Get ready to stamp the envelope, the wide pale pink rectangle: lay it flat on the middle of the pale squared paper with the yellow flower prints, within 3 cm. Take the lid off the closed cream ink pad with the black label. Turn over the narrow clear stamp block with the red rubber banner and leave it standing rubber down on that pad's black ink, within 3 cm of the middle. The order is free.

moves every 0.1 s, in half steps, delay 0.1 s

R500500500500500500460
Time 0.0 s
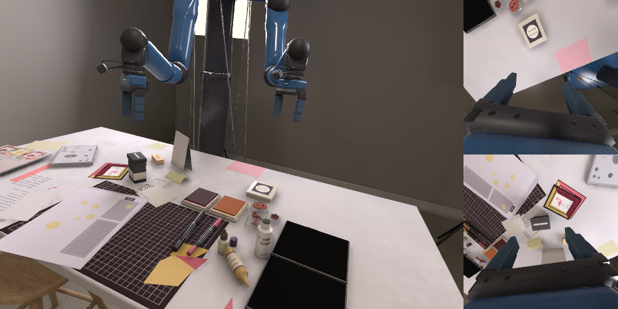C520 R425553455498599488438509578094e444520536 L554546476497599488449509586094e552514559

R508500500498498500460 L498502496498498502500
R520500498496496498460 L492504488496492504500
R538502495494494496460 L486508476492486506500
R560506491492492492460 L479512462488480510500
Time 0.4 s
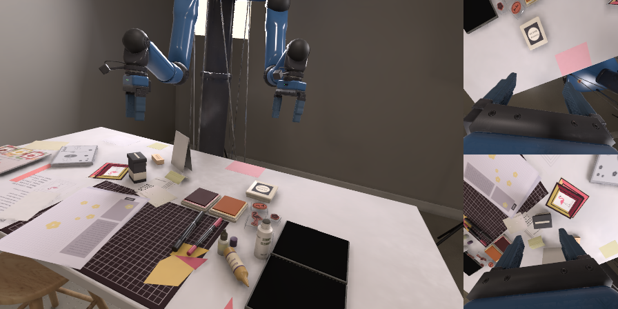C520 R427553455499599486437510577071e444521537 L553546475496599486447509584094e552514559

R582508487488488490460 L471518449484472516500
R602510486484484488460 L465522437482464522500
R616510484482484484472 L463524433480462524500
R620510484482484482500 L463524433480462526500
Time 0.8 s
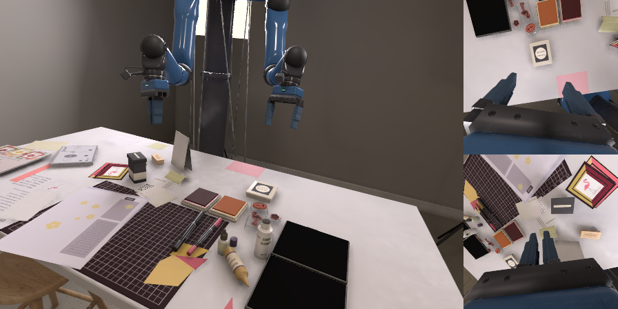C520 R448555452509597477431523568006e447522541 L546551462488595472426510567094e551513557

R624510482484484480500 L465520439484464524500
R626512482486484478500 L471516449486470522500
R624512482486486478500 L481512464490478516500
R624512482486488476500 L486508478494486512500
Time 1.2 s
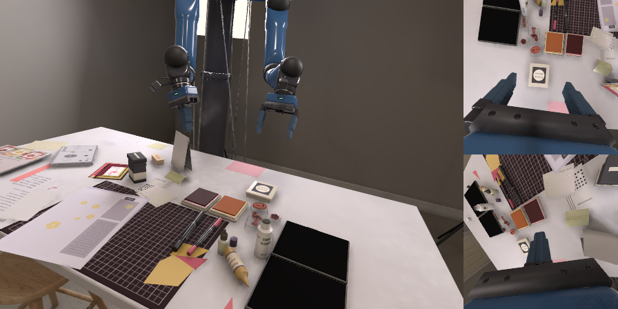C520 R475558448527591468428541556000e451522544 L539556450481589458411502546094e550512554

R622510482488488476500 L492504488496492506500
R618508484490488476500 L498500496496496502500
R604508486492492478500
R586506488494494482500
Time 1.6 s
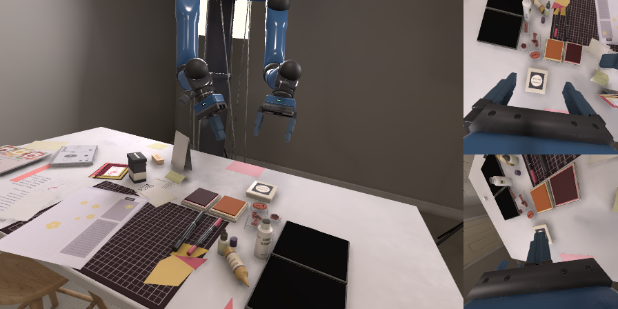C520 R502560444544582464432557547000e454522542 L538556448480587454409500541094e550512554

R564504489496494486500
R542504493498496490500
R522500496
hold
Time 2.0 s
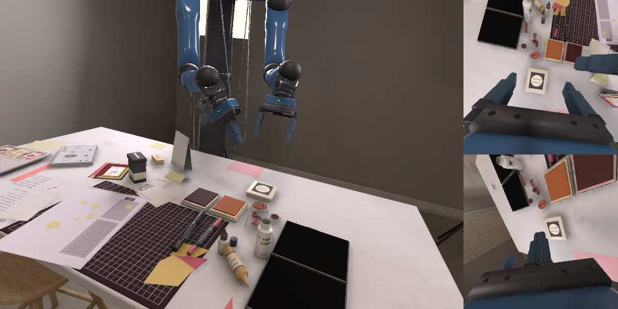C520 R514562442553577464436564543000e457521538 L538556448480586454409500541094e550512554

hold
hold
R500500500
R500502500 L500500500
R500508500e500508500 L500508500e500506498
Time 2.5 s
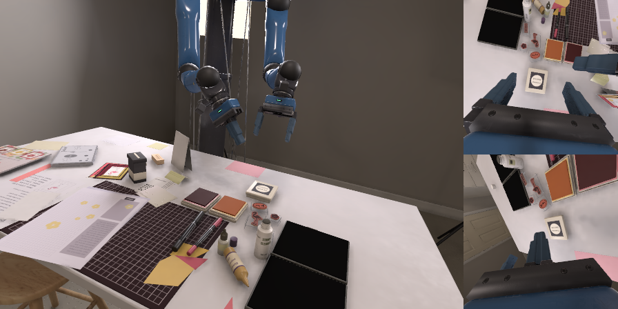C520 R514562442553577464436564543000e457521538 L538556448480586454409500541094e550512554

R500520500e500522500 L500520500e500520498
R500532500e500536500 L500532500e500534498
R500542500e500542500 L500542500e500540498
R500552500e500542502 L500552500e500542500
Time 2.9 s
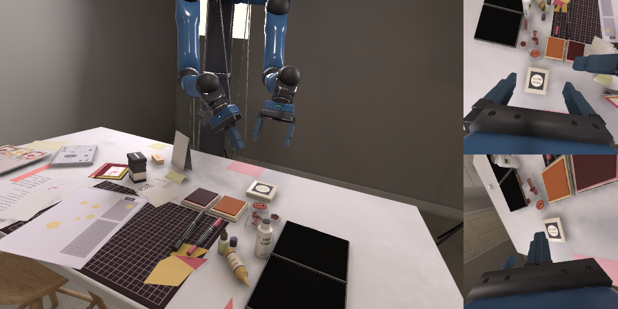C520 R514566442553577464436564543000e457525538 L538561448480587454409500541094e550516554

R500552500e500542502 L500552500e500540500
R500542500e500540502 L500542500e500540500
R500538500e500540500 L500536500e500540500
R500538502e500540500 L500538502e500540500
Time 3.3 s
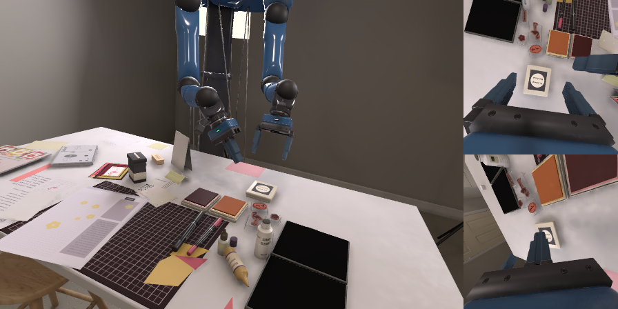C520 R515577442553577464436564543000e457534538 L538572447480587454409500541094e550525554

R500538502e500540502 L500538502e500540500
R500536500e500540500 L500536500e500538498
R500538500e500540500 L498538500e500538498
R500538500e500540500 L498538500e500538498
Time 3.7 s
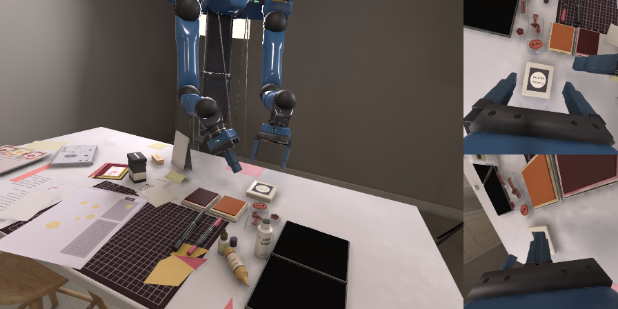C520 R515587442553577464436564543000e457543538 L538581448480586454409500541094e550534554

R500538500e500540500 L500538500e500540498
R500534500e500540500 L500536500e500540498
R500528500e500540500 L500528500e500540498
R500518500e500530500 L500516500e500530498
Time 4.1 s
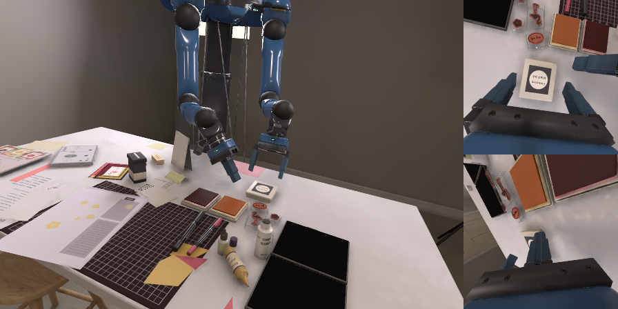C520 R515595442553577464436564543000e457552538 L538590447480587454409500541094e550543554

L500506502
hold
hold
hold
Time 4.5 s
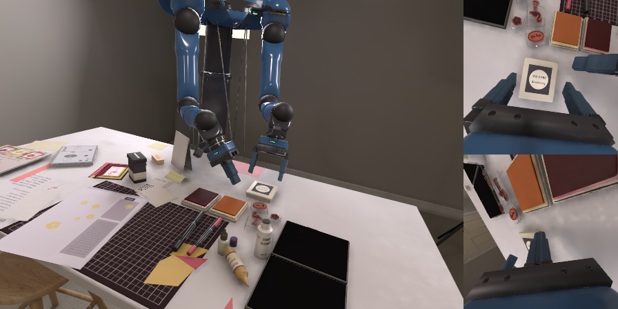C520 R515596442553577464436564543000e457556538 L538591448480586454409500541094e550547554

hold
R502504500 L500506496
R504508498 L498514494
R506512496 L496522490
R510518496 L496528488
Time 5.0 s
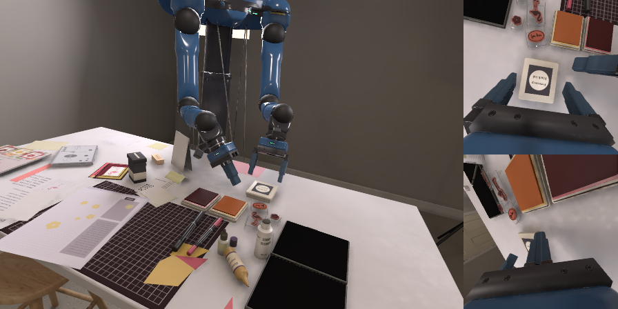C520 R515597441553577464436564543000e457556538 L538592447480586454409500541094e550547554

R512522494 L496532488
R512522494500498498500 L494532488500498500500
R508520496 L496526490
R504518498500500500500 L498518494
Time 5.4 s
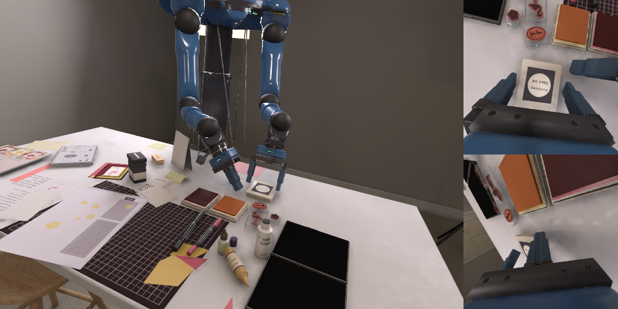C520 R518602440554577465436564543000e458555536 L536600444480587454408500540094e549545551

R502512498 L498512498
R502508500 L498508500
R500506500 L500504500
hold
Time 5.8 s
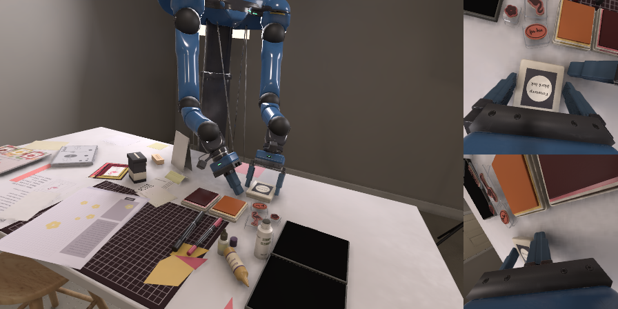C520 R518605440554577464436564543000e459555535 L536603443480587454408500540094e549544550

R500506502
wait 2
L500500500500500500460
L500500500500500500460
L500500500500500500460
hold
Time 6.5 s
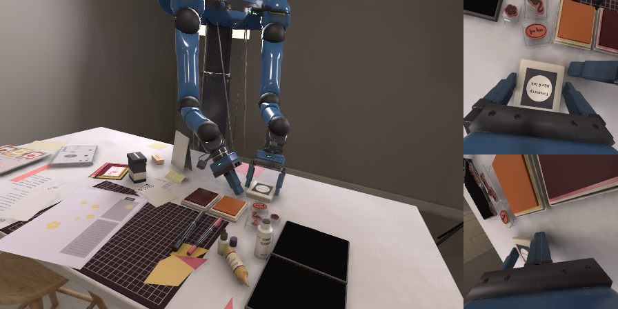C520 R518605440554576464437565542000e459555535 L536603443480586454408500540094e549544550

hold
L500500500500500500490
L500500500500500500490
L500500500500500500490
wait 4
R502504500 L500500498502500504500
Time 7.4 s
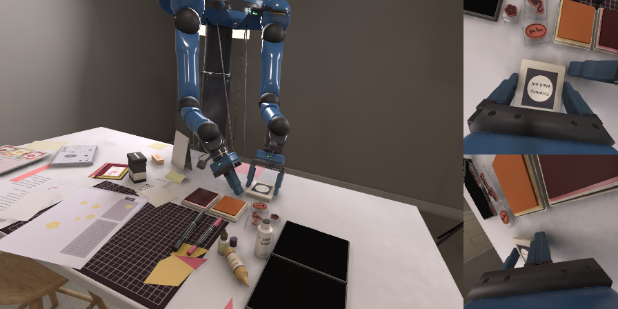C520 R518605440554576464437565542000e459555535 L536603443480586454408500540087e549544550

R504504500 L502498498504500506500
R508502498 L502496498504500510500
R512500496 L502496498504500512500
R514498494 L502496500504500510500
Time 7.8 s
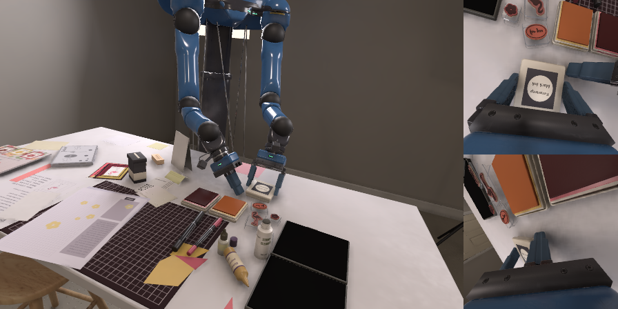C520 R519605440553577464436564543000e459555535 L536602443475586456408494540087e550543549

R514498494 L502496500504500506500
R514498494
R512498496
R510498496 L496496502500502502500
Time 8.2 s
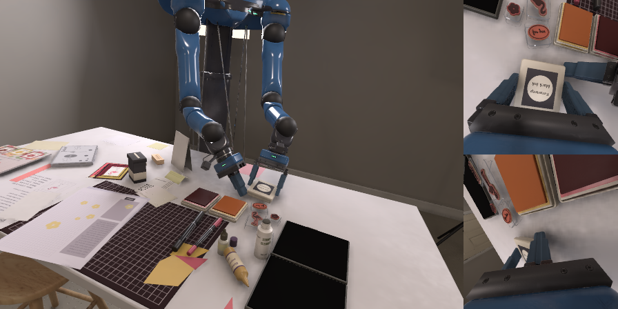C520 R522605438553577465436564543000e460554533 L537602443473586458409490539087e551542547

R510498496 L494496502
L494494502
L492490502
R504496498 L492488502
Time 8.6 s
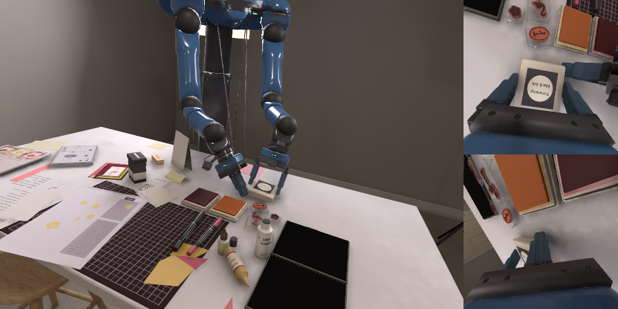C520 R523605438553577465436564543000e461554532 L537600442473586457408490539087e551542547

R500496500 L494488504
R496496500 L496488504500502498500
R492496502 L500490502498502494500
R488496506 L512488496496502492500
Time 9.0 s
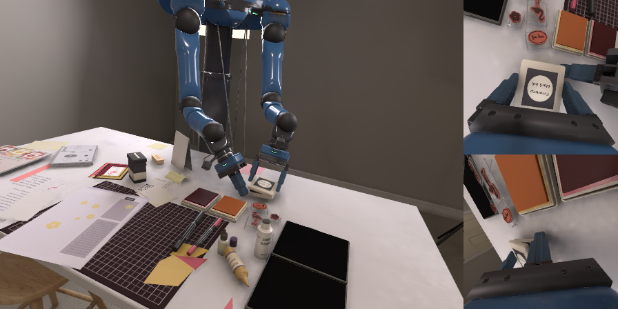C520 R522605438553577465436564543000e461554533 L537598443474586457408492539087e551543548

R484496508 L530486489496502490500
R482488508 L550488483496500492500
R482480508 L564492477498500494500
R484478508 L572496473498500496500
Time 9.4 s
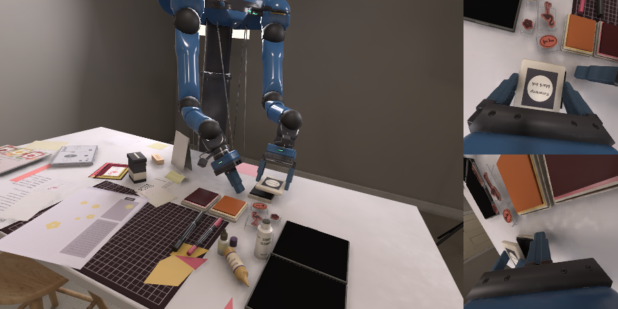C520 R519603439554577464436564543000e459555535 L543595440478587455409498540087e552542547

R482476508 L575502471
R478472510 L566510475
R476468512 L554518481
R474468512 L538526489
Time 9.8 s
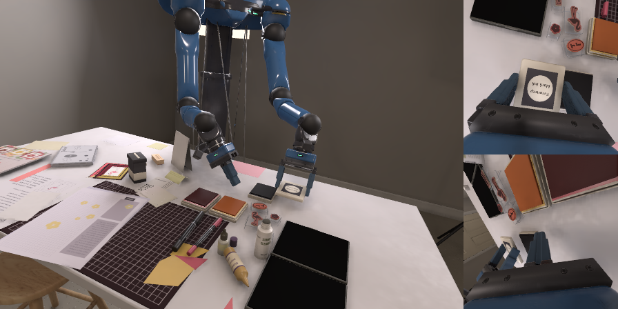C520 R514597442553577464436564543000e457556538 L560597434479587454409499540087e559536539

R474468512 L522530492
R480472510 L514528496
R486482506 L506520498
R492490504 L502512498
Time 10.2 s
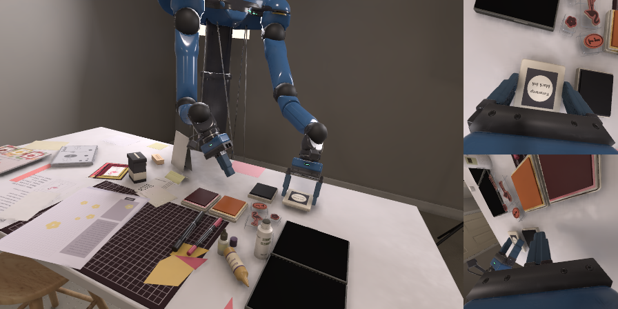C520 R509590444553577464436564543000e455557541 L565603432480587454409500540087e562530535

L500506500
R500500500 L500502500
hold
hold
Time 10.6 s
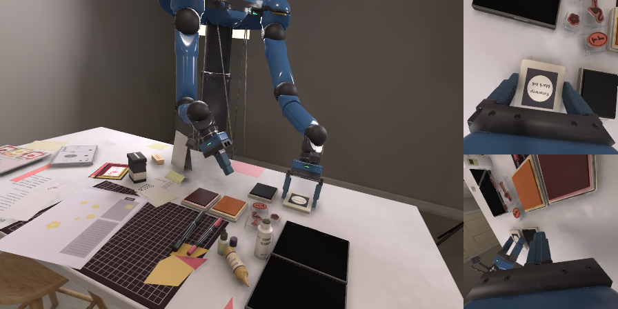C520 R508590444553577465436564543000e455557541 L565605432480587454408500540087e563529533

L500500502500502500514
hold
hold
hold
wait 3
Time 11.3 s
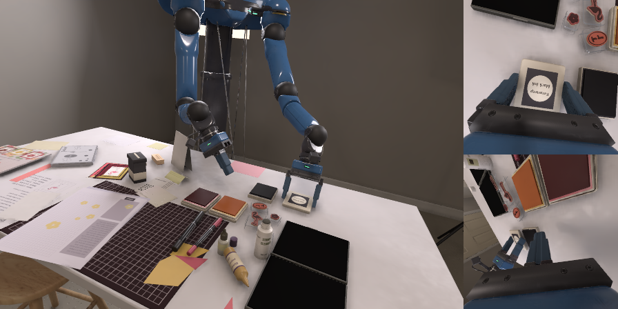C520 R508590444554577465436564543000e455557541 L565605432479587454409500541087e563529533

hold
L500498500
L500492500
L500482502
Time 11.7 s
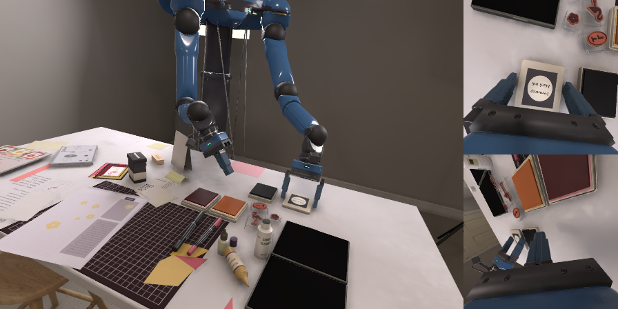C520 R508590444554577465436564543000e455557541 L565605432479587454409500541094e563529533

L502472506
L502466508
L502468506
L502478502
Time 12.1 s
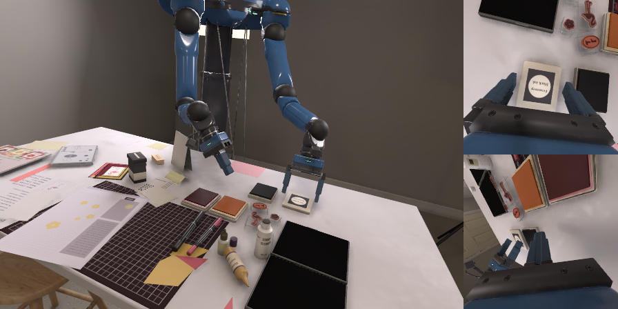C520 R508590444554577465436564543000e455557541 L566599433479587454409500541094e562533537

L502488500
hold
hold
R500500512502498504534 L496500512500500500460
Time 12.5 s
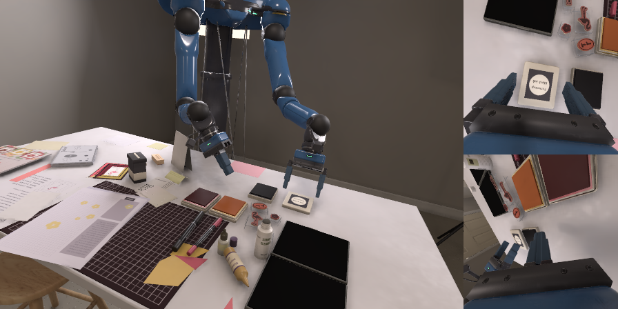C520 R508590444554577465436564543000e455557541 L566596433479587454409500541094e562533538

R499502528504496510500 L490500524500500500460
R501506546506494518500 L483500542500502500460
R503508564508492526500 L477500558500502498460
R502512586509492534500 L469502575498502498460
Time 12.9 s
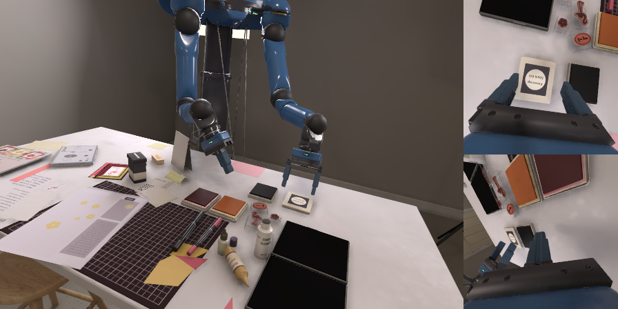C520 R508590450548582468430558543000e455557543 L564596438479587455409500542079e561539543

R502514602509492540500 L462502589498504500460
R502516610505494542500 L460502597500504500460
R502516612501496542500 L458502601500504498463
R502514608497498540500 L458504599500504498500
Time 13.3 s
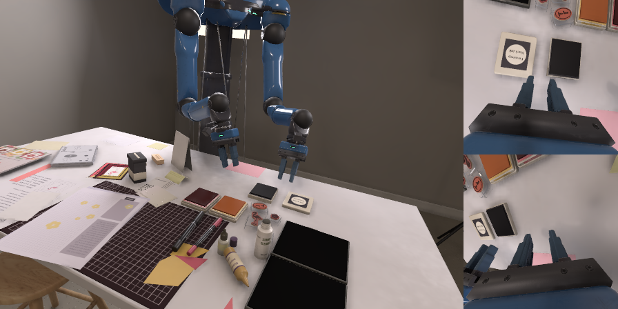C520 R509594471524594475415533541034e454558552 L557596457479586454410501543023e556551563

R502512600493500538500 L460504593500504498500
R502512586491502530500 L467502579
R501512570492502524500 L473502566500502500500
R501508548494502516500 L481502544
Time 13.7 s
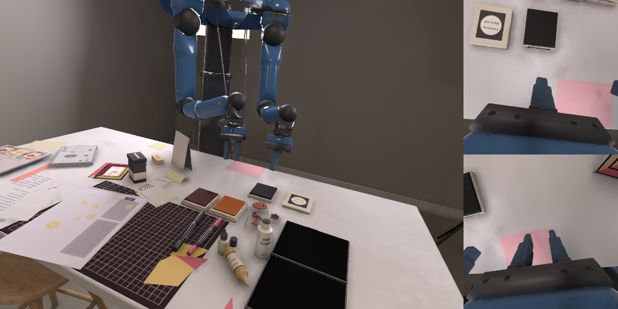C520 R510596491500596471409512540034e450559559 L549597476480587454411503545000e552557583

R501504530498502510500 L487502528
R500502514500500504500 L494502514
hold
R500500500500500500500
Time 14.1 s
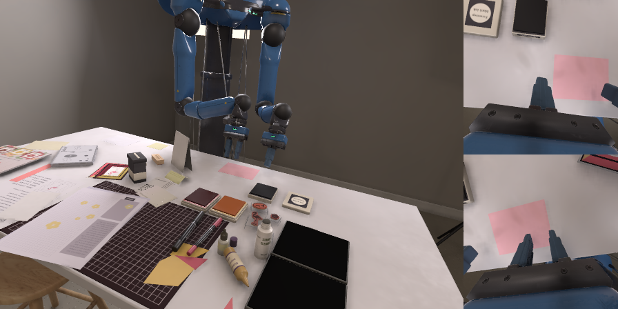C520 R510597501489594467409504541034e449559560 L546597485480586454411503546000e550558591

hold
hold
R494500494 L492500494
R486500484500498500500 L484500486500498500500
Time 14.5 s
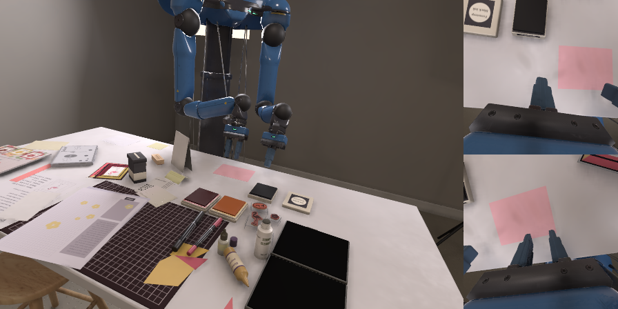C520 R510597501489594467409504541034e449559560 L546597485479587454411503546000e551558591

R476500474500496500500 L476500478
R469500467500496500500 L471498471500496500500
R465500465500496500500 L469498469500496500500
R467500465500496500500 L469500471500496500500
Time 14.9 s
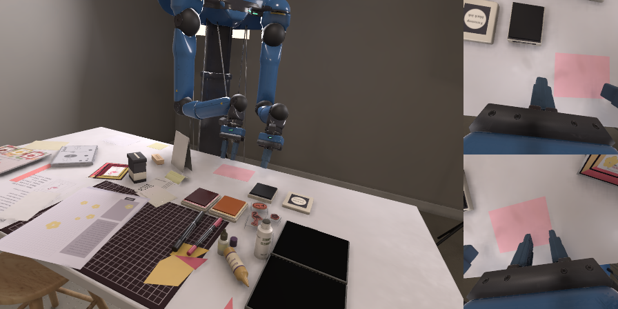C520 R505598495490594467408504539034e448559561 L541597480480587454410503544000e550558587

R475500472500496500500 L476500476
R482500482 L484498484500498500500
R490498492 L492498492
hold
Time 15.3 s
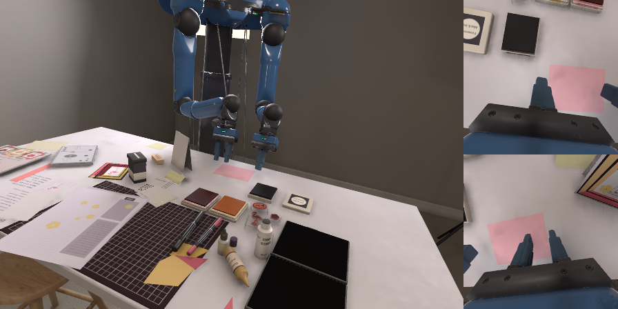C520 R499598489491594467407504536034e447559562 L535597475481587454409503542000e549557581

hold
hold
R500506498 L498504500
R500512496 L498512500500498500500
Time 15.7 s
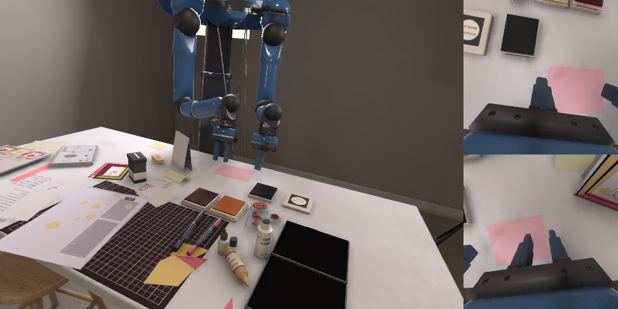C520 R499597489491594467407504536034e447559562 L535597475481587454409503542000e549557581

R498518494500498500500 L496518498
R498522494 L494522498
R498522496 L494522498
R500518494500498500500 L494520498500498500500
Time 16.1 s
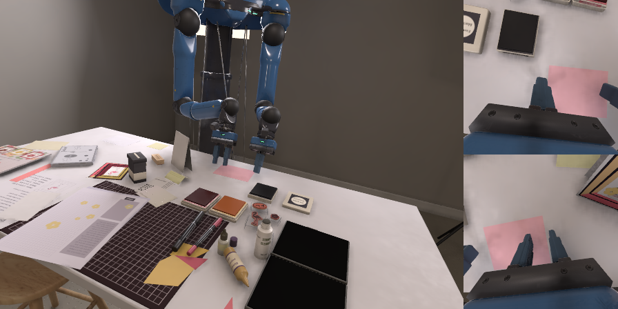C520 R498601488491594467407503536034e447559562 L534601474482587454409503541000e549557581

R500514496 L496514498
R500510498 L498510500
R500508500 L500508500
R500506502 L500506502
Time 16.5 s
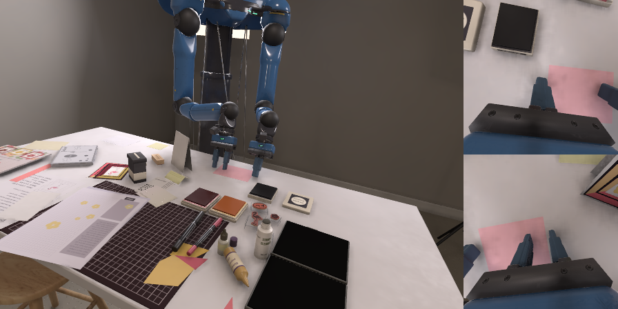C520 R498605487491594467406503535034e447559562 L533604474482587453409503540000e549557581

hold
hold
R502504500 L498504502
hold
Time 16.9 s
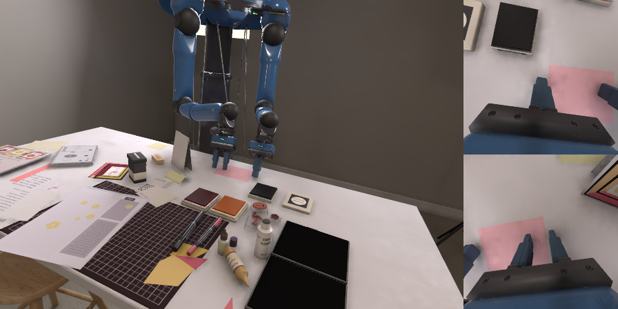C520 R498605487491594467406503535034e447559562 L533605474482586453409503540000e549557581

R506502498 L496502502
R508502498
R510502496 L494502502
R510502496
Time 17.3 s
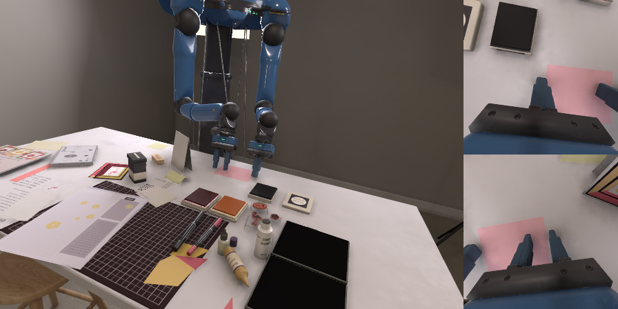C520 R499605487491594467406503535035e448559562 L533605474483587453409503540000e548557581

R508500496 L496502502
R508498496498500498500
R506492498496500494500
R504482498494500486500
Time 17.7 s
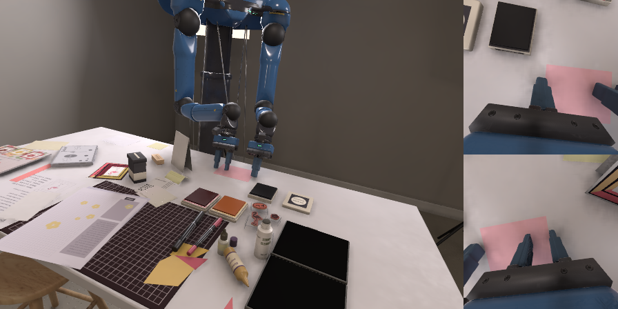C520 R500605486491594467406503535035e449559561 L532605475483587453409504540000e548557582

R504474498492500478500
R506470498489500470500
R506466496487500466500
R504464496487500464500
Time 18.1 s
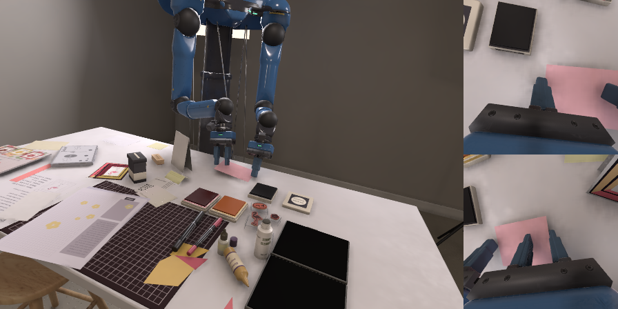C520 R500600487505592462408519534035e444558566 L532605475483587453409504540000e548557582

R504466498487500464500
R506464498487500464500
R506466498489500466500
R508468498489500468500
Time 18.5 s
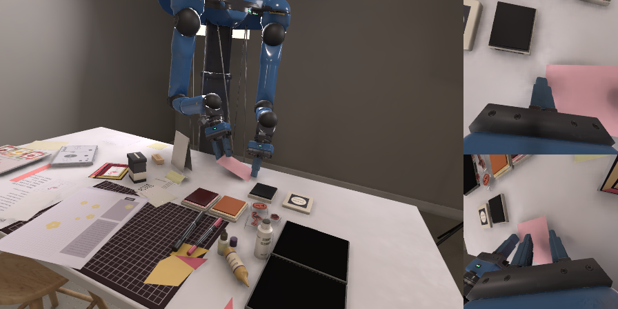C520 R502592486532582452418549530034e437557576 L532605475483587453409503540000e548557582

R512472496489500472500
R514476494490500476500
R516480492492500482500
R516482492494500486500
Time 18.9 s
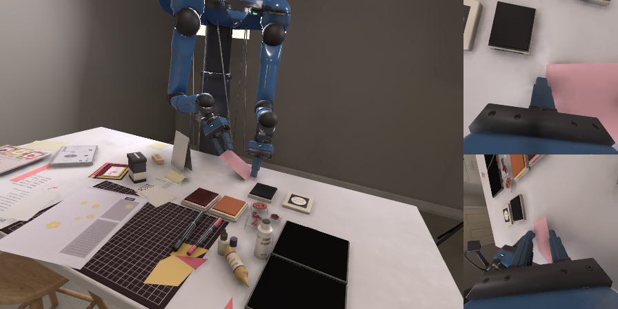C520 R504586485546571447429566526034e435555583 L532605475482587453409503540000e548557582

R514488496496500490500
R508492498498500494500
R504496498
R502498498
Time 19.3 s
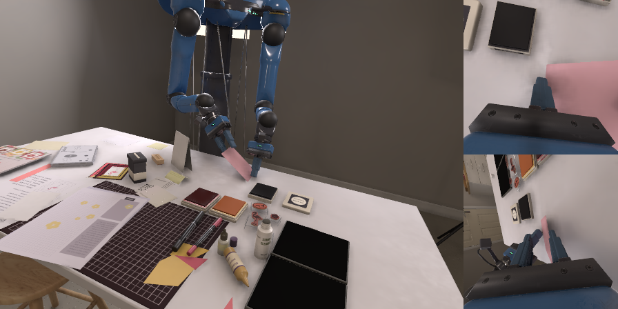C520 R507583484551565444435572524034e435555583 L532605475482587453409503540000e548557582

hold
hold
R500500500500500500495
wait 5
R500500500500500500495
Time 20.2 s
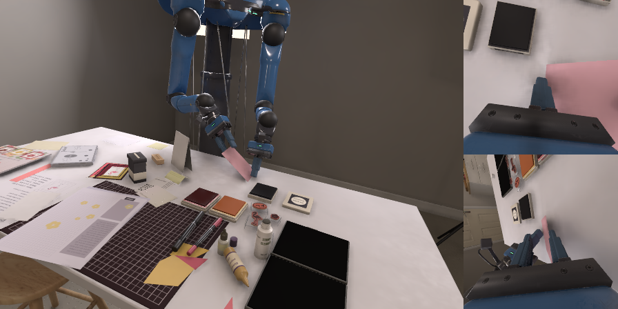C520 R508583484551565444435572524034e435555583 L532605475482587453409503540000e548557582

hold
R500500500500500500495
hold
R498500500500500500495
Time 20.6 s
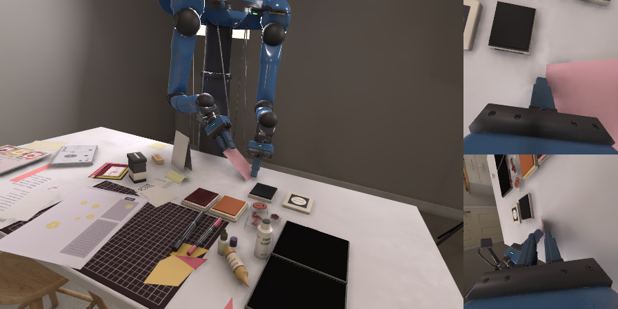C520 R508583484551565444435572524019e435555583 L532605475482587453409503540000e548557582

hold
R500500500500500500496
hold
R500500500500500500497
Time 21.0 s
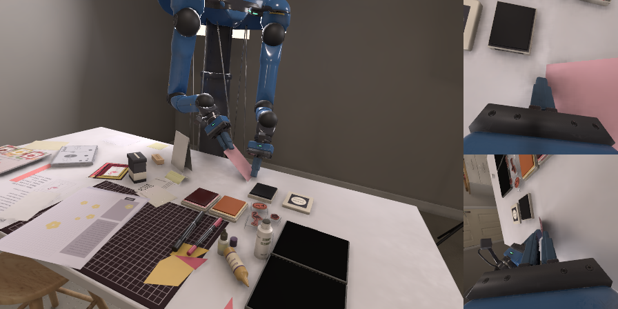C520 R507583484551565444435572524010e435555583 L532605475482587453409503540000e548557582

hold
R500498500500500500497
hold
hold
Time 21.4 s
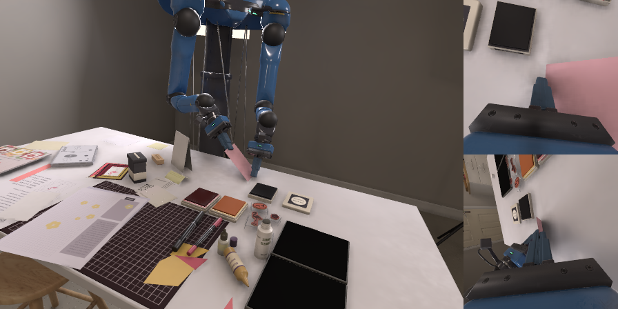C520 R507583484551565444435572524000e435555583 L532605475482587453409503540000e548557582

R500500500
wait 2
R498494500 L502498498
R494488500 L506490498
R486480498500502500500 L514478494498502500500
R478470494500506500500 L518466492494506498500
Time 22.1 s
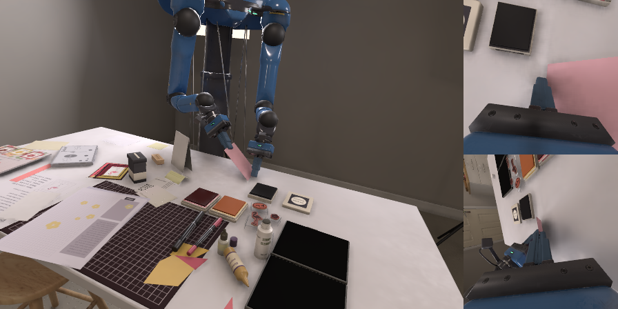C520 R507582484551565444435572524000e435555584 L533604474482587453409503540000e548557582

R466462481502510500500 L524450488488512498500
R453454469502514500500 L530436487484518496500
R443452453502520502500 L534424485478524494500
R435452441502524502500 L538414481470528489500
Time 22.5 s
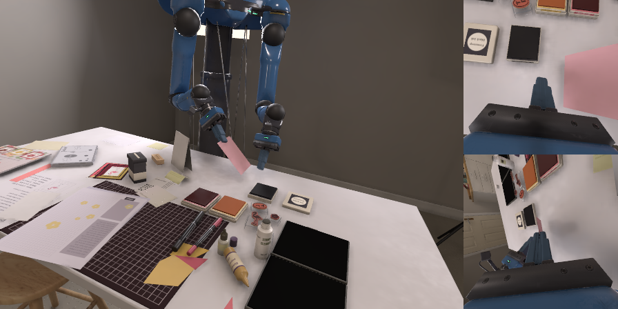C520 R499574480547566441437572530000e438555584 L538593472480583448413509548000e550557581

R425456433502528502500 L538408481466532487500
R421462427502532502500 L536406481464532485500
R419468423500532500500 L536406481462530483500
R417474421500532500500 L536408481462528479500
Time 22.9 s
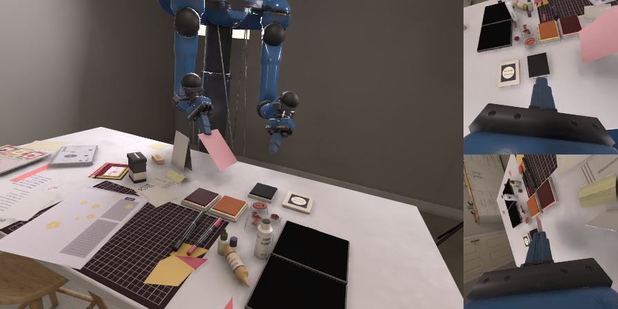C520 R483564466534567434444570543000e446558575 L546573468473570434428530562000e552557582

R415480420502534502500 L536408481462526477500
R415484420502534502500 L536410481460524477500
R415490420500534502500 L534412481460522475500
R415494420500534502500 L534412483461520471500
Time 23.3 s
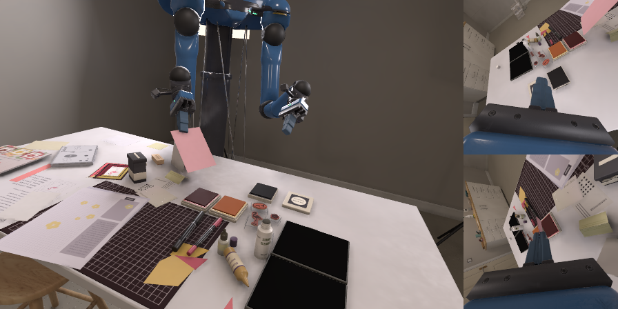C520 R465559449517568429456570556000e449559560 L554553464468554422448559562000e555556579

R415500420500534502500 L534412483461518471500
R415506420498534502500 L532414483461516471500
R417512421498532502500 L532414483461514469500
R417516421498532500500 L532416483461512467500
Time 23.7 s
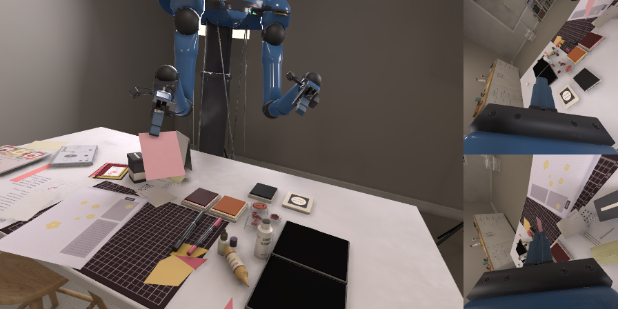C520 R446559431498568427471570565000e449558545 L562533460466536413472584546000e559555574

R417522423498532500500 L532416483461510465500
R419528425498532502500 L532418485463508465500
R423534429496530502500 L532422485465506467500
R429538433496528502500 L528426485465504467500
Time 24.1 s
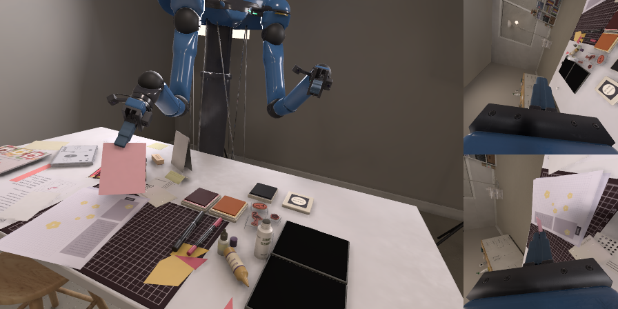C520 R427564414481567429487570570000e446554530 L569515456466518408499598519000e564552568

R439542441498524502500 L524436488471502471500
R451546453498520502500 L520450492476502478500
R465544467498514502500 L514464494482502486500
R478538478498510500500 L508476496488500490500
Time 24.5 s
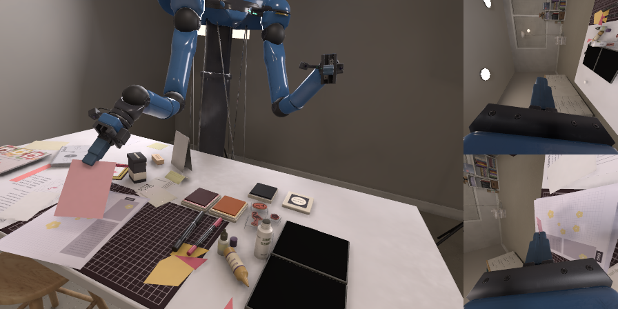C520 R414572402468566432498571570000e444549519 L574501453466505406519598498000e568549563

R490530488
R496522496 L502496500
R500516500
R502508500 L500500502
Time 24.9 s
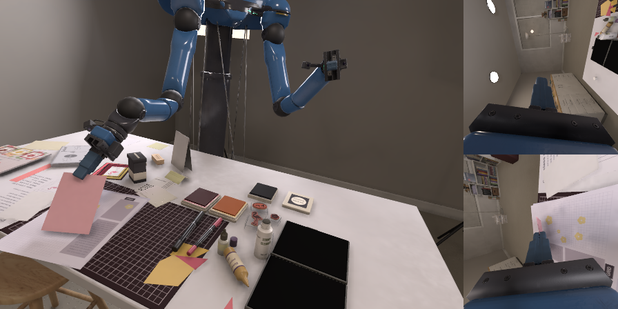C520 R410581398464565433502572569000e443547516 L576497452465500406525596491000e569549562

hold
hold
hold
R500500500500500500534
hold
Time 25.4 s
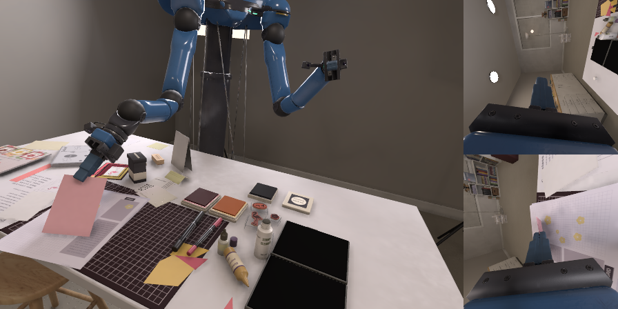C520 R410582398464565433502572569000e443547516 L576497453465500406525596491000e569549562

hold
hold
hold
hold
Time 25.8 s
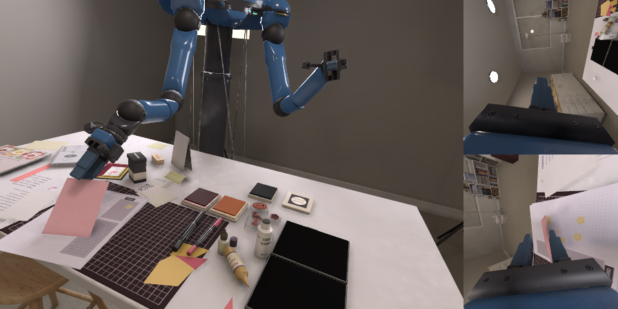C520 R410582398464565433502572569034e443547516 L576497453465500406525596491000e569549562

R500504504502500500500
R500512506504500500500
R500520508508500500500
R500528512512500500500
R500534514516500500500
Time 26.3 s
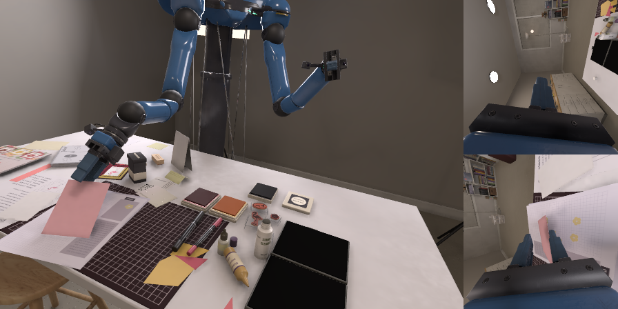C520 R410584399464567435502570571034e443547516 L576497453465500406525596491000e569549562

R500536514520500500500
R500536514522500500500
R500536514524500498500
R502534512526500498500
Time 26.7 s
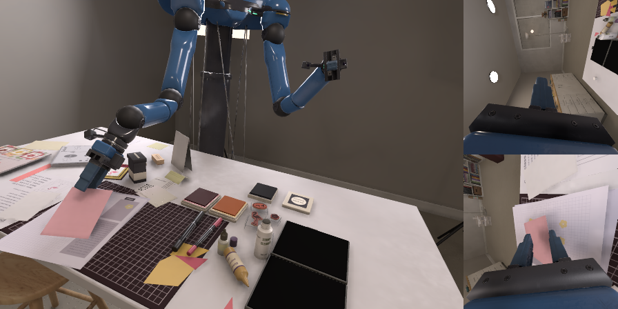C520 R410592402464575444502560580034e443546513 L576497453465500406525596491000e569549562

R500526510528500499500
R500522510532500499500
R500518508534500501500
R502512510532500501500
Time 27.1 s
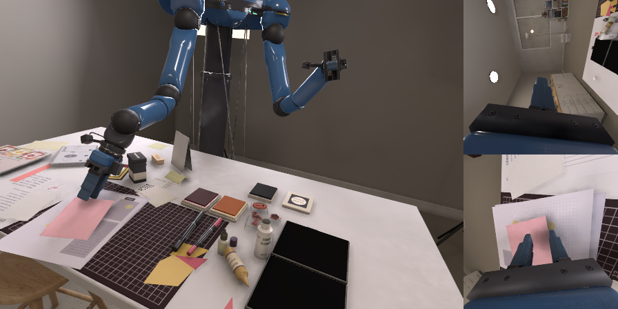C520 R410599404465585461503542591034e442540505 L576497453465500406525596491000e569549562

R502508512526500498500
R502504514518500498500
R500498516510500500500
R500488516
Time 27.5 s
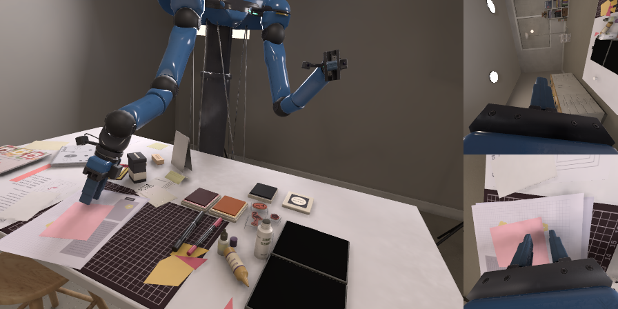C520 R410602407465592480502522598034e441532496 L576497452466501406525596491000e569549562

R502476516496500500500
R500472512492500500500
R500478508494500500500
R500486504496502500500
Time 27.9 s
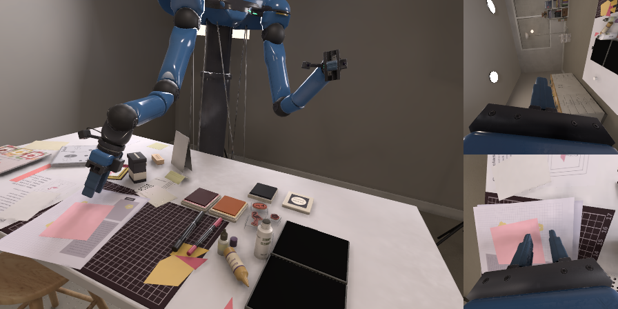C520 R410597410465592480502522598034e441537501 L576497453465500406525596491000e569549562

R500494502
hold
hold
hold
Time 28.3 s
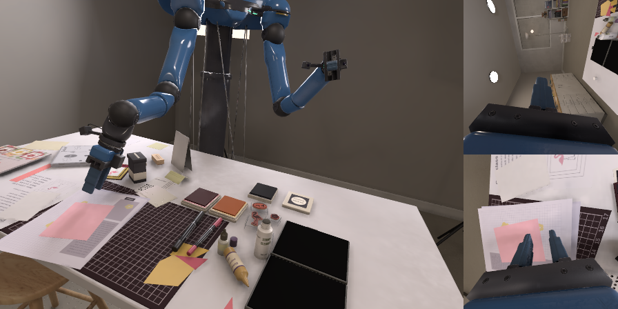C520 R410596411465591479503524597034e442538502 L576497452465500406525596491000e569549562

R502490500500498500508 L500498500500500500540
R508482500500496500500 L500500500500500500540
R522476498498494502500 L500500500500500500540
R536468495498490504500 L500500502500500500540
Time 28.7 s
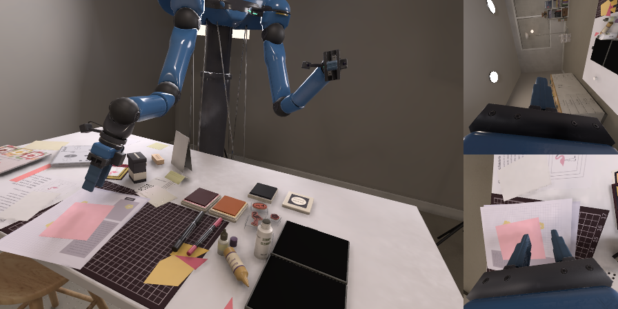C520 R412593411465591478501524597042e442538503 L576497452465501406525596491000e569549562

R554458491500482508500 L500498502500500500540
R570452489500478510500 L500500500500500500540
R584452488500474510500 L500500500500500500540
R594454486500470512500 L500500500500500500530
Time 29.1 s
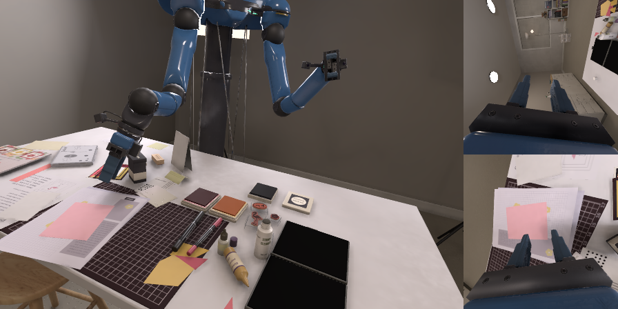C520 R425584409463589472486524596042e447540504 L576497452465501406525596491050e569549562

R600454484500470512500
R600452484498470512500
R600452484498470512500
R600454486498470512500 L500498502
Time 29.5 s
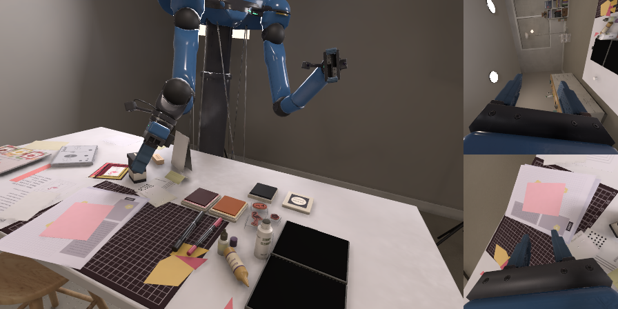C520 R447573405463585463462523589042e456539504 L576497452466501406525596491073e569549562

R600452484498468512500
R600452484498468512500
R602452484498470512500
R602452486496470514500
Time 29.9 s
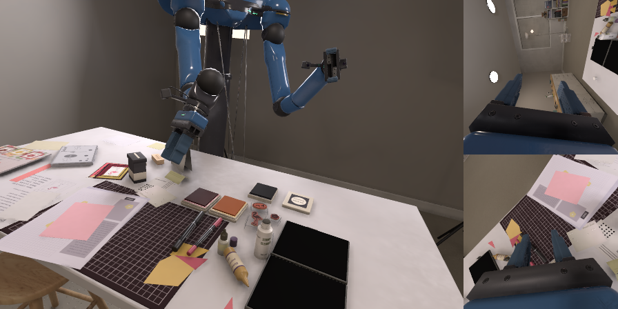C520 R470563401465581453439519577042e466537503 L576497453466501406525596491073e569549562

R600452486496470514500
R600452484496472512500
R602452484496472512500
R600454484496470514500
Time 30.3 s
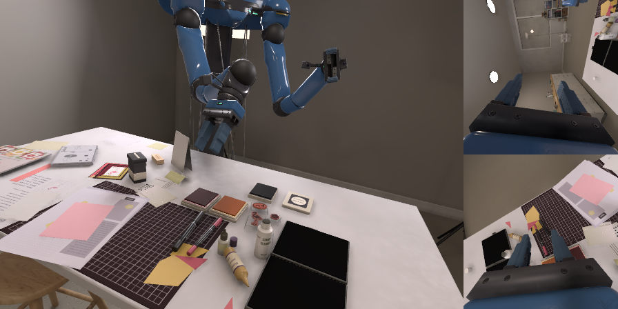C520 R493552397468576443422514561042e477531501 L576497453466501406525596491073e569549562

R602452484496470514500
R600452486494472512500
R598452486494472512500
R592456486494474512500
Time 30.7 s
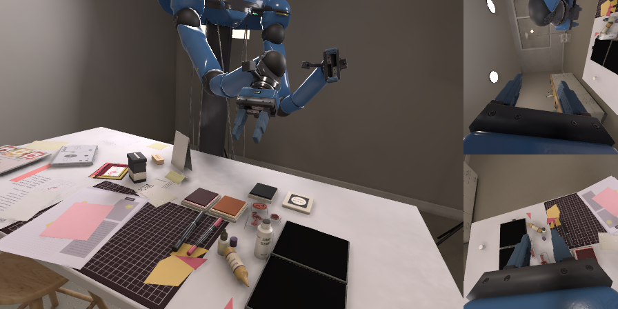C520 R515542394474570434409507542042e488522498 L576497452466501406525596491073e569549562

R580462489494478510500
R564470491496482508500
R544478493498486504500
R528484497498490502500
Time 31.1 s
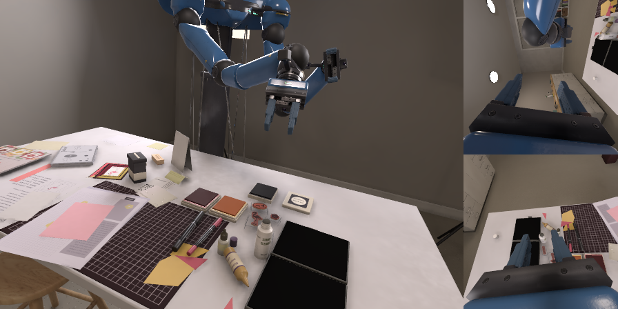C520 R532534391480566428404500527042e496513496 L576497453466501406525596491073e569549562

R514492498
R504498500
hold
hold
R500502500 L500502500
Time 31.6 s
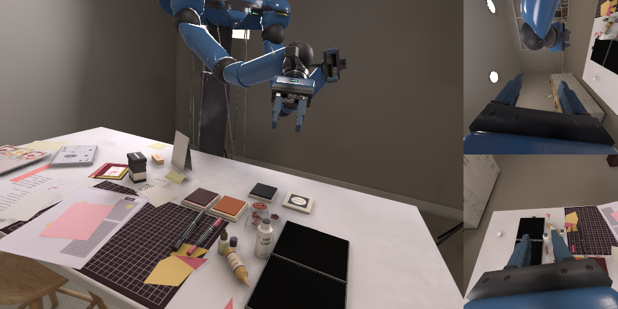C520 R535533391482566427403500524042e498511496 L576497452466501406525596491073e569549562

R498508500e500508500 L500508500e500508500
R498516500e500520500 L500518500e500520500
R500528500e500530500 L500528500e500530500
R500536500e500536500 L500536500e500536500
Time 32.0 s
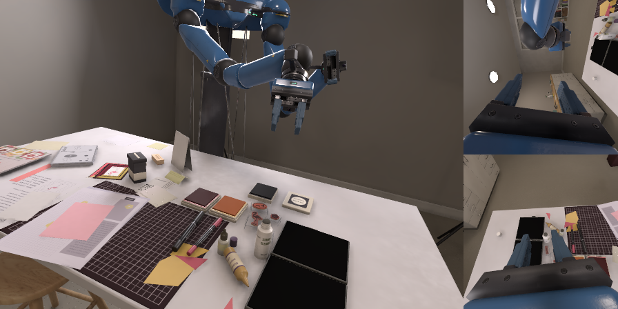C520 R534535391482566427403500524042e498513496 L576500453466501406525596491073e569551562

R500542500e500540500 L500542500e500540502
R500550500e500542502 L500550502e498544506
R500546502e500542500 L500546502e498542504
R500538502e500540500 L500538500e500540500
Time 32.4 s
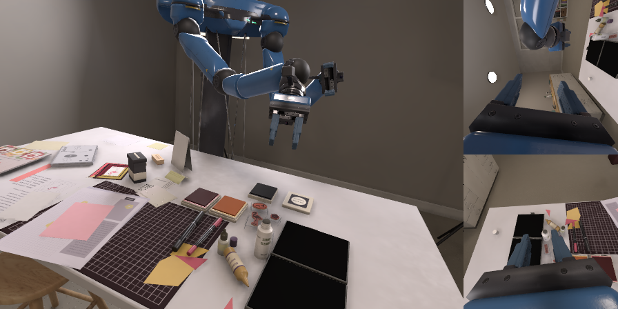C520 R534545390482566427403500524042e498521496 L576509453465501406525596491073e568560563

R500536502e500538500 L500536500e500538498
R500540500e500538500 L500538500e500538500
R500538500e500538500 L500538500e500538500
R500538500e500538500 L500538500e500540500
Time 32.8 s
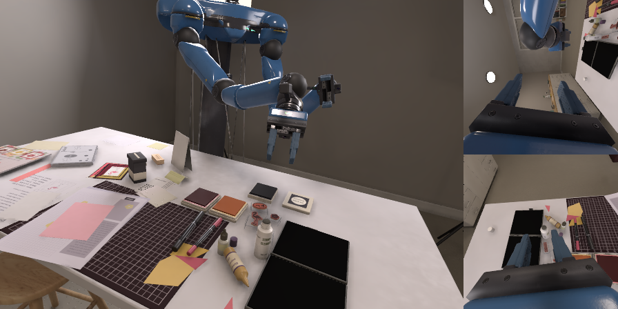C520 R535554391482566427403500524042e498530496 L576518452466501406525596491073e568568563

R500538500e500540500 L498538500e500540500
R498540500e500540500 L498540502e500540500
R498538500e500540500 L500538502e500540500
R500540502e500540500 L500538500e500540500
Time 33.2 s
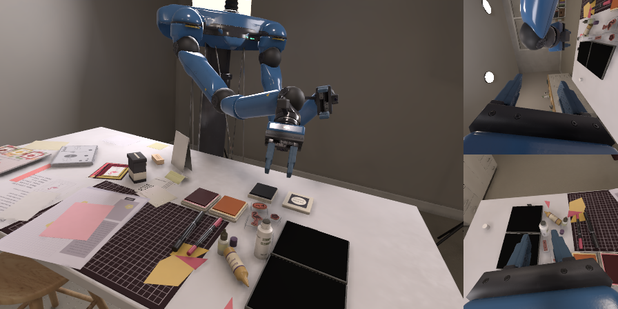C520 R535561391482566427403500524042e498539496 L576526452465501406525596491073e568577563

R500538502e502538500 L500538500e500538498
R500534500e500538500 L500536500e500538498
R500536500e500538500 L500536500e502540498
R500538500e500540500 L500538500e500540500
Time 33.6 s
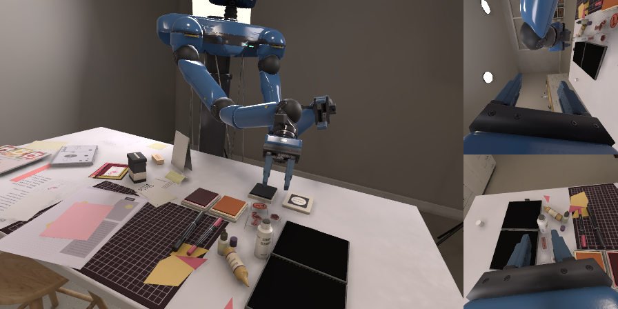C520 R534571391482566427403500524042e498548496 L576536452466501406525596491073e568586563

R500538500e500538500 L500538502e500540500
R500540500e500540500 L500540502e500540500
R500540502e500540500 L500540500e500540500
R500538502e500540500 L500538500e500538500
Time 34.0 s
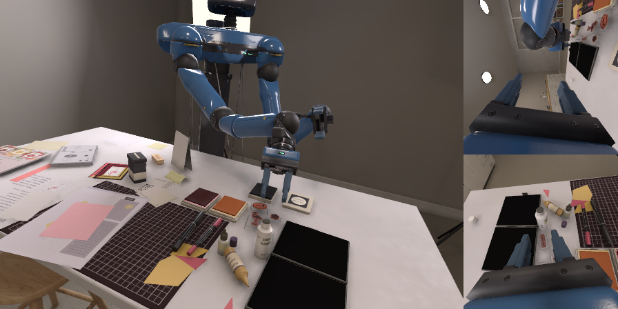C520 R535580390482566427403500524042e498557496 L576545453466501406525596491073e568595563

R500538500e500538500 L498536500e500538500
R500538500e500538500 L498538500e500540500
R498532500e500538500 L500534500e502538498
R500524500e502536498 L500524500e504536494
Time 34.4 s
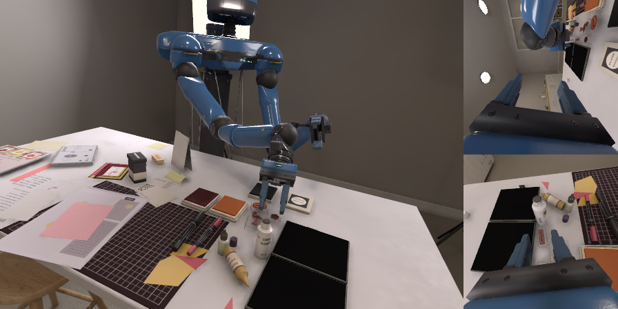C520 R535588391482566427403500524042e498565496 L576552452465501406525596491073e568604563

R500516500e502522498 L500514502e504524494
hold
hold
hold
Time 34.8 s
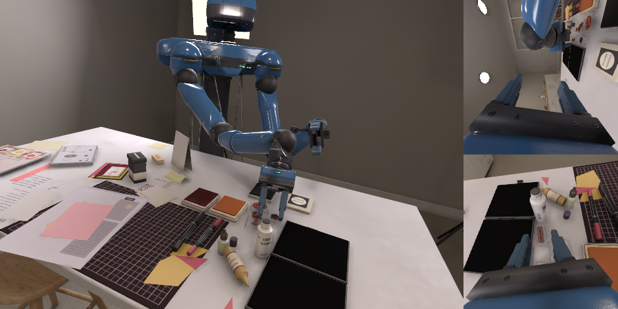C520 R535593390482566427403500524042e498571496 L576557452465501406525596491073e569609562

L500502500
hold
R500500500500500500495
R500504498
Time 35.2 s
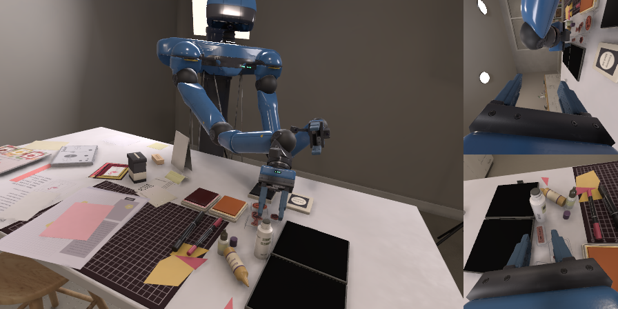C520 R534593391482566427403500524042e498571496 L576557452466501406525596491073e569609562

R500508494
R498514490
R498518486
R498520484500498500500
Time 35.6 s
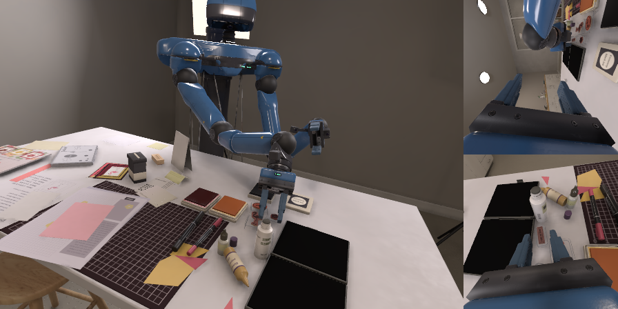C520 R534595389482566427403500524037e498570495 L576557452466501406525596491073e569609562

R498520484
R498518486
R498514488
R498510490
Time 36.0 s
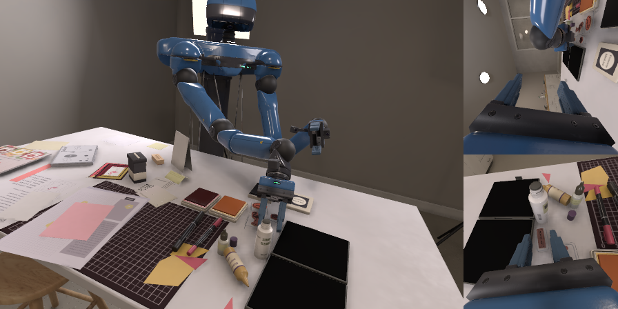C520 R534599386482566427403500523037e498566493 L576557452466501406525596491073e569609562

R498508492
R498506496
R500502498
R500502498
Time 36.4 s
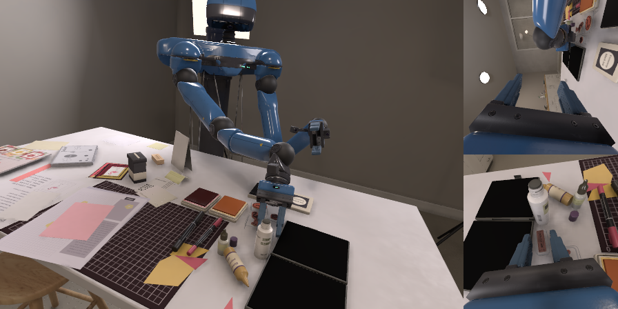C520 R534601384482566427403500523037e498564492 L576557453466501406525596491073e569609562

hold
hold
hold
R498502500500500500496
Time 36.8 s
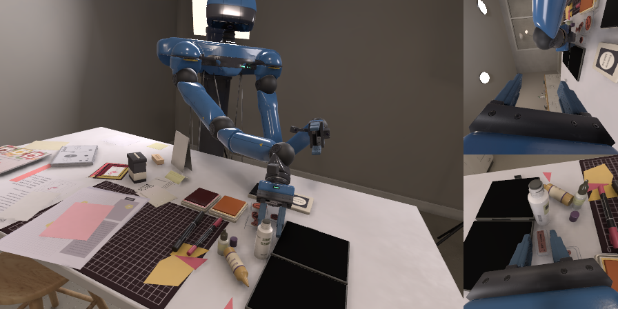C520 R534601384483566427403500523037e498564492 L576557453466501406525596491073e569609562

hold
hold
R500502500500500502496
hold
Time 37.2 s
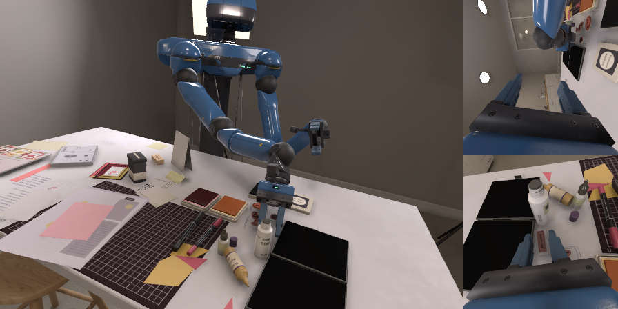C520 R534601384483565426403500523029e498564492 L576557453466501406525596491073e569609562

R500502500502500500496
hold
R498502500500500500496
hold
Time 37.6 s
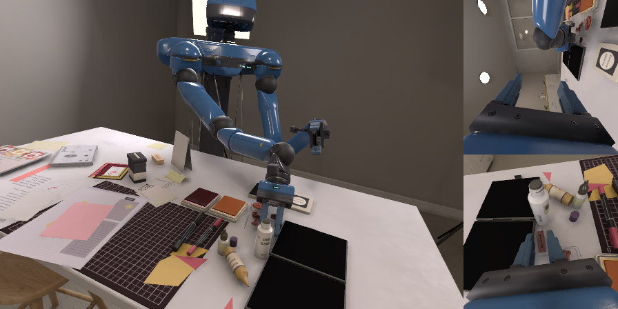C520 R534601384483566427403500523027e498564492 L576557453465501406525596491073e569609562

hold
hold
R500502500
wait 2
R500498500
R500494502
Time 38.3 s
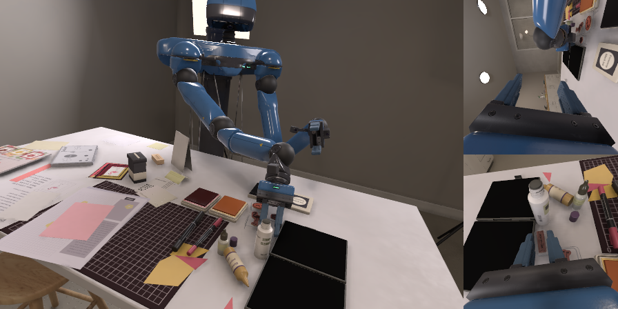C520 R534601384483566426403500523027e498564492 L576557453465501406525596491073e569609562

R500484504
R502472508
R504464512502502496500
R508460516506504490500
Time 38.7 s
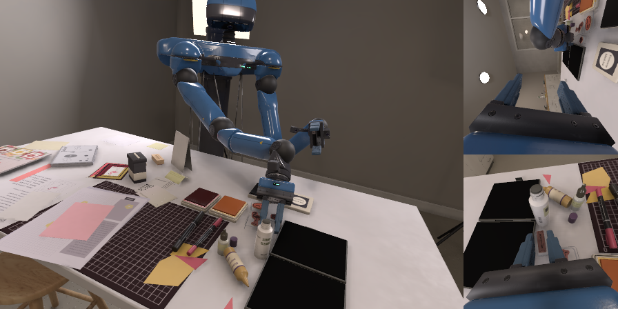C520 R534599384483566427403500523027e498565493 L576557452465501406525596491073e569609562

R512456522510506484500
R515454528516508476500
R519458532523510468500
R521462534527512462500
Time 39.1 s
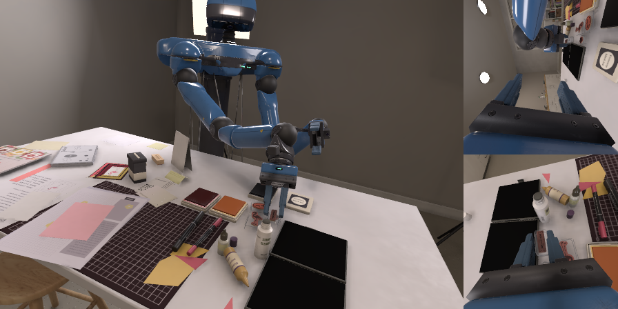C520 R536590388487571431404508527027e498564492 L576557452465501406525596491073e569609562

R523464538529514459500
R523464538533514459500
R525466538535514459500
R527464540537512459500
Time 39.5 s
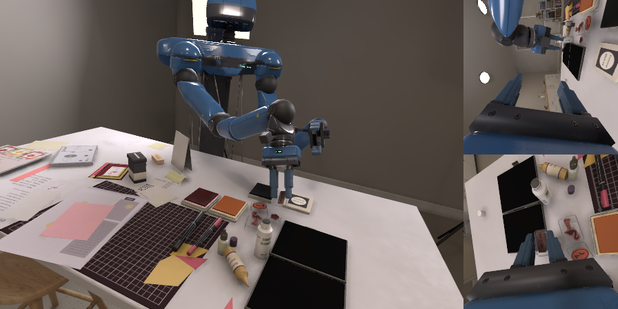C520 R542581398507586450414530541027e497559489 L576557452465501406525596491073e569609562

R525464540537510459500
R525462540539510461500
R527464542541508463500
R529462545541506463500 L498500500
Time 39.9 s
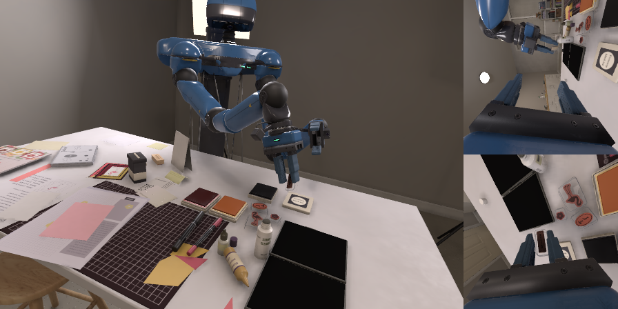C520 R548573406531591473430541558027e493554485 L576557452465501406525596491073e569609562

R529460545543504463500 L494498492
R529460545545502465500 L488494482498500500500
R527460544545500467500 L483492470496500500500
R525462542541498469500 L479490460496500500500
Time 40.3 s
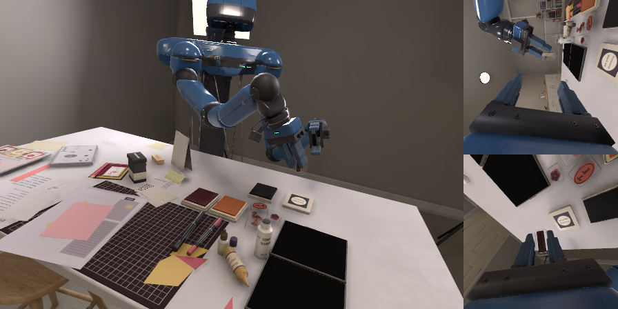C520 R555564416555584500443538573027e490549481 L575557450465500406525596491073e568608561

R523466536534498473500 L475488458496502498500
R519474528530496479500 L475490460496502498500
R514480520522496486500 L481492468496500500500
R508486514512498490500 L486494478
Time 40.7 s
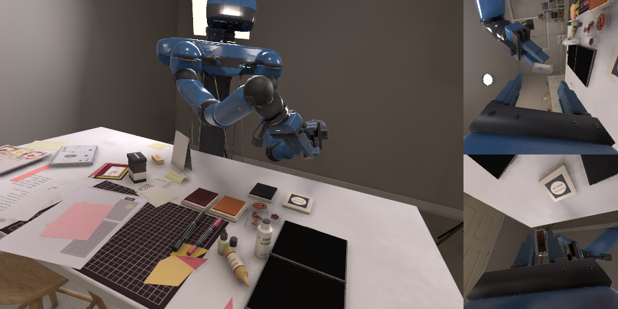C520 R560557424570568522448528581027e487546479 L569555441464497407526596488073e567605555

R504492508 L494496490498500500500
R502498502502500498500 L498498498
hold
hold
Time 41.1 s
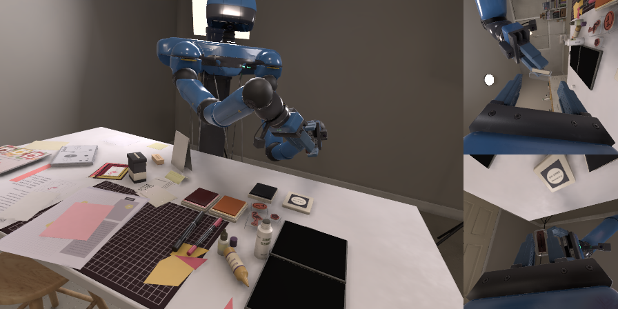C520 R561555426573563526448526582027e487546479 L568554438464496407525596486073e567604553

L498500494
L494498486
L490498474
L489498468
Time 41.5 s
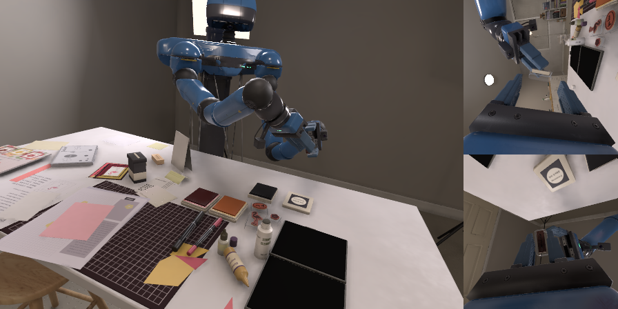C520 R561555426573563526448526582027e487545479 L567554437464496407525596486073e566604552

L489496468
L488498474
L492498484
L496500492
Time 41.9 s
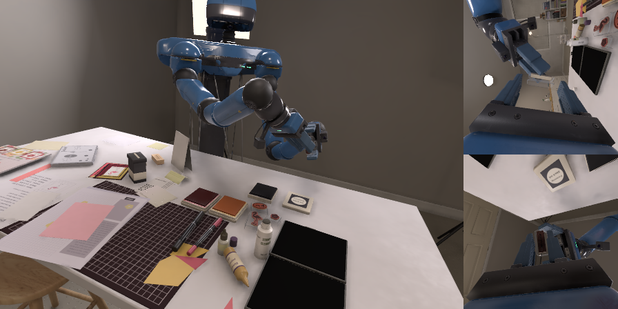C520 R561555426573563526448526582027e487545479 L564554430464496407525596486073e566601548

L498498496
hold
hold
hold
L500500500500500500496
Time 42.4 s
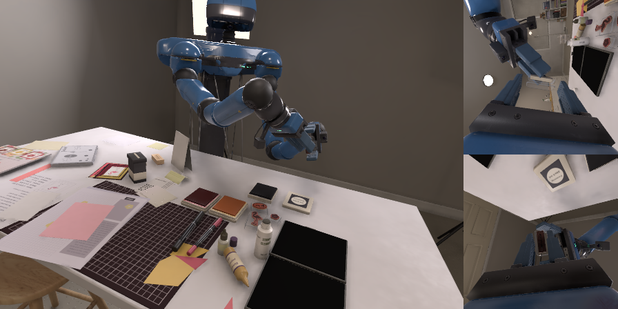C520 R561555426573563526448526582027e487545479 L564554428464496407525596486073e566600547

hold
hold
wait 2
L500498502500500500496
hold
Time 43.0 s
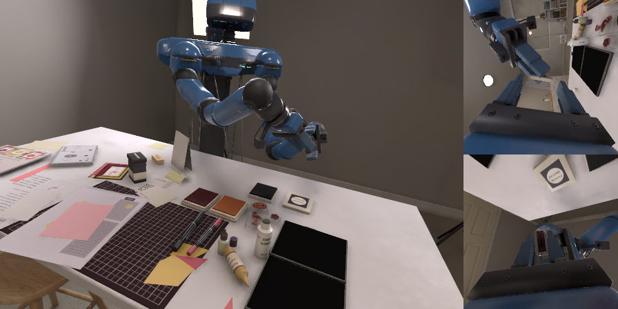C520 R561555426573563526448526582027e487545479 L564554428464496407525596486069e566600547

L500500500500500500496
L500500500
L500498500500500500496
hold
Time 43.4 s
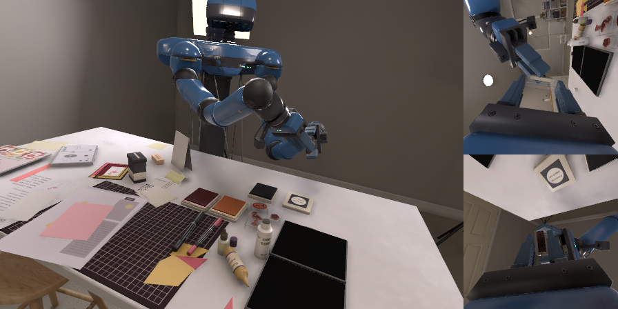C520 R561555426573563526448526582027e487545479 L564554428464496407525596486061e566600547

L500500502500500500496
hold
L500500502500500500496
hold
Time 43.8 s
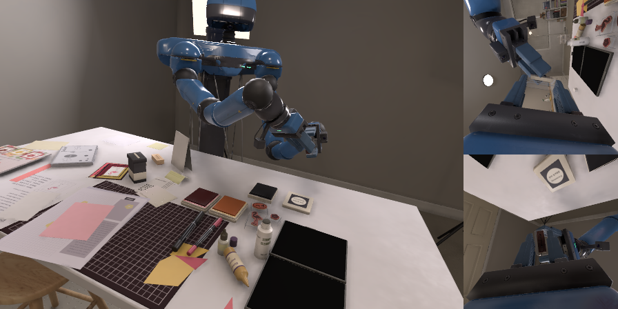C520 R561556426573563526448526582027e487546479 L564554428464496407525596486054e566600547

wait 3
R498498500500500500519
hold
hold
R500498500
L500500500
hold
hold
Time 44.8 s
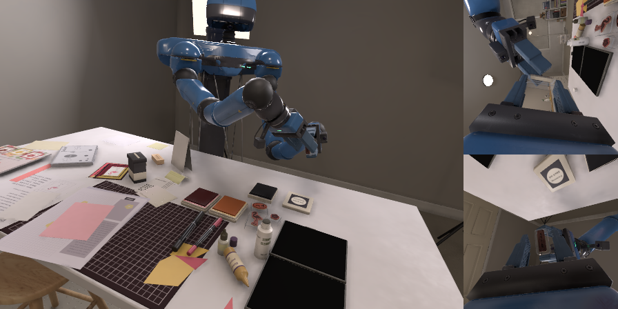C520 R561555426573563526448526582046e487545479 L564554428464496407525596486053e566600547

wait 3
R494496500 L500498502
R490490498 L500498504
R482482494 L502500508
R474474492 L502500510500500498500
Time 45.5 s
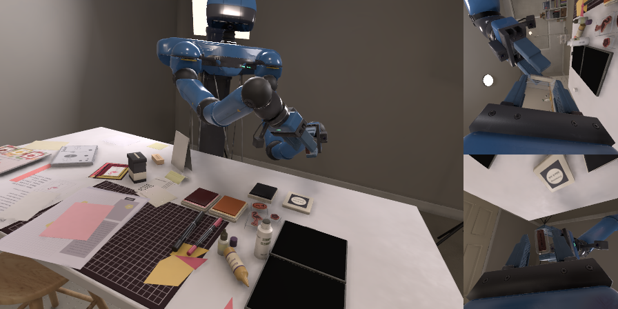C520 R560555426573563526448526582046e486545479 L564554428464496407525596486053e566600547

R466468489 L500504512502500492500
R462462487 L496510514504502488500
R466460487 L490518514506504480500
R472464489 L484524516509506472500
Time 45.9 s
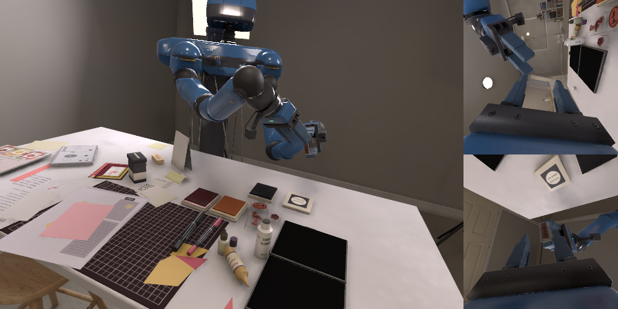C520 R553548423573563526448526582046e483541477 L564555431464499407530595488053e566601548

R480472494 L478530516513508462500
R488484496 L474534514515510456500
R494490498 L470538513515512454500
L468542513517512452500
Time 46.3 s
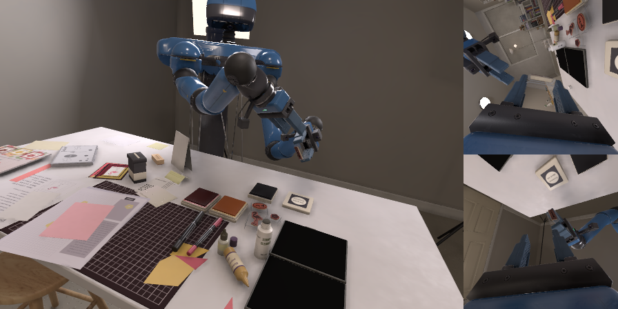C520 R549542422573563526448526582046e481536475 L560561434461515409551586492053e565601547

L468542515517512452500
L468542515517512452500
L468542515519514452500
L468542515521514454500
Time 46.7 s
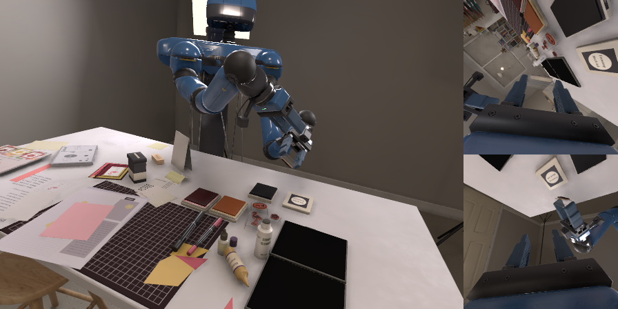C520 R549541422573563526448526582046e481536475 L552571438464542417581559495053e561600545

L466546515521514454500
L466546515521514454500
L468546515521514456500
L468546515521512460500
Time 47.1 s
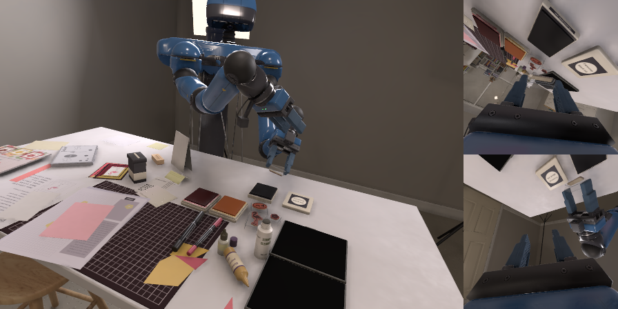C520 R549541422573563526448526582046e481536475 L546580441473563427594532493053e555598541

L474546514517510468500
L480544510512508476500
L486540506510506484500
L492534504506502490500
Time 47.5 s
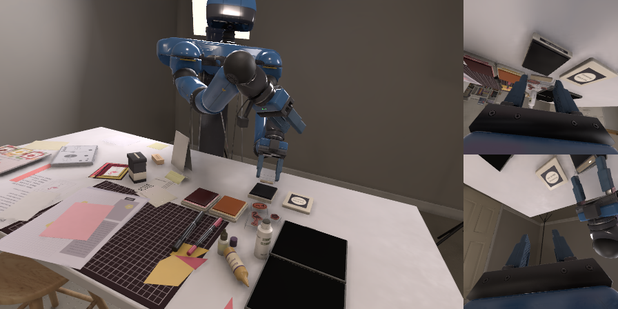C520 R548541422573563526448526582046e481536475 L540591444487578439599506487053e548597541

L496526504
L498518502500500498500
L500510500
L500504500
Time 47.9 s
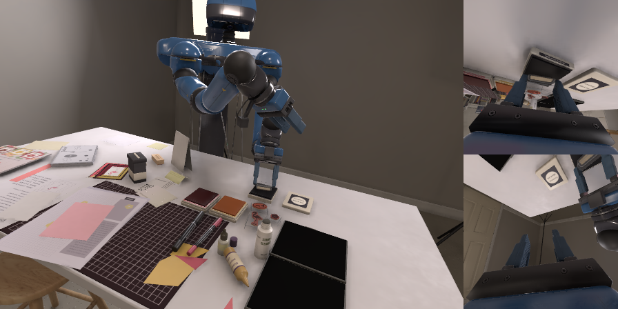C520 R549541422573563526448526582046e481536475 L538598444491581442599500485053e547599542

hold
hold
L500504500502500500523
R500500500
hold
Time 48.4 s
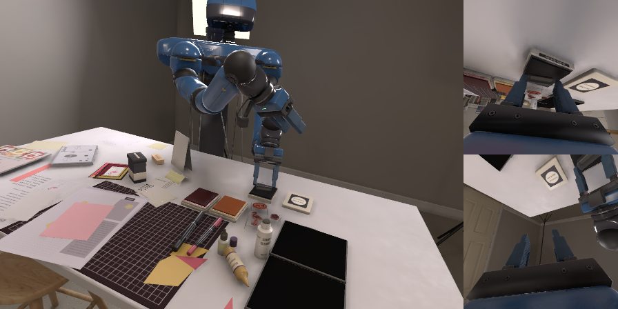C520 R549541422573563526448526582046e481536475 L538598444491581442599500485054e547599542

hold
hold
hold
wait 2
L500492502
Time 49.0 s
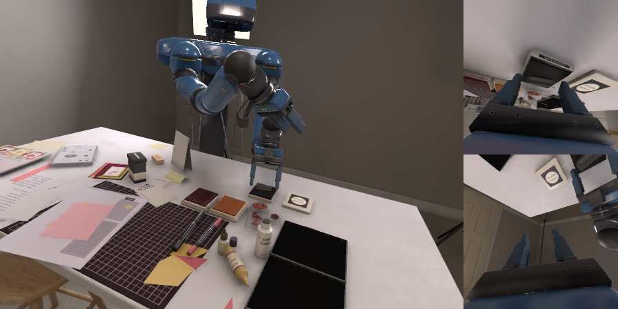C520 R549541422573563526448526582046e481536475 L538599444491581442599500485076e547599542

L500482506
L502468514498500500500
L502456522496500500500
L503444536494500502500
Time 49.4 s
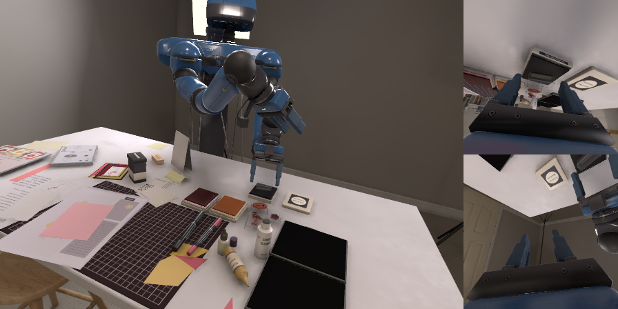C520 R549541422573563526448526582046e481536475 L538596445491581442599500485076e547598542

L503438550490500502500
L503442556488500502500
L503452554488500502500
L503466542490500500500
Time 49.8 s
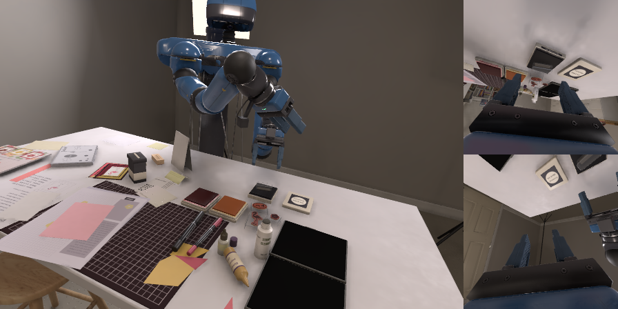C520 R549541422573563526448526582046e481536475 L539582456490576436599500485076e547600544

L502478526494500500500
L500490512
hold
hold
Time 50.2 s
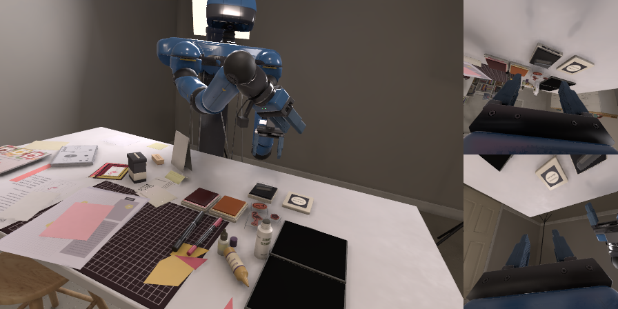C520 R549541422573563526448526582046e481536475 L539577462490573432599500485076e547601546

hold
hold
hold
hold
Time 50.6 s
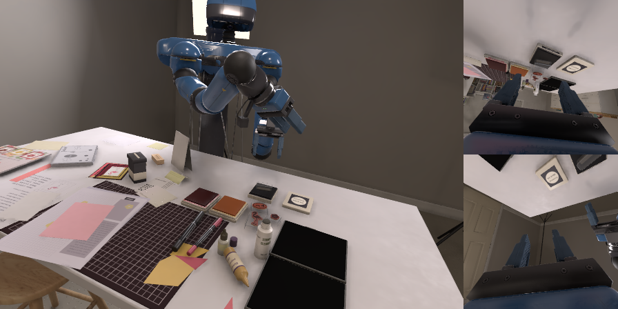C520 R549541422573563526448526582046e481536475 L539577462490573432599500485076e547601546

hold
hold
hold
hold
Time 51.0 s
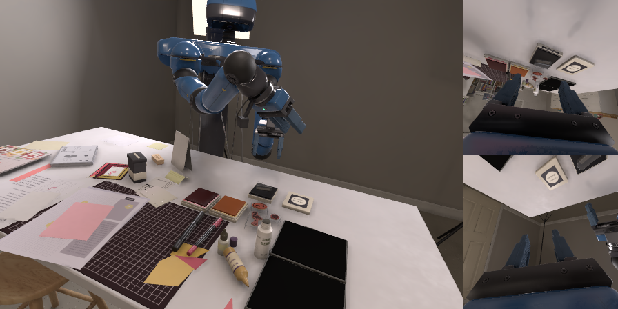C520 R549541422573563526448526582046e481536475 L539577462490573432599500485076e547601546

done
